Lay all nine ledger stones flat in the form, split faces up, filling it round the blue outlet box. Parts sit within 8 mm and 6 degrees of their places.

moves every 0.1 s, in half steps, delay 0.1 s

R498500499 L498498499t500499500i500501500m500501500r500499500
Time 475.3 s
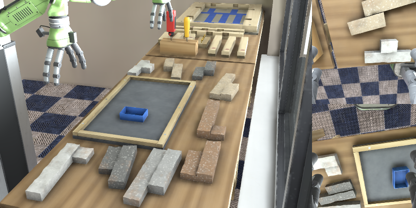C526 R428605534500600500540500592126t518426647i518574647m482574647r482426647e356570543 L506606690500600500460500408126t518574647i518426647m482426647r482574647e440565658

L496498499500502500500t500494500i500506500m500506500r500494500
L493500496500508500500t500488500i500512500m500512500r500488500
R496498499 L484506492500522500500t500489500i500512500m500512500r500488500
L474514484500542500500t500491500i500510500m500510500r500490500
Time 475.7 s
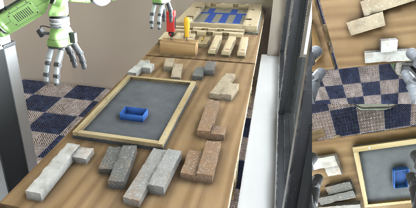C526 R428605534500600500540500592126t518426647i518574647m482574647r482426647e356570543 L505606690500600500454500411110t518563647i518437647m482437647r482563647e439565657

L462524477500564500500t500494500i500504500m500504500r500496500
L453534469500582500500t500501501i500503501m500503501r500497501
L448542465500590500500t500494502i500518501m500518501r500482501
L447546467500594500500t500501500i500501500m500501500r500499500
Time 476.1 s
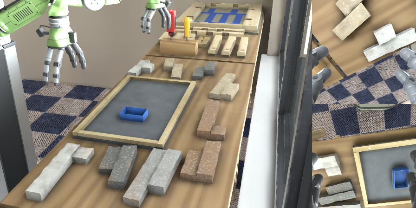C526 R427605534500600500540500592126t518426647i518574647m482574647r482426647e356570543 L497613684500600500415500447098t518559648i518445648m482445648r482555648e430570652

L447548467500594500500t500497500i500504500m500504500r500496500
L449546468500594500500t500501499i500492499m500492499r500508499
Re500502500 L453538469499586502500t500500499i500495499m500495499r500505499e449510474
L459528474499572502500
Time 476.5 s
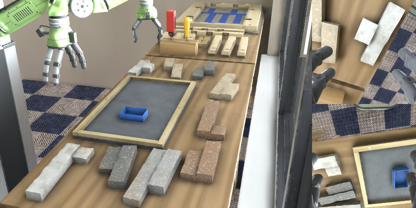C526 R427605534500600500540500592126t518426647i518574647m482574647r482426647e356570543 L487622678500600500400500509096t518557647i518445647m482445647r482555647e418575646

L471518481500550500500
L480512489500530500500
hold
hold
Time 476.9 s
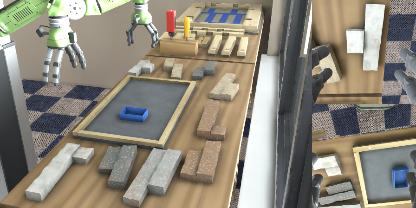C526 R428605534500600500540500592126t518426647i518574647m482574647r482426647e356570543 L483625675500600500406500534099t518557647i518443647m482443647r482557647e414576644

L498498499500500500500
hold
R497502500 L497500500
R497510500e500512500 L497510500e502508501
R497526500e500526500 L497526500e500520500
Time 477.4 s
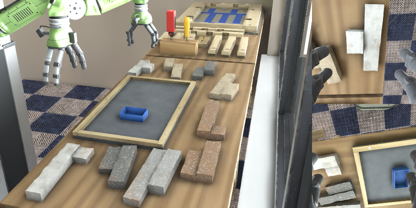C526 R428606534500600500540500592126t518426647i518574647m482574647r482426647e356571543 L483626675500600500406500534099t518557647i518443647m482443647r482557647e414576644

R497538497e497536500 L497538497e500530500
R498538499e497536500 L498536499e500534500
R497532500e500534500 L498532499e500534500
R497532500e500534500 L497530500e500534500
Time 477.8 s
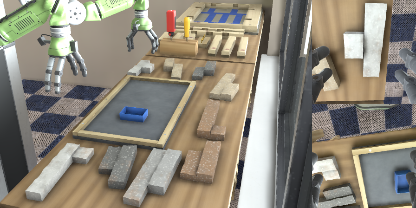C526 R428614534500600500540500592126t518426647i518574647m482574647r482426647e356578543 L483634675500600500406500534099t518557647i518443647m482443647r482557647e414583644

R497532500e500534500 L497532500e500534500
R497530500e500530500 L497528500e503534500
R497518500e503522500 L497516500e504526501
Re500508500
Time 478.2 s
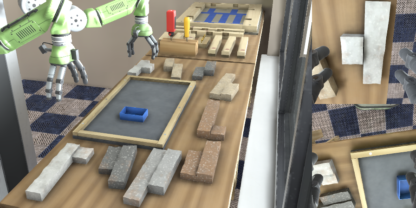C526 R428620534500600500540500592126t518426647i518574647m482574647r482426647e356584543 L483640675500600500406500534099t518557647i518443647m482443647r482557647e414589644

Re500502500 Le503502500
hold
L497500497
hold
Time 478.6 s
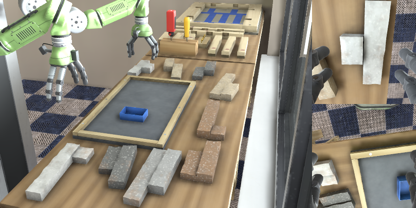C526 R427620534500600500540500592126t518426647i518574647m482574647r482426647e356584543 L483639675500600500406500534099t518557647i518443647m482443647r482557647e414589644

L498504499
L498510499
L498528499
L500546500
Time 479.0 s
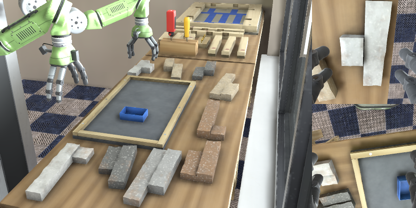C526 R428620534500600500540500592126t518426647i518574647m482574647r482426647e356584543 L483642675500600500406500534099t518557647i518443647m482443647r482557647e414591644

L500558500
L498558499500500500500
L497544500
L497524500
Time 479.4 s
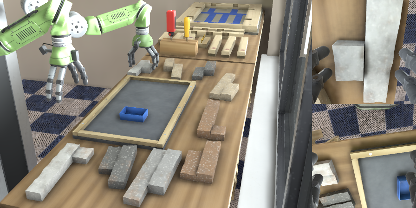C526 R428620534500600500540500592126t518426647i518574647m482574647r482426647e356584543 L484654675499600500406500534099t518557647i518443647m482443647r482557647e413595644

L497508500
hold
hold
hold
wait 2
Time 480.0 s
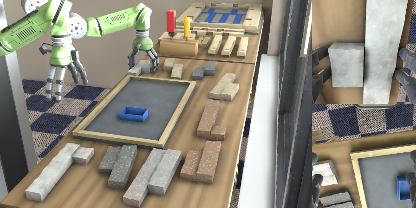C526 R428620534500600500540500592126t518426647i518574647m482574647r482426647e356584543 L484655675500600500406500534099t518557647i518443647m482443647r482557647e413596644

L496498499
hold
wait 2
Lt500496500i500501500m500501500r500499500
Lt500490500i500507500m500507500r500493500
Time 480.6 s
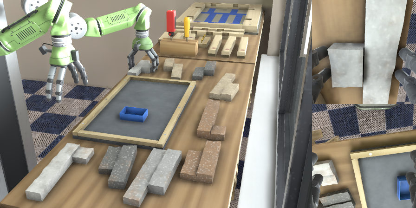C526 R428620534500600500540500592126t518426647i518574647m482574647r482426647e356584543 L483655675500600500406500534098t518557647i518443647m482443647r482557647e413596644

Lt500487500i500512500m500512500r500488500
Li500512500m500512500r500488500
Lt500502500i500503500m500503500r500497500
Lt500492500i500518500m500518500r500484500
Lt500480499i500533497m500533497r500469497
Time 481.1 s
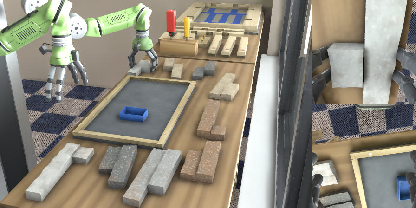C526 R428620534500600500540500592126t518426647i518574647m482574647r482426647e356584543 L483655675500600500406500534086t518551647i518449647m482449647r482550647e413596644

Lt500475497i500539494m500539494r500462494
Lt500475497
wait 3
R501500493500496500500t500504500i500496500m500496500r500504500 L497486500
R507502485500488500500t500510500i500490500m500490500r500510500 L497472500
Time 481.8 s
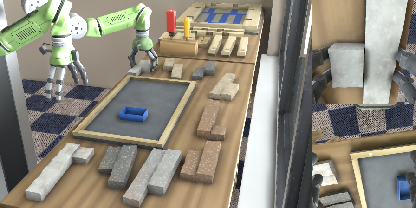C526 R428620534500600500540500592126t518426647i518574647m482574647r482426647e356584543 L483655675500600500406500534082t518549647i518451647m482451647r482549647e413595644

R522506467500468500500t500512500i500489500m500489500r500511500 L500442500
R539514447501450498500t500510500i500489500m500489500r500511500 L500424497500502500500
R555522424501430498500t500507500i500496500m500496500r500504500 L499424489500510500500
R565530409500416497500i500496500m500496500r500504500 L499448476500522500500
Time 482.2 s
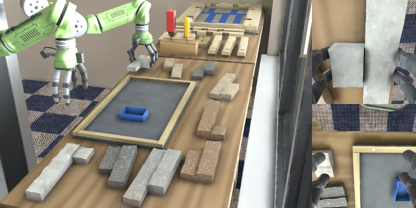C526 R434622527499600501515500599104t518440647i518560647m482560647r482440647e364584541 L483645675500600500406500535082t518549647i518451647m482451647r482549647e413591644

R570536402498406499500t500497501i500495501m500495501r500505501 L500470453500544500500
R573540402498404499500t500506502i500481501m500480501r500519501 L498488431500564500500
R574542401500404497500t500501499i500499499m500499499r500501499 L497494412500584500500
R572542401500406497500t500507500i500493500m500493500r500507500e545498470 L495494402500594500500e479486475
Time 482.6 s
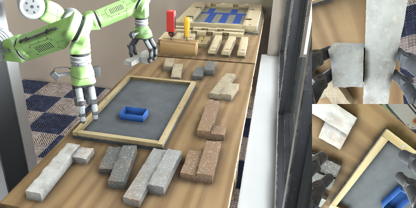C526 R449630507498600501452499588090t518443648i518550648m482549648r482450648e381582532 L483640664500600500424500565082t518549647i518451647m482451647r482549647e410590640

R572538401498406496500t500498499i500509499m500509499r500491499e537500474 L494492397500598500500e481482476
R572534404500408497500t500498499 L494494397500598500500e484484479
R564526416501420498500m500507499 L494496397500598500500e490490481
R553516430500434497500 L496494398500600500500e494490482
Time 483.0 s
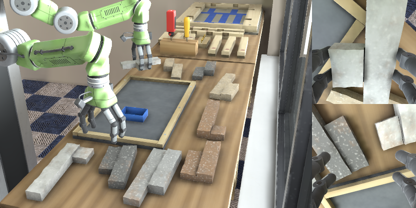C526 R464638488498600501409498541096t518443647i518556647m482555647r482444647e397577520 L483640644500600500483500599082t518549647i518451647m482451647r482549647e406587635

R531510456498456496500 L493494398499600502500e498488483
R516502477497476497500e515492489 L492494400499598502500e503486484
L490494399498598499500e507494482
L490494399498598499500e510502482
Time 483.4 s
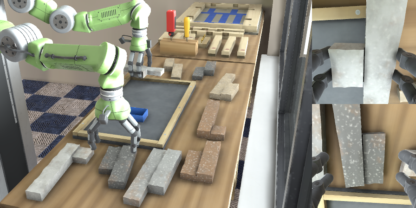C526 R470640480499600500401499515098t518443646i518557647m482557647r482443647e402575516 L482640623499600501551500586082t518549647i518451647m482451647r482549647e406585632

L489494397498600499500e512498479
Re503500500 L489494397499598502500e516490477
Re503502500 L486494400499598502500e515486476
Re503506500 L484494404498596499500e513488475
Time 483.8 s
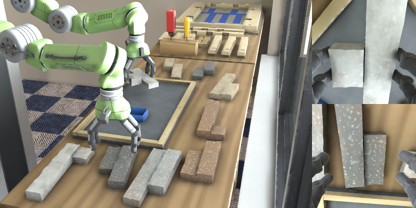C526 R470640480499600500401499515098t518443646i518557647m482558647r482443647e402575517 L480640602499600501595500532082t518549647i518451647m482451647r482549647e409584627

L482494415498584499500
L482494433498568499500e511502478
L489492457498544499500e509508486
L492494478497522500500e506506492
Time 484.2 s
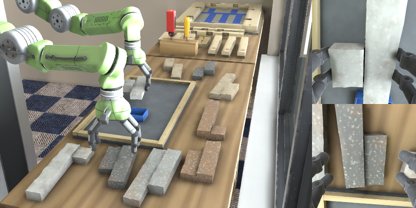C526 R470640480500600500401500515098t518443646i518557647m482558647r482443647e402577517 L477640585500600501597500477082t518549647i518451647m482451647r482549647e410584623

L498492493497508500500e505498497
hold
hold
R497498500
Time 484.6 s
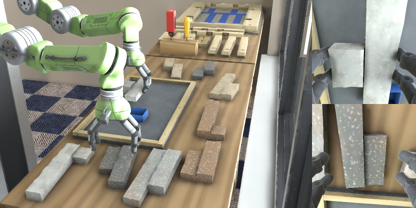C526 R470640480499600500401499515098t518443646i518557647m482558647r482443647e402577517 L477640584500600500596500471082t518549647i518451647m482451647r482549647e410584623

hold
hold
R496496502 L497496503
hold
hold
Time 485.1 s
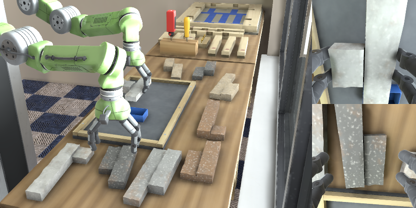C526 R470639480500600500401500515098t518443646i518557647m482558647r482443647e402577517 L477640584500600500596500471082t518549647i518451647m482451647r482549647e410584623

R496498502
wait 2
R499504502 L497496500501500498500
R499512502 L497498500
R497530503501498498500 L497504500500500497500
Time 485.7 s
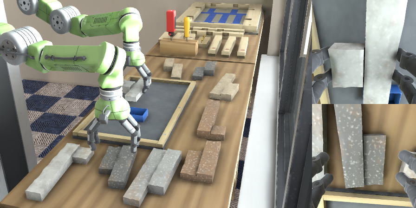C526 R470640480499600500401499515098t518443646i518557647m482558647r482443647e402577517 L477640584500600501596500471082t518549647i518451647m482451647r482549647e410584623

R497548503e501496498 L497508500e500506500
R497560503 L497512500
R499554502 L499508502
R497540500 L497508503
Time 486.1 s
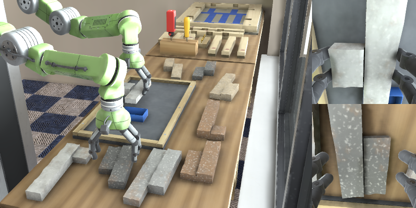C526 R470650480500600501401500514098t518443646i518557647m482558647r482443647e403578516 L477643584501600500596499471082t518549647i518451647m482451647r482549647e410586623

R497520500 L499500502
R497506500
R496500502498500499500
hold
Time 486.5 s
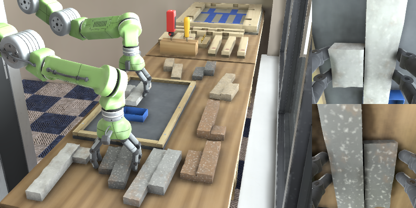C526 R470655480500600501401500514098t518443646i518557647m482558647r482443647e402579516 L477645584501600500596499471082t518549647i518451647m482451647r482549647e410586623

R499498502
hold
hold
Rt500505500i500498500m500497500r500502500
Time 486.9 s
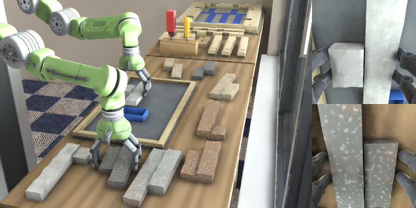C526 R470655480500600500401500514098t518443646i518557647m482558647r482443647e402579516 L477645584501600500596499471082t518549647i518451647m482451647r482549647e410586623

Rt500510500i500493500m500492500r500507500 L497498500501498498500
R496498502t500513500i500489500m500488500r500511500 L497504500
Rt500509500i500489500m500489500r500511500 L499506502
Rt500500501i500495500m500494500r500505500 L499506502
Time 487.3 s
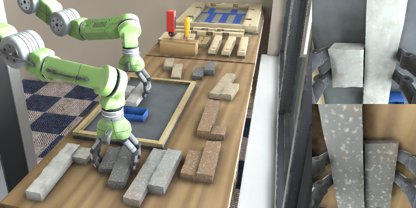C526 R470655480500600500401500514084t518450646i518551647m482551646r482450647e402579516 L477646584501600501596499472082t518549647i518451647m482451647r482549647e410587623

Rt500511500i500480499m500479499r500519499 L499506502
Rt500522499i500465496m500464496r500534496 L497506500
Rt500525497i500462494m500462494r500538494 L497506500
L497506500
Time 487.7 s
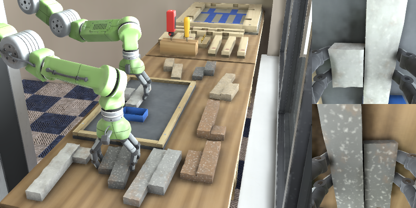C526 R470655480500600500401500514082t518450647i518549647m482548647r482450647e402580516 L477648584501600501596499472082t518549647i518451647m482451647r482549647e409588623

Rt500525497i500464494 L497506500
L499504502
L499506502
L496506502
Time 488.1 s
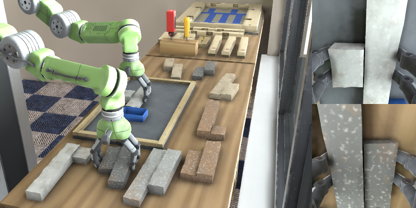C526 R470655480500600500401500514082t518451647i518549647m482548647r482450647e402580516 L477651584501600501596499472082t518549647i518451647m482451647r482549647e409589623

L496502502
hold
hold
R497496500 L499498502t500488500i500519499m500519499r500481499
R497490500 Lt499500500i500500501m500500501r500500501
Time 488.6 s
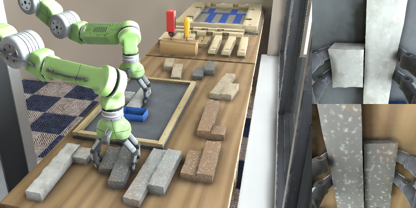C526 R470655480500600500401500514082t518451647i518549647m482548647r482450647e402579516 L476652584501600501596499472082t518549647i518451647m482451647r482549647e409589623

R499478502 L497498500t500501500i500499500m500499500r500501500
R499462502 Lt500501500i500499500m500499500r500501500
R502444501 Lt500502500i500499500m500499500r500501500
R499434502 L496494502t500502500i500498500m500498500r500502500
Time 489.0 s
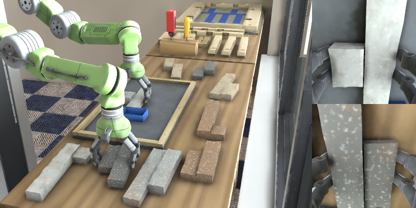C526 R470651480500600500401500514082t518451647i518549647m482548647r482450647e402578517 L477652584501600501596499472087t518551647i518449647m482448647r482551647e409589623

R499438502 L497478503t500507500i500493500m500493500r500507500
R499450504 L497460503t500506500i500494500m500495500
R500466513 L499448504i500496499r500504499
R500478528500502500500 L501446506500494500500t500501499
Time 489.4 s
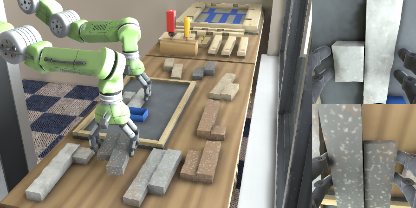C526 R470641481500600500401500514082t518451647i518549647m482548647r482450647e401575517 L477646584502600501596499472099t518558647i518443647m482443647r482557647e409587623

R498488558500504500500 L503460518500480500500
R501492589500506500500 L507480532500464500500
R502492613500508500500 L515494551500440500500
R504492628500508500500 L522498568499420502500
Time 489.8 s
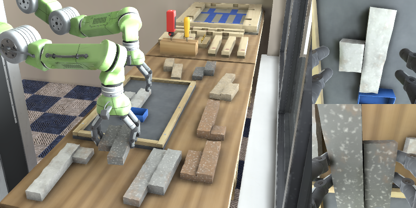C526 R470640493500600500402500517082t518451647i518549647m482548647r482450647e398578525 L478640588501600501599499489099t518558646i518442646m482443647r482557646e409586625

R503492635501508498500e483514556 L526498579499408502500
R501492633501508498500e485510553 L526498581500404500500
R501494631500508500500e490508549 L527498580501404498500e511508515
R502494629500508500500e497506547 L527500580501402498500e514504514
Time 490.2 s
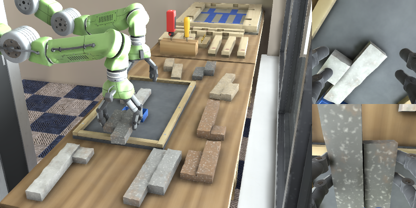C526 R471640520500600500403500523082t518451647i518549647m482548647r482450647e394581536 L483640603500600501586500552100t518558646i518442646m482443647r482557646e411588628

R502492629501510498500e500502544 L526498579500402500500
R502494629501510498500 L525498580500402500500
R501494631500508500500 L525498580500402500500
R501492631500508500500 L526498579501402498500
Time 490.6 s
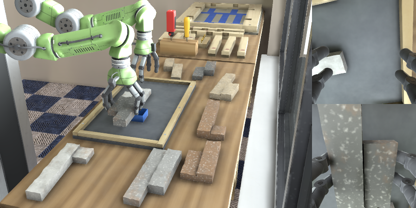C526 R472640547500600499405500530082t518451647i518549647m482548647r482450647e394582546 L489640620500600500533500595100t518558646i518442646m482443647r482558646e414589631

R502492629503508500500 L526498579501402498500
R502494629503508500500 L526498579501402498500
R502494629501508498500 L526498579500402500500
R501492625501508498500 L526498579500402500500
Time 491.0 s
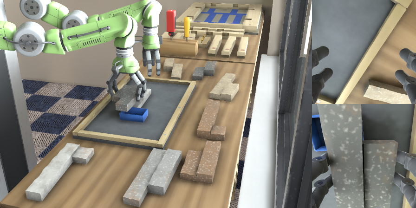C526 R473640573500600499406500535082t518451647i518549647m482548647r482450647e398582557 L495640636500600500464500593100t518558646i518442646m482443647r482558646e420592635

R500492609501508498500 L526496579501402498500
R500492588501506498500 L523496576503406500500e532494524
R499492554 L520496566503418500500
R498492527 L515496551501432498500
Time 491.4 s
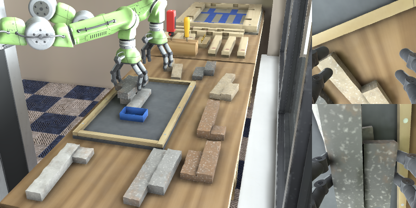C526 R473640595500600499408500540082t518451647i518549647m482548647r482451647e402580565 L501640652499600500414499551100t518558646i518442646m482443647r482558646e427591640

L509498533501454498500
L503496515501476498500
L499498504
L497496500
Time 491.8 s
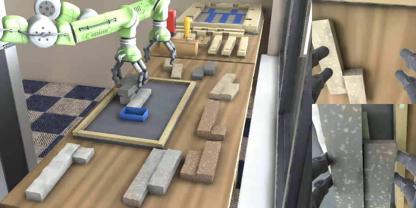C526 R473640597500600500408500540082t518451647i518549647m482548647r482450647e402580566 L503640658499600500403499524100t518558646i518442646m482443647r482558646e429591642

hold
hold
hold
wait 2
L495496496
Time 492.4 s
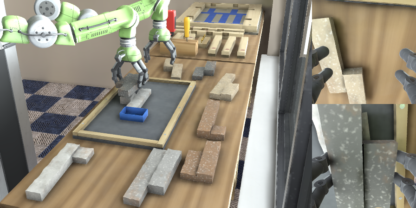C526 R473640597500600500408500540082t518451647i518549647m482548647r482450647e402580566 L503640658500600500403500524100t518558646i518442646m482443647r482558646e429591642

hold
hold
hold
B503501503
B513505510
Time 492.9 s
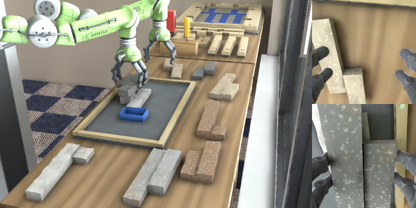C526 R473640597500600500408500540082t518451647i518549647m482548647r482450647e402580566 L503640658500600500403500524100t518558646i518442646m482443647r482558646e429591642

R498492499 B526511520
B538516529
B543518534
B541517532
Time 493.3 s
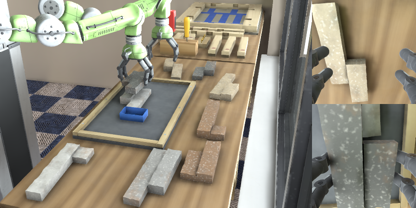C526 R484640604500600500406500534082t518451647i518549647m482548647r482451647e419580569 L510639667500600500402500518100t518558646i518442646m482443647r482558646e440591647

B533514526
B520508516
L481486498
hold
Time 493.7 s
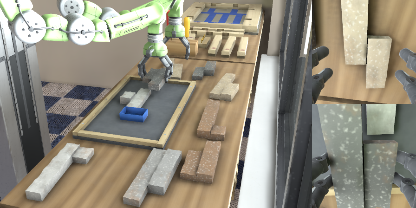C526 R499641613499600500404499528082t518451647i518549647m482548647r482450647e430580572 L521641677499600500401499512100t518558646i518442646m482443647r482558646e447591651

hold
hold
hold
hold
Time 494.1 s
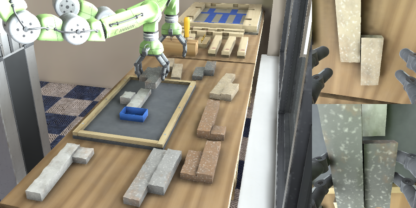C526 R495640612500600500404500528082t518451647i518549647m482548647r482451647e430580572 L517639676500600500401500512100t518558646i518442646m482443647r482558646e447591651

hold
hold
hold
hold
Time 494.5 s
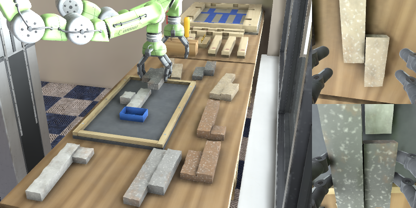C526 R497640612500600500404500528082t518451647i518549647m482548647r482450647e430580572 L519640677500600500401499512100t518558646i518442646m482443647r482558646e447591651

R497494497 L497502497
R500498497 L500512497
R500506497 L500530497
R498512496 L497546497
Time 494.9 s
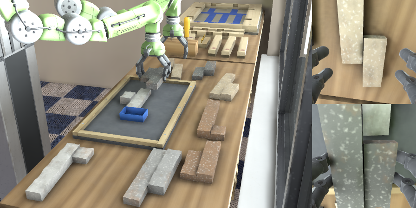C526 R497641612500600500404500528082t518451647i518549647m482548647r482450647e430580572 L519641676500600500401500512100t518558646i518442646m482443647r482558646e447593651

R495514496 L495554496500500497500
R497512497 L496550499
R496508499 L496536499
L497520500
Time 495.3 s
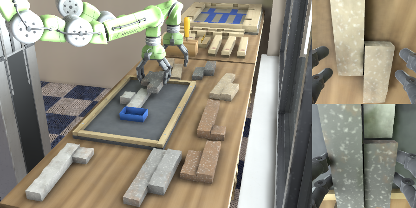C526 R497645611500600500404500528082t518451647i518549647m482548647r482450647e430582572 L519652676500600500401500512100t518558646i518442646m482443647r482558646e445597651

hold
R497494497
L497496497
hold
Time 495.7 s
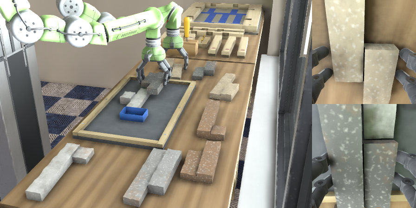C526 R497646611500600500404500528082t518451647i518549647m482548647r482450647e430582572 L519654676500600500401500512100t518558646i518442646m482443647r482558646e445597651

Lt500496500i500504500m500501499r500496500
R497496500 Lt500490500i500509500m500507499r500491500
R499502502 Lt500487500i500513500m500511499r500487500
R498506499 Li500506500m500511500r500494500
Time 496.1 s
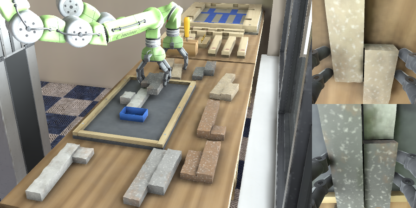C526 R497646611500600500404500528082t518451647i518549647m482548647r482450647e430582572 L519654676501600500401501512087t518551646i518448646m482447646r482552646e445597651

R498504499 Lt500505500i500502500m500502500r500498500
R498504499 Lt500495501i500517500m500516500r500484500
R496504499 Lt500483500i500532497m500531497r500469497
R494504498 L496498499t500474498i500542493m500541493r500458493
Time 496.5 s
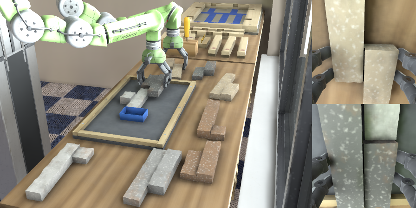C526 R497649611500600500404500528082t518451647i518549647m482548647r482450647e430583572 L519654676501600500401501512084t518551647i518451646m482451646r482550646e445597651

R496502499 Lr500458492
R496504499 Lr500458492
R496504499
hold
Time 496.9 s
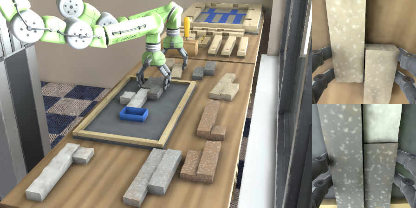C526 R496651611500600500404500528082t518451647i518549647m482548647r482450647e430584572 L519654676501600500401501512082t518550647i518452647m482452646r482549646e445597651

R497494500
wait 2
R498498499t500517499i500472497m500472497r500529497 L497494497
Rt500506500i500491500m500490500r500510500 L497490497
Rt500499500i500501500m500501500r500499500 L498478499
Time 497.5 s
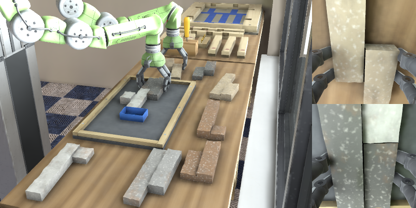C526 R497652612500600500404500528082t518451647i518549647m482549647r482450647e430584572 L519654676500600500401500512082t518550647i518452647m482452646r482549646e445597651

Rt500499500i500501500m500501500r500499500 L498462499
Rt500498500i500501500m500501500r500498500 L500446500
R494492498t500498500i500502500m500501500r500498500 L498436499
R494474498t500494500i500505500m500505500r500495500 L498438499
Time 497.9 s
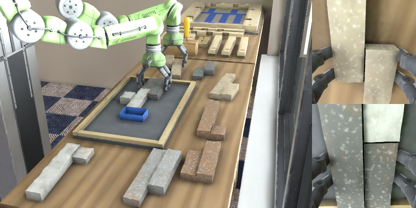C526 R497652612500600500404500528087t518448647i518551647m482551647r482448647e430584572 L519648676501600500401501512082t518550647i518452647m482452646r482550646e445595651

R494456498i500506500m500506500r500494500 L498448499
R495442496i500504500r500496500 L497466497
R496440492t500499500r500499500 L497478497500502500500
R496456473 L495488488500508500500
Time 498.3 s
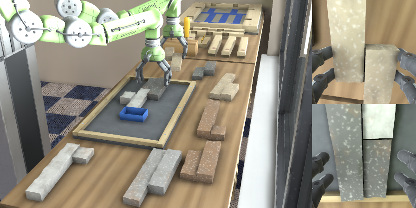C526 R496643611501600500404501528098t518443647i518556647m482556647r482443647e429581572 L519640676501600500401501512082t518550647i518452647m482452646r482550646e446592651

R494478451 L493490471499518502500
R490494421 L486492439499538502500
R490496396 L479490410498558499500
R487500380 L471494385498574499500
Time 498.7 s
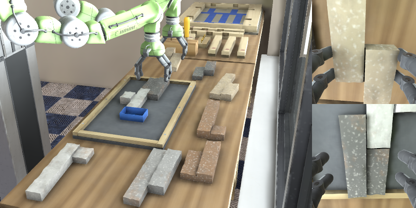C526 R496638600500600500404500528098t518443647i518556647m482557647r482443647e425583564 L517640668500600501405500531082t518550647i518452647m482452646r482550646e443593647

R490498375500502500500 L467492374500582500500
R490498375 L462494370499586502500
R490498377e489506473 L461494372499586502500e464492468
R490500377 L458494372499586502500
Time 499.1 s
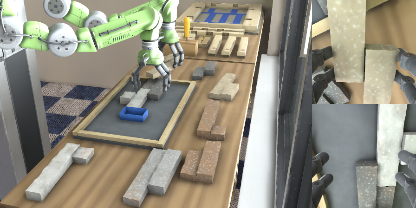C526 R494638575501600501404500529098t518443647i518556647m482557647r482443647e419586553 L511639643501600501437500578082t518550647i518452647m482452646r482550646e434593639

R490500375497502500500 L455494372497586500500
R488500373 L452496372499586502500
R490498375 L450494373499588502500
R488498376 L445494374499588502500
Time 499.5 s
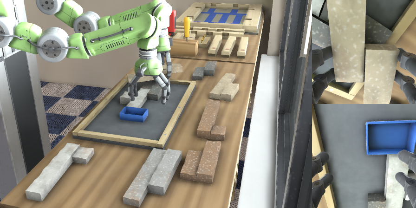C526 R493638549500600500405500530098t518443647i518556647m482557647r482443647e415586545 L502640617501600501494499600082t518550647i518452647m482452646r482550646e427593634

R488500376 L443494378497586503500
R491498376 L440494378497586503500
R491498376498502499500 L439494379499586502500
R490498377 L437494378499586502500
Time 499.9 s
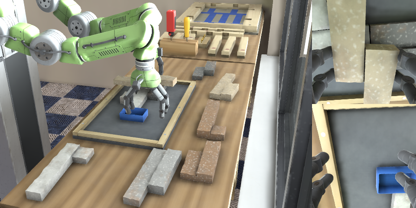C526 R491638524500600500405500530098t518443647i518556647m482557647r482443647e416585537 L491639592500600500553500585082t518550647i518452647m482452646r482550646e425591630

R490498377 L438494381499586502500
R491498376 L436492380499588502500
R490498377 L433494383499586502500
R490498377499502502500 L433496383499586502500
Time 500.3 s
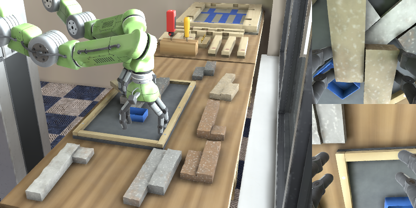C526 R489638499500600500405500530098t518443647i518556647m482557647r482443647e419583528 L478640568500600500592500538082t518550647i518452647m482452646r482550646e426590622

R490498377 L435500387499584502500
R489496379498502499500e518490463 L442502400499574502500e506474443
R490496383 L454502421499560502500e504476451
R492496397 L468502450499538502500e504486467
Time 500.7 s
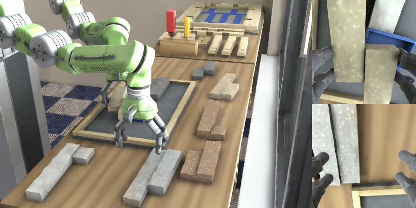C526 R488639473500600500405500532098t518443647i518556647m482557647r482443647e424580515 L466641546500600501599500484082t518550647i518452647m482452646r482550646e427586611

R494496417 L485498474498520499500e502496481
R494496451 L497494495498506499500e502496491
R498494477 L499492502e504496495
R498496496 L499494504e504496495
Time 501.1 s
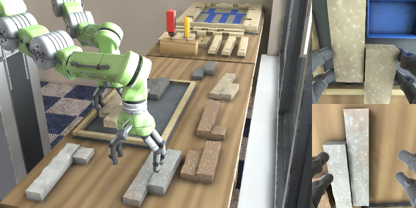C526 R487639458500600501405500532098t518443647i518556647m482557647r482443647e427577507 L463642540500600500595500470082t518550647i518452647m482452646r482550646e427586609

hold
hold
hold
hold
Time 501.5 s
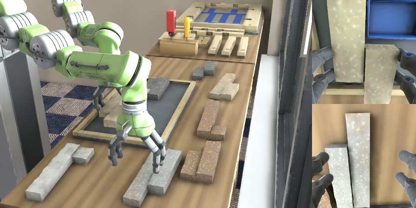C526 R487639457500600500405500532098t518443647i518556647m482557647r482443647e427577507 L463642540500600500596500471082t518550647i518452647m482452646r482550646e427586609

hold
R499496504 L499494504
R499496507 L501494508
R499496507
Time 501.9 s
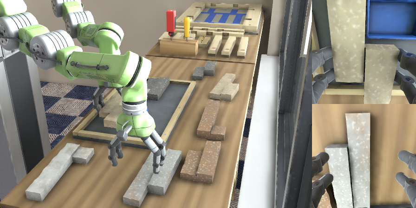C526 R487639457500600500405500532098t518443647i518556647m482557647r482443647e427577507 L463642541500600500596500471082t518550647i518452647m482452646r482550646e427586609

L499494504503500500500
hold
hold
hold
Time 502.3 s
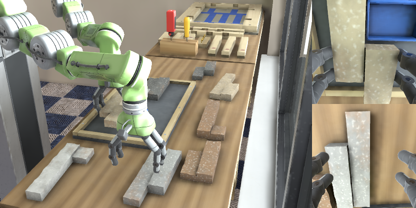C526 R487639458500600500405500532098t518443647i518556647m482557647r482443647e427577508 L463642541500600501596501471082t518550647i518452647m482452646r482550646e427585609

L499496502
L499502502503498500500
L499504502504498498500
L497504503
L497504503
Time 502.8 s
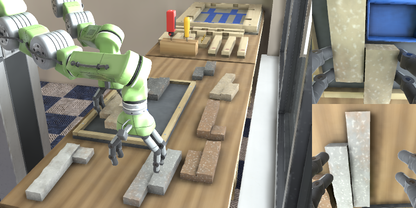C526 R487639458500600500405500532098t518443647i518556647m482557647r482443647e427577508 L463644541500600502596501472082t518550647i518452647m482452646r482550646e427586608

L497504503
L499504502
L499504502
L497504503
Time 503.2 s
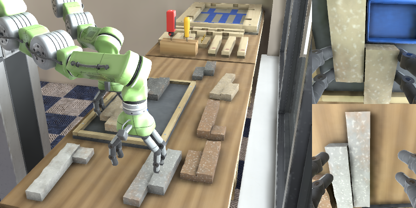C526 R487638458500600500405500532098t518443647i518556647m482557647r482443647e427577508 L463646541500600502596501471082t518550647i518452647m482452646r482550646e427587608

L499504502
L499504502
L499504502
L499504504
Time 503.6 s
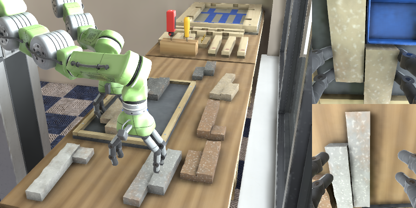C526 R487639458500600500405500532098t518443647i518556647m482557647r482443647e427577508 L463648541500600502596501471082t518550647i518452647m482452646r482550646e427588608

L500504503
Re504470498 L500504503e504502495
Re503472497 L500502503e503500497
L497500503e503500497
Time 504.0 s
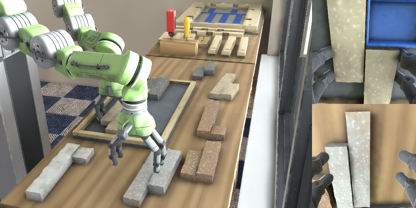C526 R487638458500600500405500532098t518443647i518556647m482557647r482443647e427573507 L464651541500600502596501471082t518550647i518452647m482452646r482550646e427588608

L497498503e503500497
Le503498497
hold
Rt500501500 L499500502t500483499i500528496m500528497r500469497
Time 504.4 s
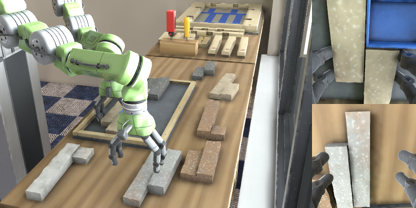C526 R487638458500600500405500532097t518443647i518556647m482557647r482443647e427574508 L464651541500600502596500472082t518550647i518452647m482452646r482550646e427589608

R497496503 Lt500495500i500508500m500508500r500491500
Lt500501500i500499500m500499500r500501500
R499496502 Lt500501500i500499500m500499500r500501500
Lt500501500i500498500m500498500r500501500
L499498504t500502500i500498500m500498500r500501500
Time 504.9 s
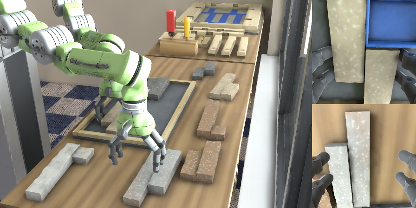C526 R487638458500600500405500532097t518444647i518556647m482557647r482443647e427574507 L464651541500600502596500471087t518552647i518450647m482449646r482552646e427589608

R499498504 L499492504t500506500i500494500m500494500r500505500
R504502508 L497476503t500506500i500493500m500493500r500507500
R510506513498500499500 L497456503t500504500i500495500m500495500r500504500
R522506526498500496500 L499442504t500501500
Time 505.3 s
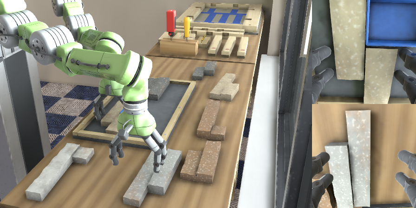C526 R488639459501600500405501532097t518444647i518556647m482557647r482443647e428574508 L464647541500600502596500471099t518558647i518443647m482443647r482558646e427587608

R535502539496502492500 L502444510
R543498546496500492500 L515462526500502500500
R542496543496500492500 L530480545
R531496531498500493500 L548494571500502500500
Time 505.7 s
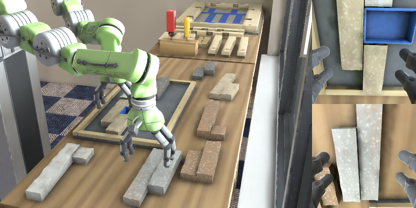C526 R496639466506600498405506532097t518444647i518556647m482557647r482443647e429576512 L467639545500600502596500471099t518558647i518443647m482443647r482557646e427585611

R516498518 L560498591500504500500
R504498508 L564500605
L566498609500504500500
L566500612500504500500
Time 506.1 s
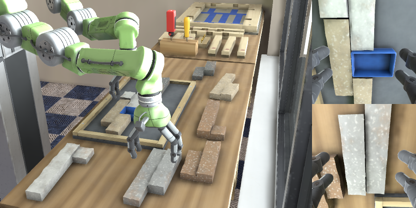C526 R499640469507600497406508532097t518444647i518556647m482557647r482443647e430577513 L479638565500600501595500468099t518558647i518443647m482443647r482557646e427585621

L566500614
L562500616501504498500
L558500618501504498500
L554500620501504498500
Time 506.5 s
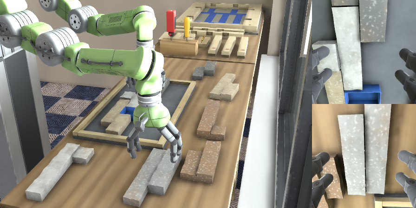C526 R499640469507600497406508532097t518444647i518556647m482557647r482443647e429577513 L492639588500600500594500466099t518558647i518443647m482443647r482557646e427585629

L550498622501504498500
L543498624501504498500
L536500626502504501500e506504524
Re503494500 L528500629502504501500e508508512
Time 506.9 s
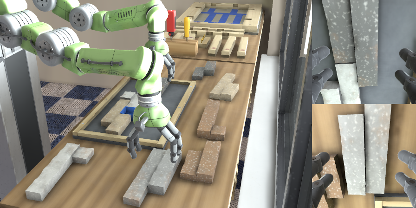C526 R499639469507600497406508532097t518444647i518556647m482557647r482443647e429577513 L501638613500600500593500463099t518558647i518443647m482443647r482557646e428585634

Re503494500 L522500630501504498500e506500524
L515498632501504498500
L505502632e505502522
L500498632501504498500e506506524
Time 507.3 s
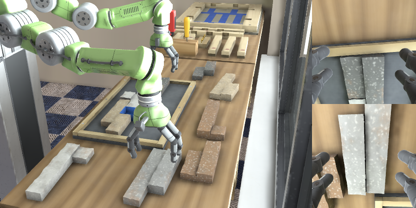C526 R499639469507600497406508532097t518444647i518556647m482557647r482443647e429577513 L505639639500600499592500461099t518558647i518443647m482443647r482557646e428585639

L495498631501504498500e508504525
L491498630503504500500
L485500625502504501500
L484500611
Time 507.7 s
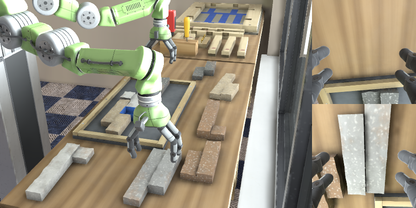C526 R499639469507600497406508532097t518444647i518556647m482557647r482443647e429577513 L503639665500600499591500458099t518558647i518443647m482443647r482557646e429584644

L484498588501502498500
L490500556503502500500
L494498529
hold
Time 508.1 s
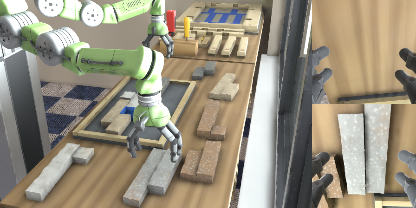C526 R499639469507600497406508532097t518444647i518556647m482557647r482443647e429577513 L501639678500600500590500457099t518558647i518443647m482443647r482557646e431584648

hold
hold
hold
hold
hold
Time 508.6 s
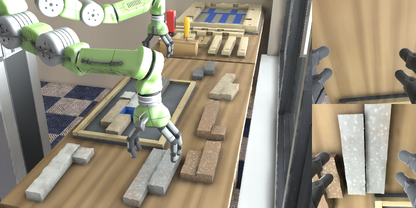C526 R499639469507600497406508532097t518444647i518556647m482557647r482443647e430577513 L501638678500600500590500457099t518558647i518443647m482443647r482557646e431584648

R498500499 L498500499
hold
hold
R497498500
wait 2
R497502500
R497506500
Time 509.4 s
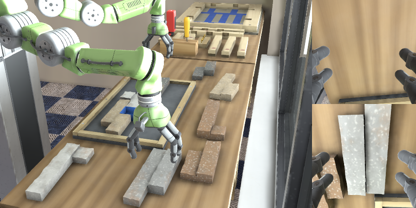C526 R499640468507600497406508532097t518444647i518556647m482557647r482443647e430577513 L501639678500600500590500457099t518558647i518443647m482443647r482557646e431584648

R497520500
R499536502
R497548500
R498550499
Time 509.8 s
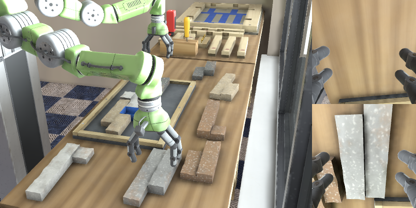C526 R498645469507600497406508532097t518444647i518556647m482557647r482443647e430580513 L501639678500600500590500457099t518558647i518443647m482443647r482557646e431584648

R497542500
R499524502
R499510502
hold
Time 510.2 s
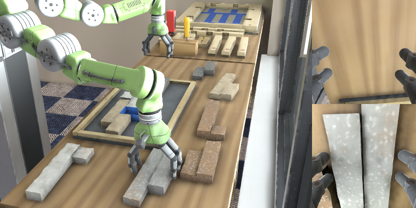C526 R499653468507600497406508532097t518444647i518556647m482557647r482443647e430581513 L501639678500600500590500457099t518558647i518443647m482443647r482557646e431584648

hold
hold
Rt500506500i500495500m500494500r500506500
Rt500511500i500489500m500488500r500511500
Rt500511500i500489500m500488500r500511500
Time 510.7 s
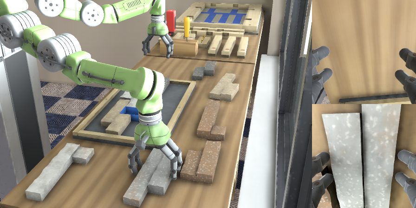C526 R499653468507600497406508532091t518447647i518554647m482554647r482446647e430582513 L501639678500600500590500457099t518558647i518443647m482443647r482557646e431584648

Rt500498500i500500499m500499500r500501500
Rt500508500i500486500m500485500r500515500
Rt500519499i500471497m500470497r500530497
Rt500527498i500462495m500461494r500540494
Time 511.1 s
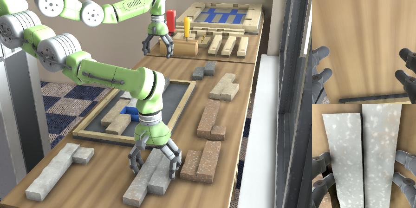C526 R499653468507600497406508532083t518449647i518549647m482549647r482449647e430582513 L501639678500600500590500457099t518558647i518443647m482443647r482557646e431584648

Rm500463494
hold
Rt500525497
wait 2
R497488500
R497472500
R497442500500500497500
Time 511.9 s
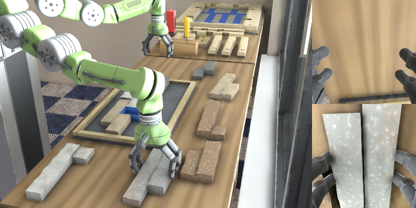C526 R498653469507600498406507532082t518450647i518548647m482548647r482450647e430581513 L501639678500600500590500457099t518558647i518443647m482443647r482557646e431584648

R502414501e499468502 Le503502500
R498410512
R494432529 L495500503
R489464561
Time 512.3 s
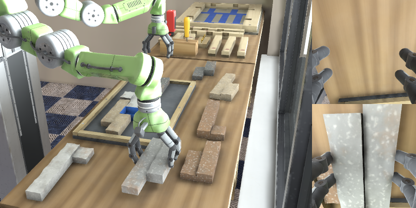C526 R498640470508600497406508532082t518451647i518549647m482549647r482451647e428578515 L501638678500600500590500457099t518558647i518443647m482443647r482557646e430584648

R486484589500498500500
R481492614
R476490626
R474488635
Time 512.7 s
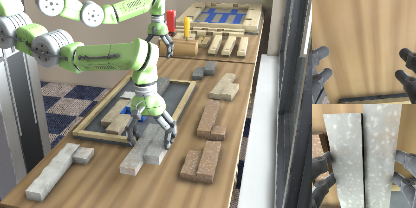C526 R495638488508600497405509531082t518451647i518549647m482549647r482451647e419583527 L501639678500600500590501457099t518558647i518443647m482443647r482557646e430584648

R474488635
R476490633
R477492631502498501500
R477492631
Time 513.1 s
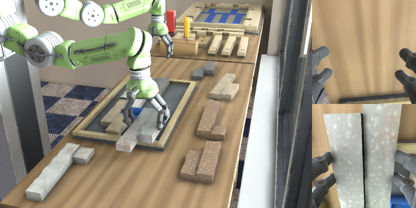C526 R490638515508600497405509531082t518451647i518549647m482549647r482451647e410587538 L501639678500600500590500457099t518558647i518443647m482443647r482557646e431584648

R477492631
R474492632e470504533 Le502502501
R476492633501498498500e477504531
R474492632e486500527
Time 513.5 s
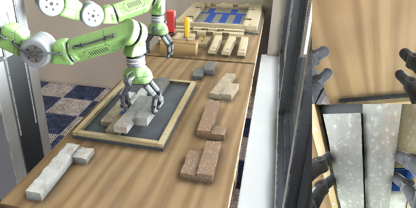C526 R485638542508600497405508531082t518451647i518549647m482549647r482451647e404589545 L501639678500600500590500457099t518558647i518443647m482443647r482557646e431584648

R474492632e494502526
R476490633e501502527 Le500494500
R477492631503498500500e507502529
R475492630e513498534
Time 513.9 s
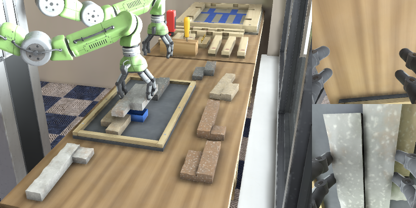C526 R481638568508600496405509530082t518451647i518549647m482549647r482451647e403590550 L501639678500600500590500457099t518558647i518443647m482443647r482557646e431584648

R475492630e518496538
R475492630e521494543
R477496629e525492549
R479500613502498501500
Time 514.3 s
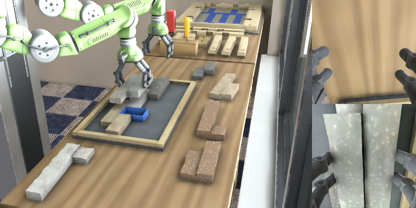C526 R476639595508600497405508529082t518451647i518549647m482549647r482451647e406589559 L501639678500600500590500457099t518558647i518443647m482443647r482557646e431584648

R482502591
R488500558
R493496531
R498492509i500462494m500462493
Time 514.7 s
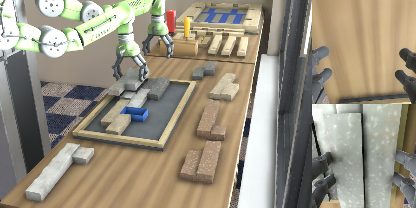C526 R473641611507600497404508528082t518451647i518549647m482549647r482451647e409589565 L501639678500600500590500457099t518558647i518443647m482443647r482557646e431584647

hold
hold
hold
hold
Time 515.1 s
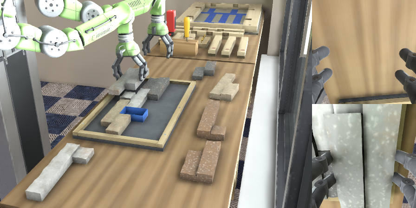C526 R473641612507600497404508529082t518451647i518549647m482549647r482451647e409589565 L501639678500600500590500457099t518558647i518443647m482443647r482557646e431584647

hold
hold
R497490497
hold
hold
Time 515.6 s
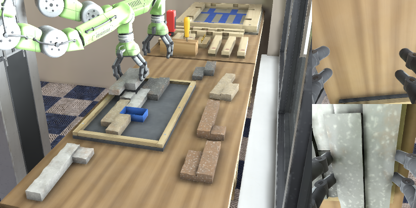C526 R473641612507600497404508528082t518451647i518549647m482549647r482451647e409589565 L501639678500600500590500457099t518558647i518443647m482443647r482557646e431584648

hold
R497492500
R498498499
R498502499
R498504499
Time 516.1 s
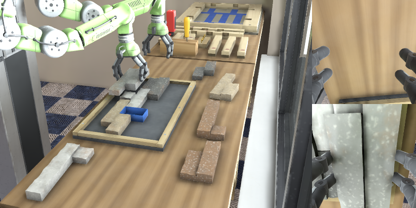C526 R473642612507600497404508528082t518451647i518549647m482549647r482451647e409589565 L501639678500600500590500457099t518558647i518443647m482443647r482557646e431584648

R497502500
R497502500
R496500499
R497502497
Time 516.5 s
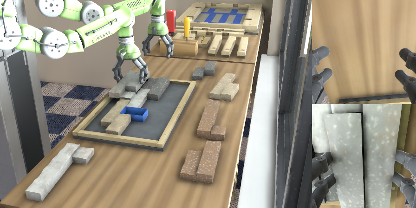C526 R473644612507600497404508528082t518451647i518549647m482549647r482451647e409590565 L501639678500600500590500457099t518558647i518443647m482443647r482557646e431584648

R497502497
R498502499
R497502500
R497502500
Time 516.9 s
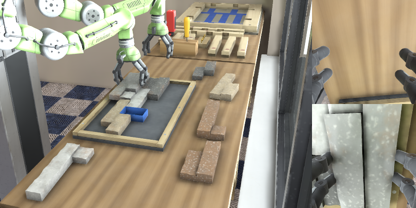C526 R473647612507600497404508528082t518451647i518549647m482549647r482451647e409591565 L501639678500600500590500457099t518558647i518443647m482443647r482557646e431584648

R497500500
R497494500
hold
hold
hold
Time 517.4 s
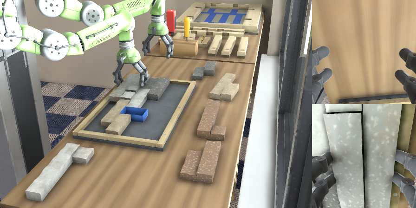C526 R473648612507600497404508528082t518451647i518549647m482549647r482451647e409592565 L501639678500600500590500457099t518558647i518443647m482443647r482557646e431584648

R498498499t500512500i500481499m500480499r500520499
R498496499t500501500i500500501m500500501r500500501
Rt500499500i500501500m500501500r500499500
Rt500499500i500501500m500501500r500499500
Rt500498500i500501500m500501500r500498500
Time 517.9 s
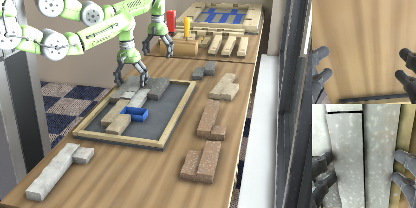C526 R474647612507600498404508528085t518450647i518551647m482551647r482449647e409591565 L501639678500600500590500457099t518558647i518443647m482443647r482557646e431584648

R495500496t500497500i500502500m500502500r500497500
R497490497t500493500i500506500m500506500r500493500
R497476497i500505499r500494499
R497464497i500504499r500497499
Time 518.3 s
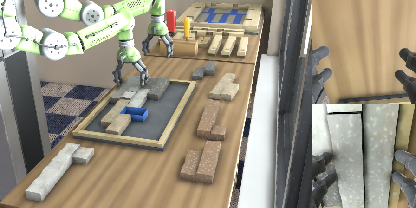C526 R474646612507600498404508529094t518444647i518554648m482554647r482445647e409591565 L501639678500600500590500457099t518558647i518443647m482443647r482557646e431584648

R499462492m500502499r500499499
R505472475
R510486451i500501500
R518496419
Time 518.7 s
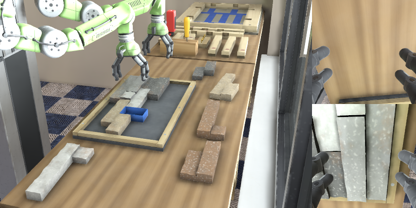C526 R474640609507600498404508528099t518442647i518557647m482557647r482443646e409589563 L501639678500600500590500457099t518558647i518443647m482443647r482557646e431584648

R528498394500500503500
R533498379
R534498375
R533498372500498500500
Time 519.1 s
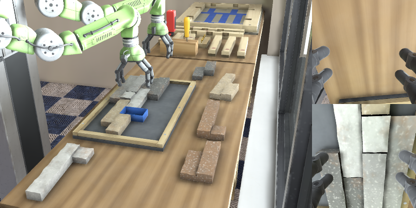C526 R480640588506600499404506528099t518442647i518557647m482557646r482443646e407589555 L501639678500600500590500457099t518558647i518443647m482443647r482557646e431584648

R535500370499498502500
R535500370
R535500370499500502500
R533498372e527486468
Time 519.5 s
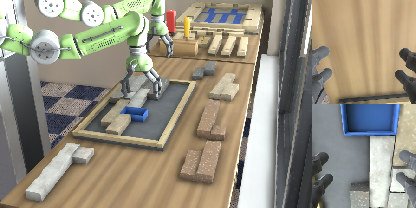C526 R488640561505600499404505528099t518442647i518557647m482557646r482443646e410588548 L501639678500600500590500457099t518558647i518443647m482443647r482557646e431584648

R535498370499500502500e532482467
R533498372499500502500e538482464
R532500371e543484460
R535498370499500502500
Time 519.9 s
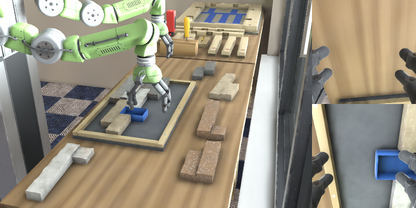C526 R495640535503600500404503528099t518442647i518557647m482557646r482443646e417585540 L501639678500600500590500457099t518558647i518443647m482443647r482557646e431584648

R535498370
R536498372499498502500
R535498373 L498498499
R535496373
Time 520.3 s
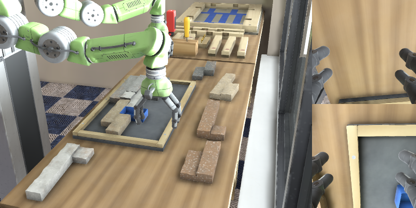C526 R502640509501600500404501527099t518442647i518557647m482557646r482443646e429580529 L501639678500600500590500457099t518558647i518443647m482443647r482557646e431584648

R532498376500500500500
R528498391
R523496413
R515496445
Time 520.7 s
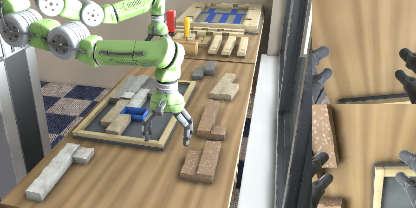C526 R509640485500600501404500526099t518442647i518557647m482557646r482443646e439572517 L501639678500600500590500457099t518558647i518443647m482443647r482557646e430584648

R507496472
R502498491
hold
hold
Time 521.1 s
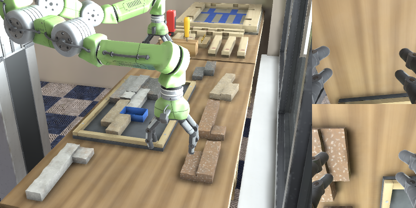C526 R510640479501600500404501527099t518442647i518557647m482557646r482443646e441570514 L501639678500600500590500457099t518558647i518443647m482443647r482557646e430584648

hold
hold
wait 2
R496500502
hold
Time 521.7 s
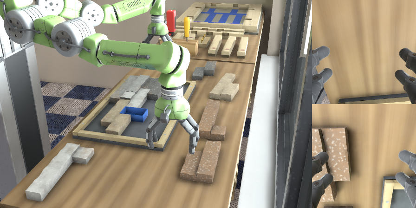C526 R511640480501600500404501526099t518442647i518557647m482557646r482443646e441571515 L501639678500600500590500457099t518558647i518443647m482443647r482557646e430584648

hold
hold
B504501500
B514505500
B527510499
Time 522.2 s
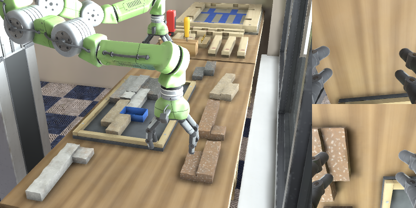C526 R511640480501600500404501526099t518442647i518557647m482557646r482443646e443571515 L502638678500600500590500457099t518558647i518443647m482443647r482557646e433584648

B537514499
B540515499
B537513499
B526509499
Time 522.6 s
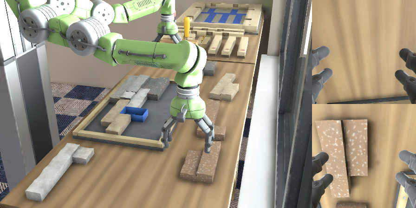C526 R527640481501600500404501527099t518442647i518557647m482557646r482443646e459571516 L518639679500600500590501457099t518558647i518443647m482443647r482557646e449584649

R489492501500500500500 B512504500
hold
R483490499
hold
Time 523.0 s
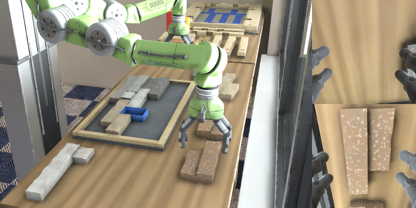C526 R532640481500600500404500527099t518442647i518557647m482557646r482443646e462571516 L523639679500600500590500457099t518558647i518443647m482443647r482557646e451584648

hold
hold
hold
hold
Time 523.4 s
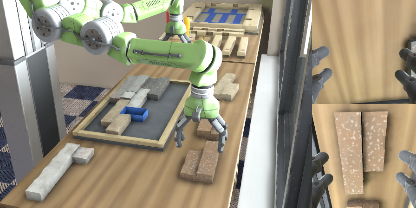C526 R532640481500600500404500527099t518442647i518557647m482557646r482443646e463570516 L523639679499600500590501457099t518558647i518443647m482443647r482557646e452584649

hold
hold
hold
R499504502
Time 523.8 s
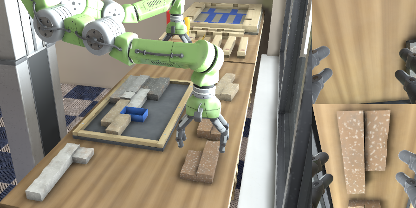C526 R531639481501600500404501527099t518442647i518557647m482557646r482443646e462570516 L522638679500600500590500457099t518558647i518443647m482443647r482557646e452584649

R500512500
R499530502
R497544500
R494552501
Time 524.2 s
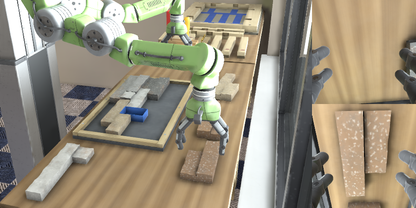C526 R531644481500600500404500527099t518442647i518557647m482557646r482443646e463572516 L523639679500600500590500457099t518558647i518443647m482443647r482557646e452584649

R496550499
R497538500
R499520502
hold
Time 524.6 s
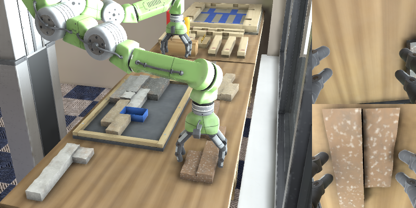C526 R531653481500600500404500527099t518442647i518557647m482557646r482443646e464574515 L523639679500600500590500457099t518558647i518443647m482443647r482557646e452584649

R497500500
hold
hold
hold
Rt500503500i500498500m500497500r500503500
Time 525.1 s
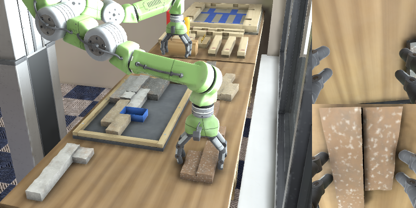C526 R531654481500600500404500527099t518442647i518557647m482557646r482443646e464575515 L523639679500600500590500457099t518558647i518443647m482443647r482557646e452584649

Rt500509500i500492500m500491500r500509500
Rt500512500i500488500m500487500r500513500
Ri500489500
Rt500495500i500499500m500499500r500501500
Rt500505500i500486500m500484500r500516500
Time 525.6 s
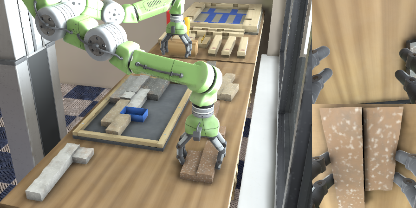C526 R531654481500600500404500527085t518449647i518551647m482550646r482449646e464575515 L523639679500600500590500457099t518558647i518443647m482443647r482557646e452584649

Rt500517499i500471497m500469497r500531497
Rt500526497i500459492m500458492r500542492
Ri500461493r500542492
Rm500460492r500542492
hold
Rt500524498
hold
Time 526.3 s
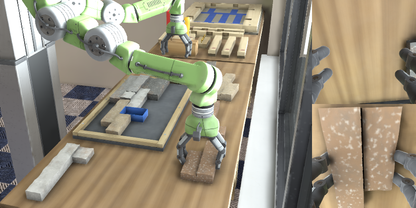C526 R531654481500600500404500527082t518450647i518548647m482548647r482450646e464575515 L523639679500600500590500457099t518558647i518443647m482443647r482557646e452584649

hold
R497486500 L501500496
R497472500 L507500488
R500442500 L522502467
R500420503 L536502447500500497500
R495420512 L551504426498500496500
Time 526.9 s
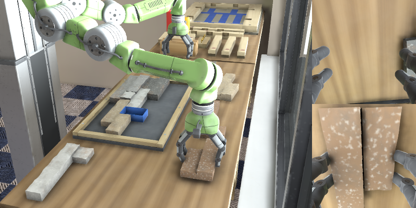C526 R531648481500600500404500527082t518450647i518548647m482548647r482450646e462573516 L526639674500600500590501457099t518558647i518443647m482443647r482557646e454584648

R488442527 L561502410
R479468553 L569500401498500496500
R471486580 L571498398498500496500
R463494604 L570498400497500495500
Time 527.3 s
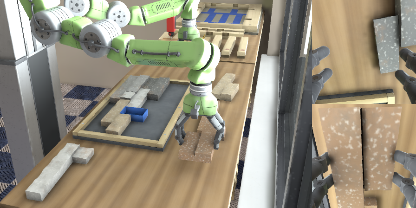C526 R529639488500600500404500527082t518450647i518548647m482548647r482450646e456576522 L539640656501600500590499457099t518558647i518443647m482443647r482557646e463585644

R458492616500502500500 L570498400
R456492622 L570498400497500495500
R455492621 L570496400
R457494621 L570496400497500495500
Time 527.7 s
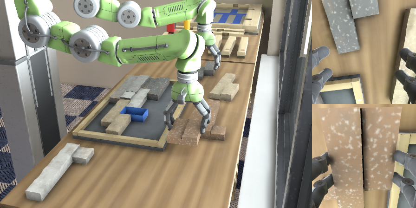C526 R520639511501600500404501528082t518450647i518548647m482548647r482450646e444583535 L554640635503600499590497457099t518558647i518443647m482443647r482557646e477583638

R457494621 L569496404
R457494621e454510543 L560498415497500495500
R455494621e455506538 L549496429
R455496621e459504534 L530498455
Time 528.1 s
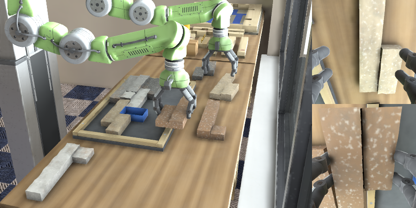C526 R512639535500600499404501528082t518450647i518548647m482548647r482450646e433586544 L568640616505600498590495457099t518558647i518443647m482443647r482557646e489578630

R455494621 L513496477
R456494622 L502496494500498497500
R457494618502502501500
R463494602
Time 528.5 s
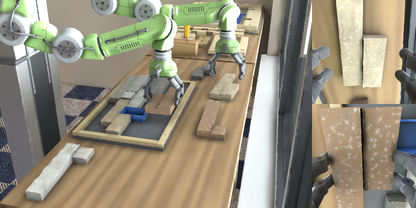C526 R503639559500600499404501528082t518450647i518548647m482548647r482450646e426587549 L571640611506600497590494458099t518558647i518443647m482443647r482557646e491577628

R469494581
R479494553
R487494528
R495494509501500498500
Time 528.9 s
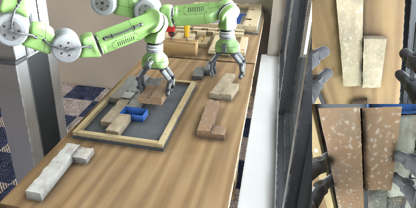C526 R498639574500600499404500529082t518450647i518548647m482548647r482450646e425588552 L571640612506600497590493458099t518558647i518443647m482443647r482557646e491577628

R497494503
hold
hold
hold
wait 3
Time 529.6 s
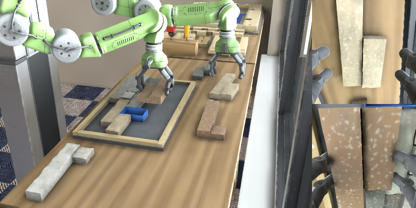C526 R498639575500600500404500528082t518450647i518548647m482548647r482450646e425588552 L571640612506600497590493458099t518558647i518443647m482443647r482557646e491577628

R497494500 L496502499
R496496499 L496508499
R496502499 L496524499500502497500
R496508499 L496538499
R497510500 L496550499
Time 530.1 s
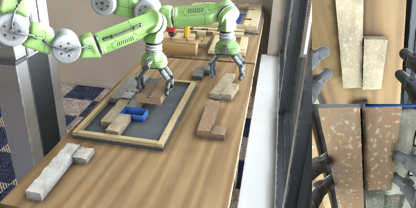C526 R498640575500600500404500528082t518450647i518548647m482548647r482450646e424589552 L571643611507600497590492457099t518558647i518443647m482443647r482557646e490579629

R498508499 L498546499
R498504499 L497534500
L496516499
R497494500 L497502500
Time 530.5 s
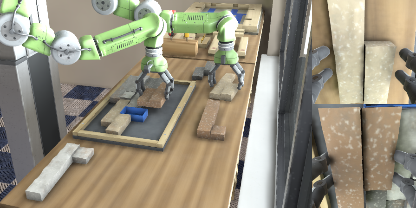C526 R498643575500600500404500528082t518450647i518548647m482548647r482450646e424590552 L571652611507600497590493457099t518558647i518443647m482443647r482557646e491581628

L496498499
hold
hold
Lt500496500i500502500m500503500r500496500
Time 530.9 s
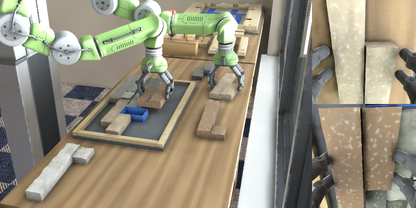C526 R498643575500600500404500528082t518450647i518548647m482548647r482450646e424590552 L571652611507600497590492457099t518558647i518443647m482443647r482557646e491581628

R497498500 L497498500t500490500i500508500m500509500r500490500
R500502500502500501500 L497498500t500487500i500511500m500512500r500487500
R500504500503500505500 Li500511500m500510500r500494500
R501502498503500505500 Lt500504500i500501500m500501500r500498501
R500502500502500507500 Lt500495500i500515500m500516500r500483500
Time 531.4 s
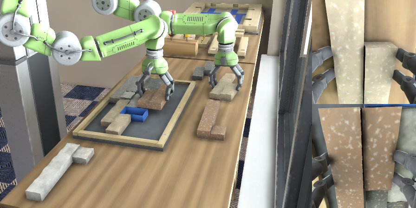C526 R498645575497600501404497528082t518450647i518548647m482548647r482450646e426590552 L571653611507600497590492457085t518550647i518449647m482450646r482551646e491581628

R500502500502500507500 Lt500483499i500530497m500531497r500468497
R501502498502500507500 Lt500474497i500540492m500541492r500457492
R500502497502500507500 Li500539493
R498502499502500507500 Lr500457492
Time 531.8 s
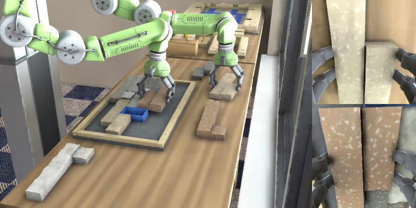C526 R498647575492600503404491528082t518450647i518548647m482548647r482450646e429590552 L571653611507600497590492457082t518550647i518452647m482452647r482550646e491581628

R496502499502500507500
R496502499502500507500
R496502499502500507500
R498498499502500504500
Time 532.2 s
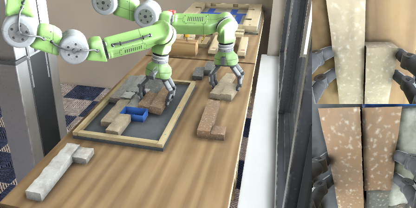C526 R498649575486599504405485528082t518450647i518548647m482548647r482450646e432589553 L571653611507600497590492457082t518550647i518452647m482452647r482550646e491581628

hold
hold
hold
R496500499t500512500i500480499m500479498r500522499 L497486500
Rt500501500i500500501m500500501r500500501 L496470499
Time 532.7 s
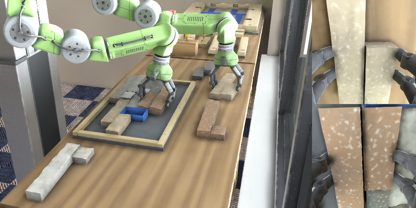C526 R498649575485599505405484528082t518450647i518548647m482548647r482450646e432589553 L571652611507600497590493457082t518550647i518452647m482452647r482550646e491581628

Rt500499500i500501500m500501500r500499500 L498442499e503478500
Rt500498500i500501500m500501500r500499500 L501416498500498497500
R496498499502500501500t500498500i500501500m500501500r500498500 L494416498500492500500
R496498499t500496500i500504500m500504500r500495500 L485440496500480500500
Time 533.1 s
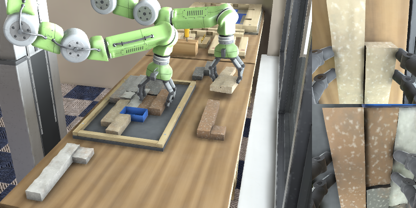C526 R498649575485599505405484528086t518448647i518550647m482550647r482448647e432589553 L571641612507600497591492459082t518550647i518452647m482452647r482550646e490578629

R497484497t500494500i500507500m500507500r500493500 L474466494500458500500
R497468497t500496500r500496500 L462484492500438500500
R497458497 L451490490500420500500
R501456496498500499500 L445490488500410500500
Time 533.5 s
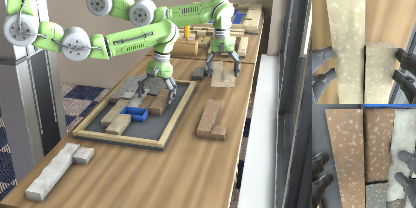C526 R498644574485599506405484528097t518443647i518556647m482556647r482443647e432586552 L564638610508600500600492498082t518550647i518452647m482452647r482550646e483581628

R517468486 L442490488502406501500
R536484472498500496500 L445492488502406501500
R564496454498500493500 L446492487502406501500
R587498439496498489500 L445494488500404500500
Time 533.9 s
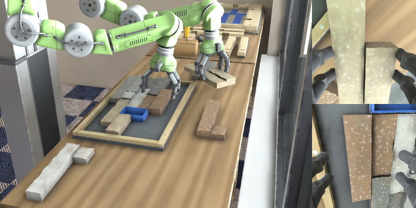C526 R506640569487599504405486528098t518443647i518557647m482557647r482443647e438584552 L553638608506600505580492560082t518550647i518452647m482452647r482550646e476587627

R599496431496498486500 L445492488500404500500
R601498428496500486500 L444492490499406502500
R604498428496500486500 L445492488499406502500
R601496428496500486500 L444492490499406502500
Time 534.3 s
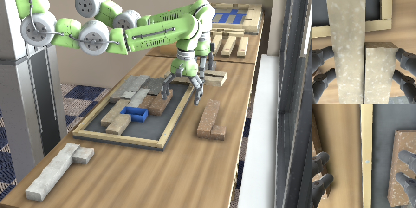C526 R527640555494600502404494528098t518443647i518557647m482557647r482443647e453580549 L542638606503600507524492597082t518550647i518452647m482452647r482550646e469591627

R589496436496498486500 L444494490500404503500e480510499
R573496449497498487500 L444494490500404503500e476506504
R545498467498500490500 L445494491502404501500e475506505
R522496482 L445490491500406500500e472502505
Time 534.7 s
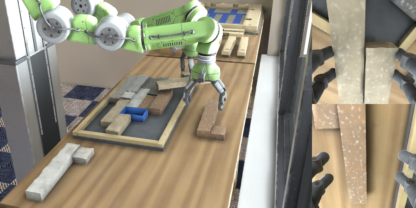C526 R543640545501600500404501527098t518443647i518557647m482557647r482443647e465576545 L531638604497600507458492591082t518550647i518452647m482452647r482550646e463594628

R505498494e507500498 L444492490500406500500e470494509
Re506492499 L445492491499408502500
L452494492499418502500
L461494494500434500500
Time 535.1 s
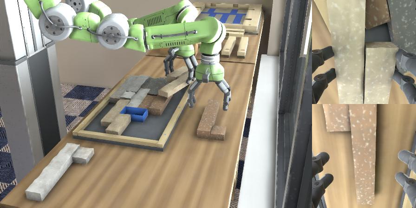C526 R544640544502600500404502527098t518443647i518557647m482557647r482443647e465575545 L521637603494600504413493548082t518550647i518452647m482452647r482550646e456595630

L475494495500458500500
L487494497500478500500
hold
L496492499
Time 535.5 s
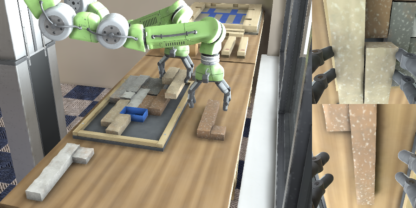C526 R544640544502600500404502527098t518443647i518557647m482557647r482443647e465575545 L518638602493600503405493529082t518550647i518452647m482452647r482550646e454596631

L497492500499500502500
hold
Le496470502
hold
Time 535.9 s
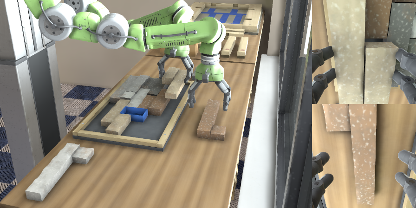C526 R544640544502600500404502527098t518443647i518557647m482557647r482443647e465575545 L517638602492600502405492529082t518550647i518452647m482452647r482550646e454596631

hold
R496498499
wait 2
R496500499t500508500i500496500m500495500r500505500 L498494499
R496508499t500513500i500490500m500490500r500511500 L498496499
R496522499t500512500i500489500m500489500r500512500 L498500499500500497500
R497536500i500489500m500489500r500512500 L498504499e497504500
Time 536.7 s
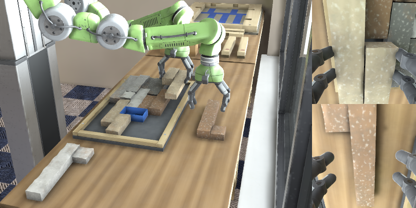C526 R544642544502600499404502527079t518454647i518549647m482549647r482452647e465576545 L518639602493600502405492529082t518550647i518452647m482452647r482550646e454597631

R497544500t500503500i500489500m500489500r500512500 L497506500498500499500e497498503
R497542500t500502500i500489500m500489500r500510500 L497506500e497496503
R496528499t500505500i500495500m500495500r500505500 L497502500e499496502
R496516499t500507500i500495500m500496500r500503500 Le501496498
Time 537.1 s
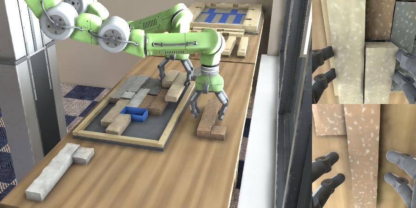C526 R544651544502600500404502527063t518458647i518537647m482537647r482463647e466579545 L518641602493600502405493529082t518550647i518452647m482452647r482550646e453597631

Rt500504500
Rt500501500i500499500m500499500r500501500
Rt500504499i500493499m500493499r500507499
Rt500503500i500499500m500499500r500501500
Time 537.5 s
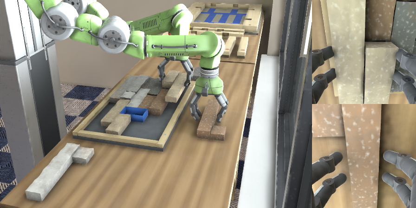C526 R544651544502600500404502527056t518463647i518535647m482535647r482465647e466579545 L518641602493600502405493529082t518550647i518452647m482452647r482550646e453597631

Rt500505499i500494499m500494499r500506499 L498494499
Rt500504500i500496500m500496500r500503500 L498498499
Rt500508500i500491500m500491500r500509500 L497500500499500502500
Rt500511500i500495500m500491500r500509500 L497502500
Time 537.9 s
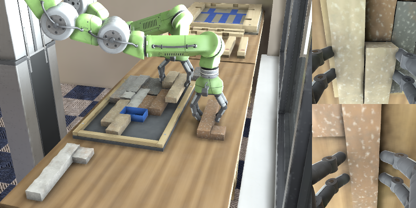C526 R544651544502600500404502527043t518469646i518529647m482529646r482471646e466579545 L518643602492600502405492529082t518550647i518452647m482452647r482550646e453597631

Rt500507500i500499500m500499500r500499500 L498502499500500503500
R494500501t500507498i500486496m500486496r500513496 L498502499
R494500501t500516493i500472489m500472489r500527490 L498502499502500504500
Rt500524490i500463483m500463483r500536484 L497502500
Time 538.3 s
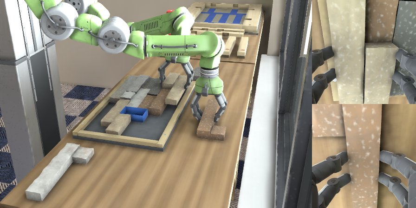C526 R544652544502600499404502527038t518473646i518526646m482526646r482472646e466579545 L518645602490599502405490529082t518550647i518452647m482452647r482550646e454597631

Ri500465485m500465485r500535485 L498502499500500503500
Rt500523491m500466485 L498500499500500503500
L498502499500500503500
L497502500500500503500
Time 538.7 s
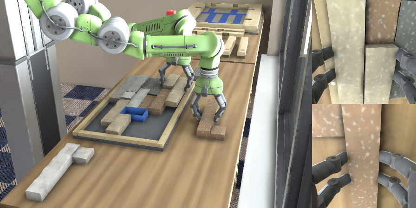C526 R544652544502600500404502527037t518473646i518526646m482526646r482473646e466579545 L518646602487599503405487529082t518550647i518452647m482452647r482550646e455598630

L497502500500500503500
hold
hold
R497494500 L497500497502500501500t500482500i500529496m500530496r500468496
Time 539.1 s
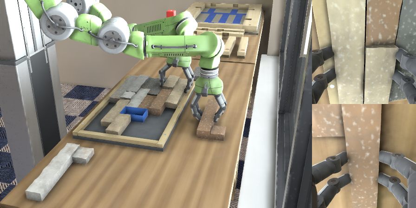C526 R544652544502600500404502527037t518473646i518526646m482526646r482473646e466579545 L518648602486599503405486529082t518550647i518452647m482452647r482550646e456598630

R497488500 L497498497t500494500i500510500m500510500r500489500
R497476500 Lt500501500i500499500m500499500r500501500
R498460499 Lt500501500i500498500m500499500r500501500
R501444498 Lt500501500i500498500m500498500r500501500
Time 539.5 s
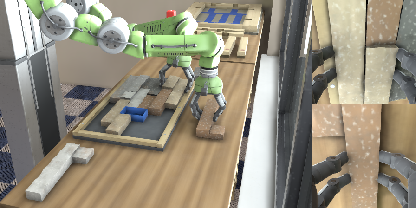C526 R544649544502600500404502527037t518473646i518526646m482526646r482473646e465578545 L518647602486599504405486529085t518552647i518451647m482451647r482552647e456597630

R500432500 L495498503t500502500i500497500m500497500r500502500
R499436502 L495488503500500500500t500507500i500492500m500492500r500507500
R496446502e506488499 L496476502t500506500r500505500e503480500
R486466501 L497466500t500504500
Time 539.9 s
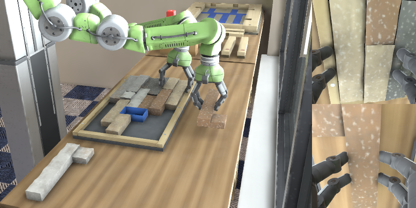C526 R544639544502600500404502527037t518473646i518526646m482526646r482473646e465576545 L518645602486599504405485529097t518557647i518444647m482445647r482557647e456596630

R473476501 L501464506
R443490503 L509474523500500497500t501500500
R418490505 L521486543498498496500
R393492507 L538494573498498493500
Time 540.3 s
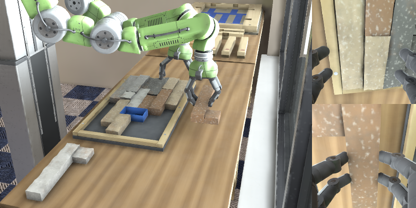C526 R534637544502600500404502527037t518473646i518526646m482526646r482473646e455581545 L520640606487599503405487528099t519558647i518443647m482443647r482557647e457593631

R381490508 L552496597498498490500
R376492509 L563498612497498487500
R377494507 L567498617499496486500
R377494507 L568498619499496486500
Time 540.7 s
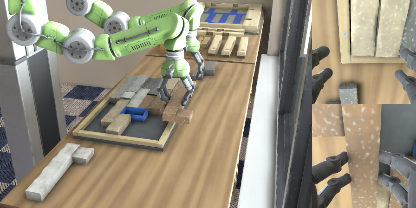C526 R510636546503600500404503527037t518473646i518526646m482526646r482473646e432588546 L533640627494600500404494527099t519558647i518443647m482443647r482557647e461594636

R377494507 L567498617499498486500
R377496507 L568498616500498487500
R377498507 L565498613500496487500
R376496506 L558496600499496489500
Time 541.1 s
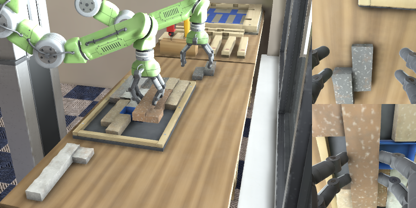C526 R486636547503600500404503527037t518473646i518526646m482526646r482473646e408591546 L547640651502600499403502525099t519558647i518443647m482443647r482557647e470593644

R376496506499502502500 L546498582499498489500
R374496508 L529496553
R379498509 L514498527
R392496505e402506489 L504498508e500484503
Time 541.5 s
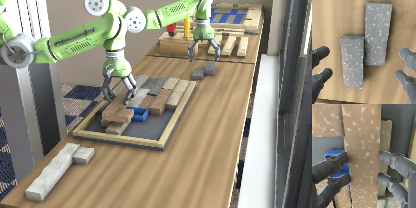C526 R461636549503600499404503528037t518473646i518526646m482526646r482473646e384589544 L554640663506600498403506524099t519558647i518443647m482443647r482557647e476591649

R412496503e425514490 Le496484499
R443496503 L498498499500500497500
R467498502
hold
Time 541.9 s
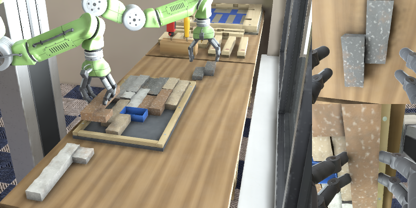C526 R449636549503600499404503528037t518473646i518526646m482526646r482473646e372591542 L554640663507600498403508524099t519558647i518443647m482443647r482557647e475589649

R494496501
hold
hold
hold
hold
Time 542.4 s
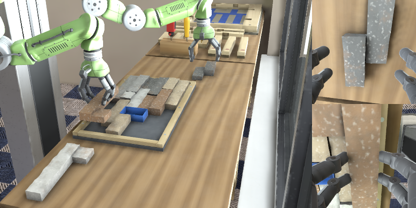C526 R448636549502600499404502528037t518473646i518526646m482526646r482473646e372591542 L554640663508600498403508524099t519558647i518443647m482443647r482557647e475589649

R497494500 L497496500
hold
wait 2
R497496500e502510501 L497502500e500498500
R499498502 L499510502e500500500
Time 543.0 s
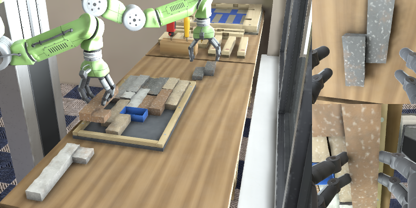C526 R448637549502600499404502528037t518473646i518526646m482526646r482473646e372591542 L554640663508600498403508524099t519558647i518443647m482443647r482557647e475589649

R499502502501500498500e504504498 L499528502e500510500
R499506502 L500542500
R499510502 L499550502
R499510502 L499546502
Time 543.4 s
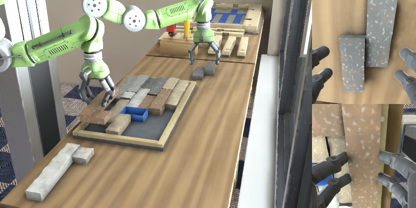C526 R449639549502600500404502528037t518473646i518526646m482526646r482473646e372593543 L555647663507600498403507524099t519558647i518443647m482443647r482557647e475592649

R497504500 L497534500
R497500500 L497520500
hold
hold
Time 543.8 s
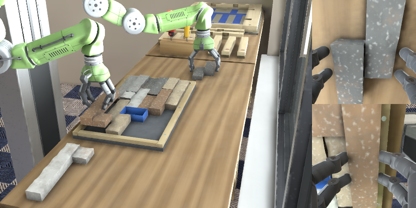C526 R449641549502600500404502528037t518473646i518526646m482526646r482473646e372593542 L555653663507600498403507524099t519558647i518443647m482443647r482557647e474593649

hold
R498494499
Lt500497500i500502500m500503500r500497500
R497498497 Lt500491500i500508500m500508500r500492500
R496502499498502499500 Lt500488500i500511500m500512500r500488500
R496504499e498514499 Lt500490500i500511500m500510500r500489500e500498500
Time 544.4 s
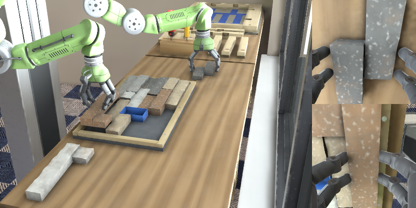C526 R449642549502600500404502528037t518473646i518526646m482526646r482473646e372594543 L555653663507600498403508524089t519552647i518447647m482448647r482552647e474593649

R497504500 Lt500505500i500500499m500501500r500499500
R500504500 Lt500495500i500515500m500516500r500485500
R499504502 Lt500483499i500530497m500531497r500470497
R497504500 L497500500t500474497i500541493m500542492r500458492
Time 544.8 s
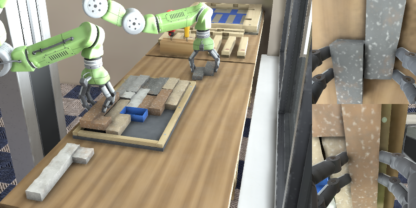C526 R449644549502600499404502529037t518473646i518526646m482526646r482473646e372596542 L555653663507600498403508524084t519551647i518451647m482451647r482550647e474593649

R496504499 Lm500540492
R497502500
R497504500 L497498500
R497504500
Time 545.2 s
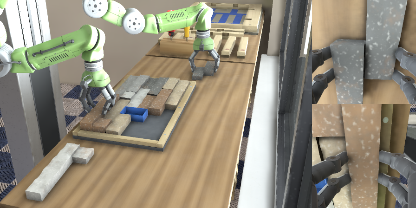C526 R449646549502600499404502529037t518473646i518526646m482526646r482473646e371597542 L555653663507600498403508524082t519550647i518452647m482452647r482550646e474593649

R496504499
hold
hold
R497500500t500518494i500474491m500474490r500527490 L497496500
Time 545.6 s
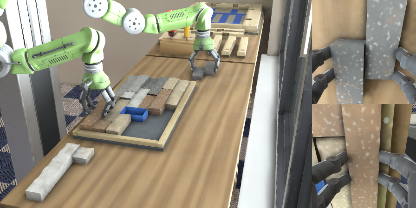C526 R448647549503600499404503529037t518473646i518526646m482526646r482473646e371597542 L555653663507600498403508524082t519550647i518452647m482452647r482550646e474593649

Rt500506499i500491498m500491498r500510498 L497490500
Rt500499500i500501500m500501500r500499500 L497478500
Rt500498500 L500462500
Ri500500499m500500499r500497500 L501446498
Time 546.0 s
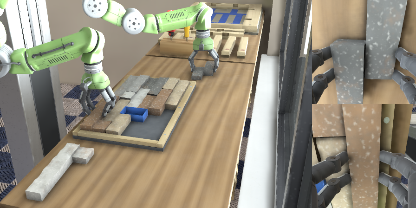C526 R448647549503600499404503529040t518472646i518529647m482529647r482473646e370597542 L554652663507600498403507524082t519550647i518452647m482452647r482550646e474592649

R498498499t500498500i500501500m500501500 L498438499
R498488499t500495500i500505500m500505500r500494501 L498442499
R497476497i500506500m500506500 L497450497
R497466497e509504502 L492468488500506500500e503488500
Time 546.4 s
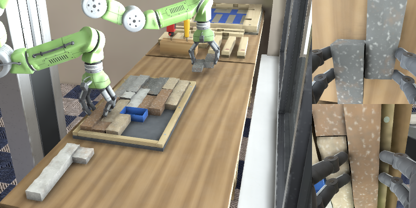C526 R449646549503600499404503529047t518468646i518531646m482532646r482468646e371596542 L554641663508600498403508524082t519550647i518452647m482452647r482550646e475589649

R501466496t500498500r500498500 L486478473500514500500e490498490
R518476484m500501500 L474490447500530500500
R535488470 L461492421501546498500
R562496450500498500500 L448496397500560500500
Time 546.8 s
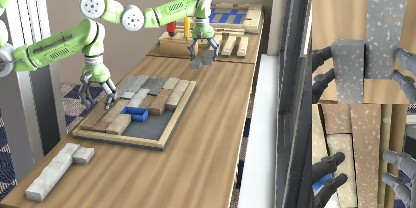C526 R451640547503600499404503529053t518466646i518535646m482535646r482466646e376597545 L551639656507600497408508538082t519550647i518452647m482452647r482550646e470591645

R582498435 L444492386500568500500
R596498424 L442494382500570500500
R600498419 L442494379500570500500
R600498417 L442494379499570502500
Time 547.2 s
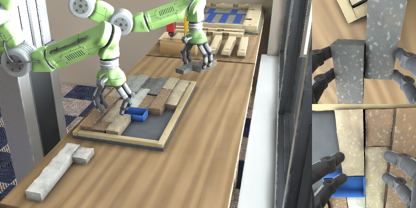C526 R469640534502600500404502528054t518465646i518535646m482535646r482465646e397598547 L540639633506600495435508576082t519550647i518452647m482452647r482550646e460592638

R599498415 L440494381499572502500
R597498411498498499500 L440494381499572502500
R594498409 L440494381500572500500e479490475
R588498406 L442494379498570499500e485488474
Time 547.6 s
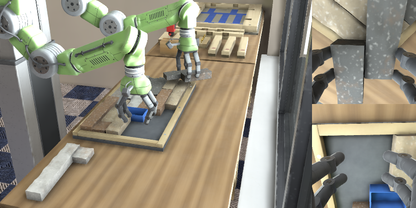C526 R489640517501600500404501527054t518465646i518535646m482535646r482465646e420597540 L529639609502600493479507598082t519550647i518452647m482452647r482550646e454592633

R582498401 L440496381499570502500e492488472
R566498391 L440496381499570502500e500488469
R544498384 L442492382497570500500
R499498385497498497500 L440492381497570500500
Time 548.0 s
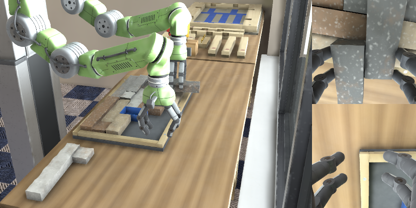C526 R505640495501600500404501527054t518465646i518535646m482535646r482465646e437592528 L517639585498600494529507596082t519550647i518452647m482452647r482550646e453590627

R453498394 L440492381499570502500
R414498413 L440494381499570502500
R390498432 L441494383497570500500
R377498451500498500500 L441494383497570500500
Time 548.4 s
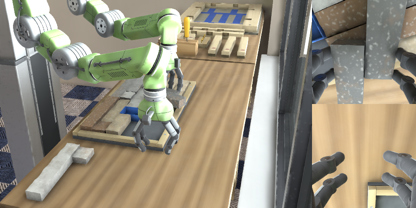C526 R494640475502600500404502526054t518465646i518535646m482535646r482465646e431592523 L505639560494600496571507570082t519550647i518452647m482452647r482550646e455587616

R373498462 L442492382497570500500
R374500471 L443492380497572500500
R373500475 L445492382497570500500
R370500478 L443494383497570500500
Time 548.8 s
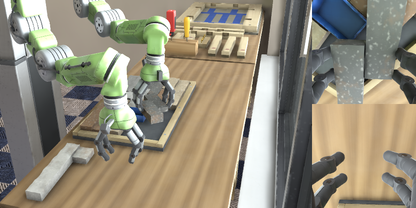C526 R469640467503600500403503525054t518465646i518535646m482535646r482465646e418594526 L493639536493600499596507527082t519550647i518452647m482452647r482550646e457581600

R369500483 L445492387497568500500
R369500485499498502500 L451492400497560500500
R374498486 L461490418497548500500e499450426
R387498489 L475492448497530500500e498462452
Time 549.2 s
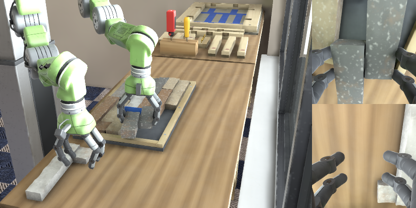C526 R443640462503600499403503525054t518465646i518535646m482535646r482465646e409594532 L483639514492600503598508482082t519550647i518452647m482452647r482550646e457572582

R410498493 L488490474497516500500e500478474
R442500498500500503500 Le502494491
R469498500
R486498501
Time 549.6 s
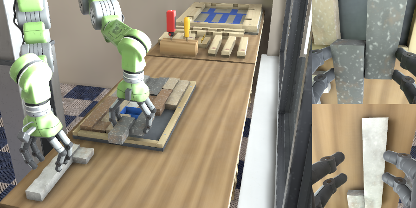C526 R427640460503600500403503525054t518465646i518535646m482535646r482465646e407593534 L480639509492600503596508472082t519550647i518452647m482452647r482550646e457570579

hold
L499494502
hold
hold
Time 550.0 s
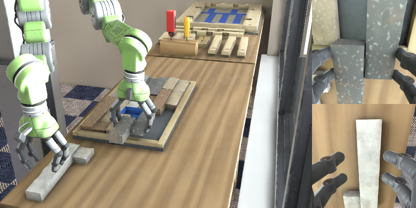C526 R426640460502600500403502525054t518465646i518535646m482535646r482465646e407593534 L480639509492600503596508472082t519550647i518452647m482452647r482550646e457570579

hold
R501498506
L501492506
R501498506
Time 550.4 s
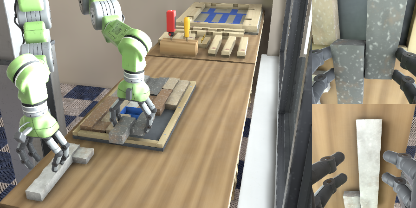C526 R426640460502600500403502525054t518465646i518535646m482535646r482465646e407593535 L481639509492600503596508472082t519550647i518452647m482452647r482550646e457570579

hold
hold
L499494502
B500504500
B499516500
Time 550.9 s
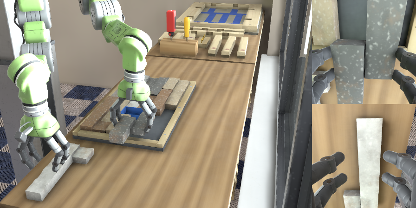C526 R426640461502600500403502525054t518465646i518535646m482535646r482465646e407593535 L481639509492600503596508472082t519550647i518452647m482452647r482550646e457570579

R499496504 B497533500
B495546499
B494551499
B495547500
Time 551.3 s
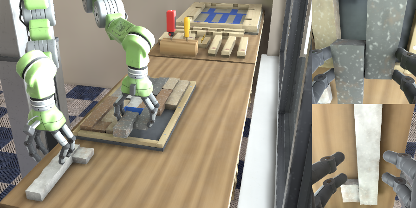C526 R429640477502600499403502525054t518465646i518535646m482535646r482465646e410593552 L484639525492600503596508472082t519550647i518452647m482452647r482550646e460571596

B496535500
B498516500
hold
hold
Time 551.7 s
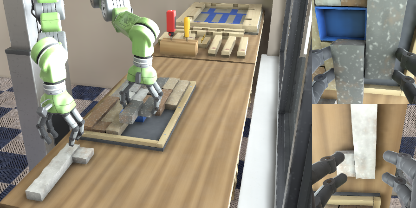C526 R431639487502600499403502525054t518465646i518535646m482535646r482465646e412593559 L486638536492600502596508472082t519550647i518452647m482452647r482550646e462570604

hold
hold
hold
hold
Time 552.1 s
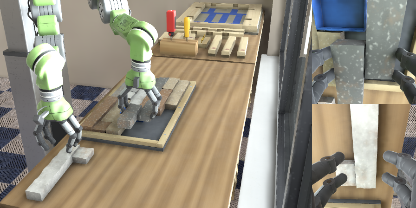C526 R430640485502600500403502525054t518465646i518535646m482535646r482465646e411593560 L485639533492600503596508472082t519550647i518452647m482452647r482550646e461570604

hold
hold
hold
hold
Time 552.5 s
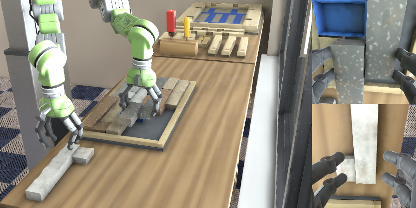C526 R431640485502600500403502525054t518465646i518535646m482535646r482465646e411593559 L485639533492600503596508472082t519550647i518452647m482452647r482550646e461570604

L499496504
L499498504
L499506504
L497510500
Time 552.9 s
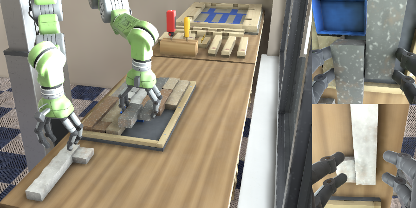C526 R431640486502600499403502525054t518465646i518535646m482535646r482465646e411593560 L485640533492600502596508472082t519550647i518452647m482452647r482550646e461570604

L497510500
L497504500
L499498502498500499500
hold
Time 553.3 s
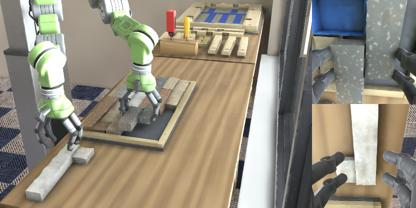C526 R430640485502600500403502525054t518465646i518535646m482535646r482465646e411593559 L485642533492600503596508472082t519550647i518452647m482452647r482550646e461571603

hold
hold
hold
L500496503
L499500504
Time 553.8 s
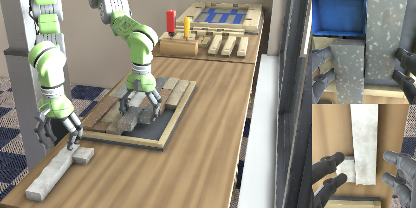C526 R430640485502600500403502525054t518465646i518535646m482535646r482465646e411593559 L485642533493600502596508472082t519550647i518452647m482452647r482550646e461571603

L501502506500500503500
L499504504501502506500
L502502501502500507500
L502502501502500507500
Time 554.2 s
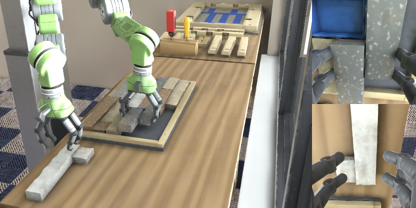C526 R430640485502600500403502525054t518465646i518535646m482535646r482465646e411593559 L485644533490599503595510471082t519550647i518452647m482452647r482550646e463571602

L502502501502500507500
L500502503502500507500
L500502503501500506500
L499502504501500506500
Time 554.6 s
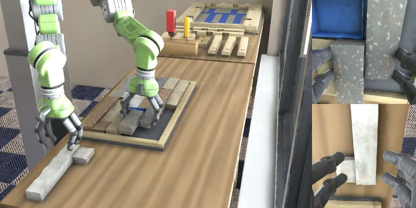C526 R431640485502600500403502525054t518465646i518535646m482535646r482465646e411593559 L486646533485599505595515472082t519550647i518452647m482452647r482550646e465569600

L499502504502500507500
L500502503502500507500
L502502501501500506500
Re500498497 L500502503501500506500e513494487
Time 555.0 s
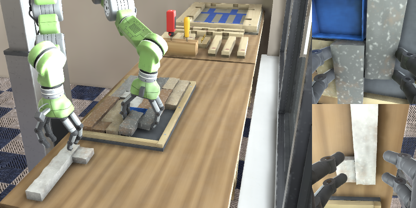C526 R430640485502600500403502525054t518465646i518535646m482535646r482465646e411593559 L486648533481598506594520472082t519550647i518452647m482452647r482550646e467566598

L500500503501500506500
hold
hold
hold
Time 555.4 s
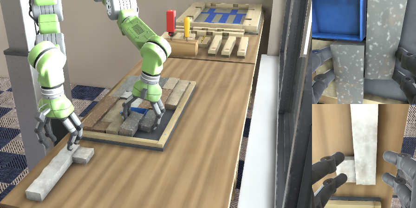C526 R430640485502600500403502525054t518465646i518535646m482535646r482465646e411592560 L486649533478597507593523472082t519550647i518452647m482452647r482550646e468566597

R498498499 L498500506t500482500i500529496m500530496r500468496
R496498492 Lt500494500i500510500m500510500r500489500
R492496478 Lt500501500i500499500m500499500r500501500
R488496464 L499500504t500501500i500499500m500499500r500501500
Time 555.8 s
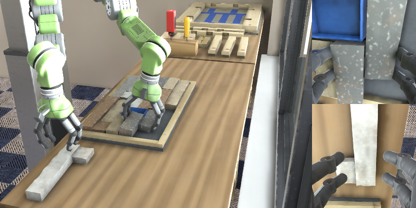C526 R430640483502600500403502525054t518465646i518535646m482535646r482465646e412592557 L486649533479597506593522472085t519551647i518450647m482450647r482551646e468566597

R484496456 Lt500502500i500499500m500499500r500502500
R486498457 L497494503t500502500i500499500m500499500r500502500
R490498471 L496482505t500505500i500496500m500496500r500505500
R494496485 L498466506t500505500i500494500m500494500r500506500
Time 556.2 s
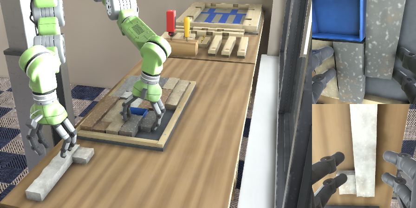C526 R428640475502600500403502525054t518465646i518535646m482535646r482465646e412591550 L486648533478597507593523472090t519554647i518448647m482448647r482554646e468566597

L499452507r500503500
L500452513r500501500
R497498503499500502500 L507466526i500499500m500499500
L516484547500500497500e497528539
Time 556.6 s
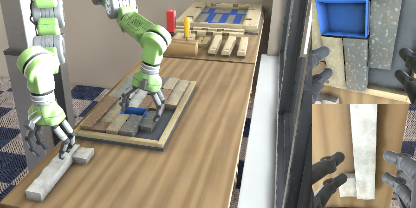C526 R427640474502600499403502525054t518465646i518535646m482535646r482465646e412591549 L487639535478597506593522472098t519557647i518443647m482443647r482557646e468566601

L528494575501500496500
L538498599499500494500
L545500615499500494500
L548500620498500493500
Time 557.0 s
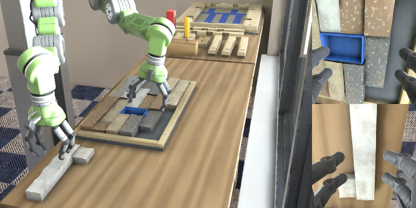C526 R427640474501600500403501525054t518465646i518535646m482535646r482465646e412591549 L494639553482598505594519472098t519557647i518443647m482443647r482557646e466575617

L548498620499500494500
L547500619499500494500
L547500619501500493500
L548502620501502493500
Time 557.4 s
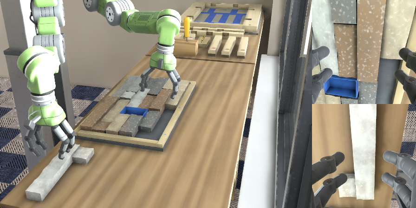C526 R427640474501600499403501525054t518465646i518535646m482535646r482465646e412591549 L504639577487599503595514472098t519557647i518443647m482443647r482557646e463581634

L548500620501502493500
L548500620501500493500
L550500622501500493500
L550502622499500494500
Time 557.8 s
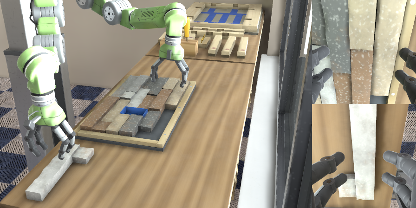C526 R427640474501600499403501525054t518465646i518535646m482535646r482465646e413591549 L514638601492600502595509471098t519557647i518443647m482443647r482557646e459582647

Re500502500 L550502619499500494500e489494545
L550500619501500493500
L548500620501500493500
L547502616499500492500e496512530
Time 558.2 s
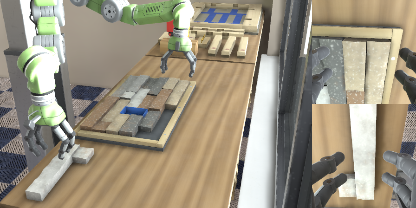C526 R427640474501600499403501525054t518465646i518535646m482535646r482465646e413591549 L524638624496600501596505472098t519557647i518443647m482443647r482557646e457582656

L541502604e501512524
L534502585499500494500e504508517
L524498556501500496500e505500509
L511500530e503500505
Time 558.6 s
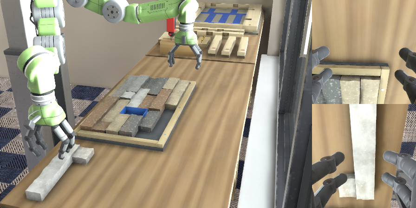C526 R427640474501600499403501525054t518465646i518535646m482535646r482465646e413592549 L531639641499600499596501472098t519557647i518443647m482443647r482557646e457583660

Le502500501
L499500504
hold
hold
hold
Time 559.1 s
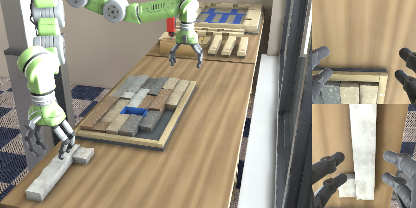C526 R427640474501600499403501525054t518465646i518535646m482535646r482465646e413591549 L532639643500600500596501472098t519557647i518443647m482443647r482557646e457583660

hold
L499500502
L499502502
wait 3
R499502502 L499498502
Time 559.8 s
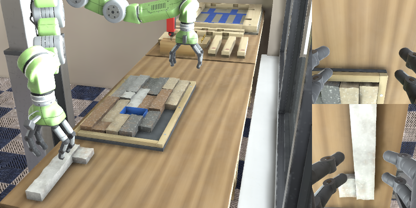C526 R427640474501600499403501525054t518465646i518535646m482535646r482465646e413591549 L532639643500600500596501472098t519557647i518443647m482443647r482557646e457583660

R500510503
R500524503
R500538503500500497500
R499546502
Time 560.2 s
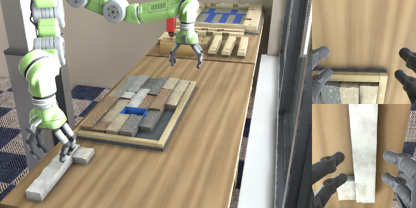C526 R427644474502600500403502525054t518465646i518535646m482535646r482465646e412594549 L532639643500600500596501472098t519557647i518443647m482443647r482557646e457583660

R499546502
R499532502
R499516502
R497504500
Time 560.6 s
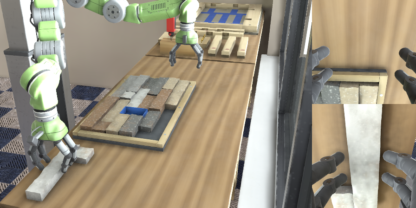C526 R427652474502600500403502525054t518465646i518535646m482535646r482465646e412596550 L532639643500600500596501472098t519557647i518443647m482443647r482557646e457583660

hold
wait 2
Rt500505500i500495500m500495500r500505500
Rt500510500i500489500m500489500r500511500
Rt500511500i500488500m500488500r500512500
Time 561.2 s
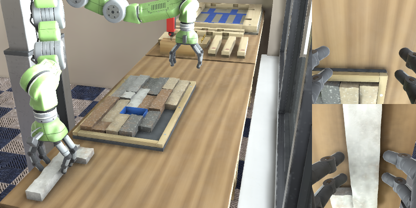C526 R427652474502600499403502525049t518468646i518533646m482533646r482467647e412596550 L532639643500600500596501472098t519557647i518443647m482443647r482557646e457583660

Rt500501500i500499500m500499500r500501500
Rt500506498i500490497m500490497r500510497
Rt500516495i500476492m500476492r500524492
R499500502t500525491i500465485m500465485r500535485
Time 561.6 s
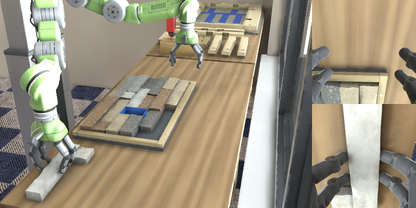C526 R427652474502600499403502525039t518473646i518528646m482528646r482473646e412596550 L532639643500600500596501472098t519557647i518443647m482443647r482557646e457583660

hold
Rt500523491
Ri500467486m500467486
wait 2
R499486502
R499470502
R500442500
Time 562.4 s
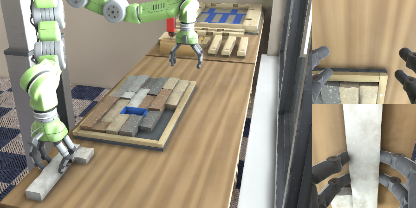C526 R427651474502600500403502525037t518474646i518527646m482527646r482474646e412596550 L532639643500600501596501472098t519557647i518443647m482443647r482557646e457583660

R502420501
R506422508500508500500
R518442512500520500500
R539468522500540500500
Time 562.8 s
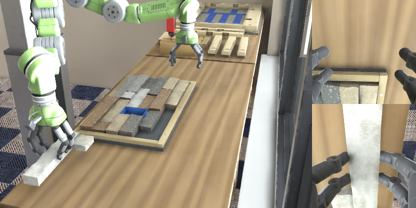C526 R429638475502600499405502531037t518474646i518527646m482527646r482474646e413592550 L532639643500600500596501472098t519557647i518443647m482443647r482557646e457583660

R558486530501560498500
R573492540501578498500
R583492548501588498500
R584492552501592498500
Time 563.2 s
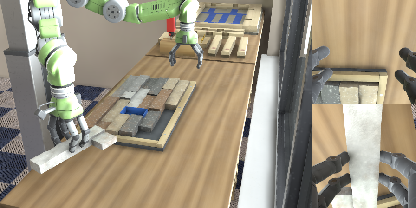C526 R443637482501600498432502573037t518474646i518527646m482527646r482474646e415595553 L532639643500600501596501472098t519557647i518443647m482443647r482557646e457583660

R583492556500592497500
R581492559500592497500
R578492562501592498500
R576492562501594498500e517504511
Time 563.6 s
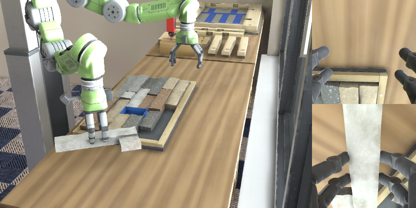C526 R460637494499600498489502599037t518474646i518527646m482527646r482474646e419599556 L532639643500600501596501472098t519557647i518443647m482443647r482557646e457583660

R576492565500594497500e515498513
R575492567500592497500e517494511
R572492570500592497500e519492508
R570492569501592498500e521490507
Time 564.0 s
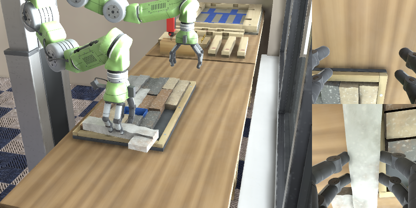C526 R475637507498600498552503585037t518474646i518527646m482527646r482474646e422598558 L532639643500600501596501471098t519557647i518443647m482443647r482557646e457583660

R569492570501592498500e523490506
R569492570498592499500e526492506 Le503510500
R568494572498594499500e529494506
R568496572498592499500e532496506
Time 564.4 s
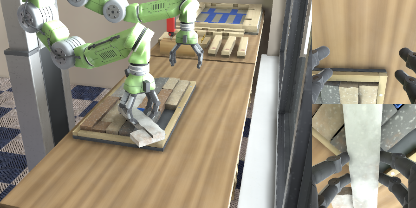C526 R490638521497600499593503536037t518474646i518527646m482527646r482474646e428597559 L532639643500600501596501472098t519557647i518443647m482443647r482557646e457584660

R565496569500590497500e533498507
R556500561500580497500
R545502550501566498500
R529500531500542500500
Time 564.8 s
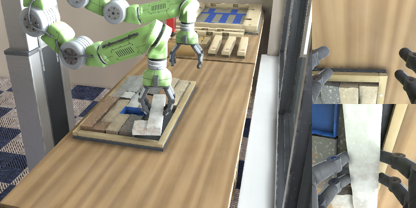C526 R502639534497600500598503481037t518474646i518527646m482527646r482474646e434598560 L532639643500600500596501472098t519557647i518443647m482443647r482557646e457584660

R514498517500522500500
R503494505498508499500
hold
R497492500
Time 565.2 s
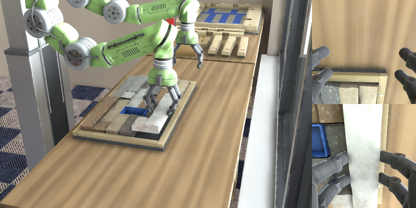C526 R504640536498600501596503471037t518474646i518527646m482527646r482474646e435599561 L532639643500600500596501472098t519557647i518443647m482443647r482557646e457584660

hold
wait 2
R499496502
R496500502497500500500
R496504502
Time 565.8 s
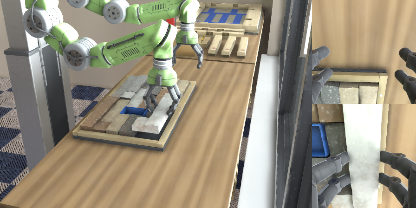C526 R504640536498600501596502472037t518474646i518527646m482527646r482474646e435599561 L532639643499600500596501472098t519557647i518443647m482443647r482557646e457584660

R496504502496500502500
R499504502
R499504502
R499504502
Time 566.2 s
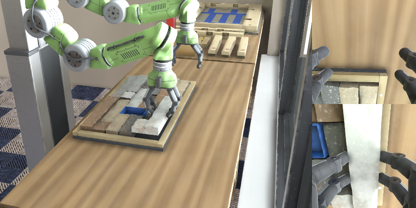C526 R504642536497600499596503472037t518474646i518527646m482527646r482474646e435600561 L532639643500600500596501472098t519557647i518443647m482443647r482557646e457584660

R499504502500500500500
R499504502
R497504500
R497502500
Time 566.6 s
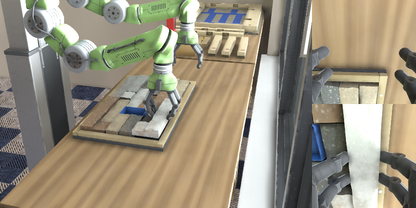C526 R504645536497600499596503472037t518474646i518527646m482527646r482474646e435601561 L532639643500600500596501472098t519557647i518443647m482443647r482557646e457584660

R499504502
R499506502
R499504502
R497500500
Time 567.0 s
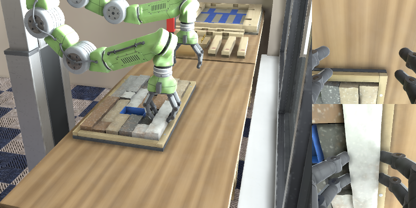C526 R504647536497600499596503472037t518474646i518527646m482527646r482474646e434602561 L532639643500600500596501472098t519557647i518443647m482443647r482557646e457584660

hold
R499494502
hold
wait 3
R497494500
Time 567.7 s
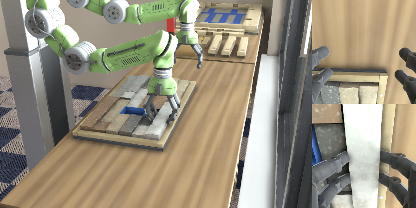C526 R504648536497600499596503472037t518474646i518527646m482527646r482474646e434602561 L532639643499600500596501472098t519557647i518443647m482443647r482557646e457584660

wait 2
R497498500t500512496i500482495m500482495r500518494
Rt500501500i500499500m500499500r500501500
Rt500499500i500501500m500501500r500499500
R499496502t500498500i500501500m500501500r500498500
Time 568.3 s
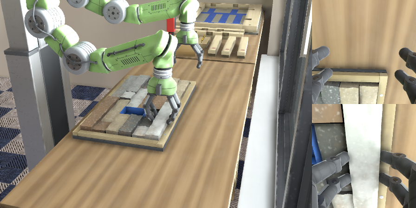C526 R504648536497600499596503472040t518473646i518529647m482529647r482473646e434602561 L532639643500600500596501472098t519557647i518443647m482443647r482557646e457584660

Rt500498500i500501500m500501500r500498500
R497494500t500498500i500502500m500502500r500498500
R496474502t500492500i500508500m500508500r500491500
R497450500t500486500i500513500m500513500r500486500
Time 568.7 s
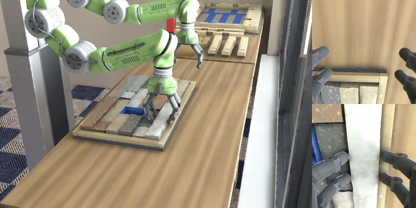C526 R503646536497600499596503472047t518469646i518532646m482532647r482469646e435602561 L532639643500600500596501472098t519557647i518443647m482443647r482557646e457584660

R497430500t500482500i500517500m500517500r500482500
R497428495t500483500i500517500m500517500r500483500
R492448478
R486474457
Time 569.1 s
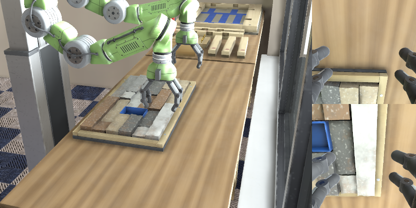C526 R503633534497600499596502472086t518449646i518551647m482551647r482450647e436595560 L532639643500600500596501472098t519557647i518443647m482443647r482557646e457584660

R479492431501500498500
R474498409
R469498394r500499500
R467498390500500497500
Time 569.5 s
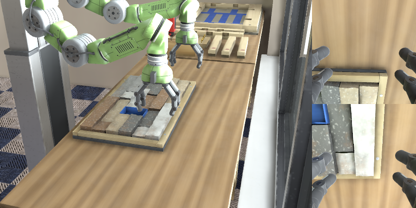C526 R498632517498600500596502472089t518447646i518553647m482553647r482448647e436594554 L532639643500600500596501472098t519557647i518443647m482443647r482557646e457584660

R468498388
R470498392
R472498405498500499500
R477498424
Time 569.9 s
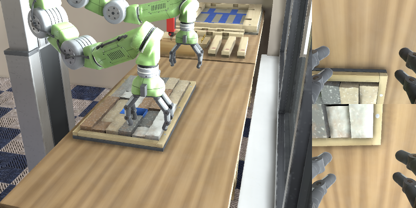C526 R493632495499600500596501472090t518447646i518553647m482553647r482447647e438592544 L532639643500600500596500472098t519557647i518443647m482443647r482557646e457584660

R485498452
R492498475
hold
R497498500
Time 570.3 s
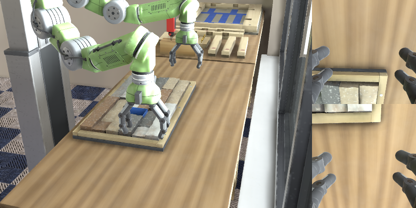C526 R491632488500600500596500472090t518447646i518553647m482553647r482447647e439591540 L532639643500600500596501472098t519557647i518443647m482443647r482557646e457584660

hold
hold
hold
hold
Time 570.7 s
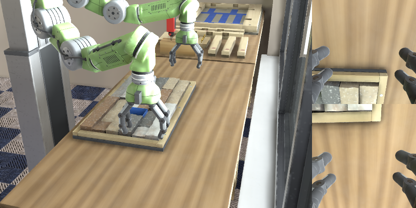C526 R491632488500600500596500472090t518447646i518553647m482553647r482447647e439591540 L532639643500600500596501472098t519557647i518443647m482443647r482557646e457584660

hold
hold
hold
hold
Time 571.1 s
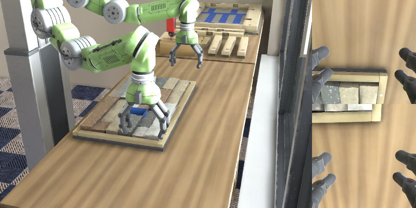C526 R491632488500600500596500472090t518447646i518553647m482553647r482447647e439591540 L532639643500600500596501472098t519557647i518443647m482443647r482557646e457584660

done
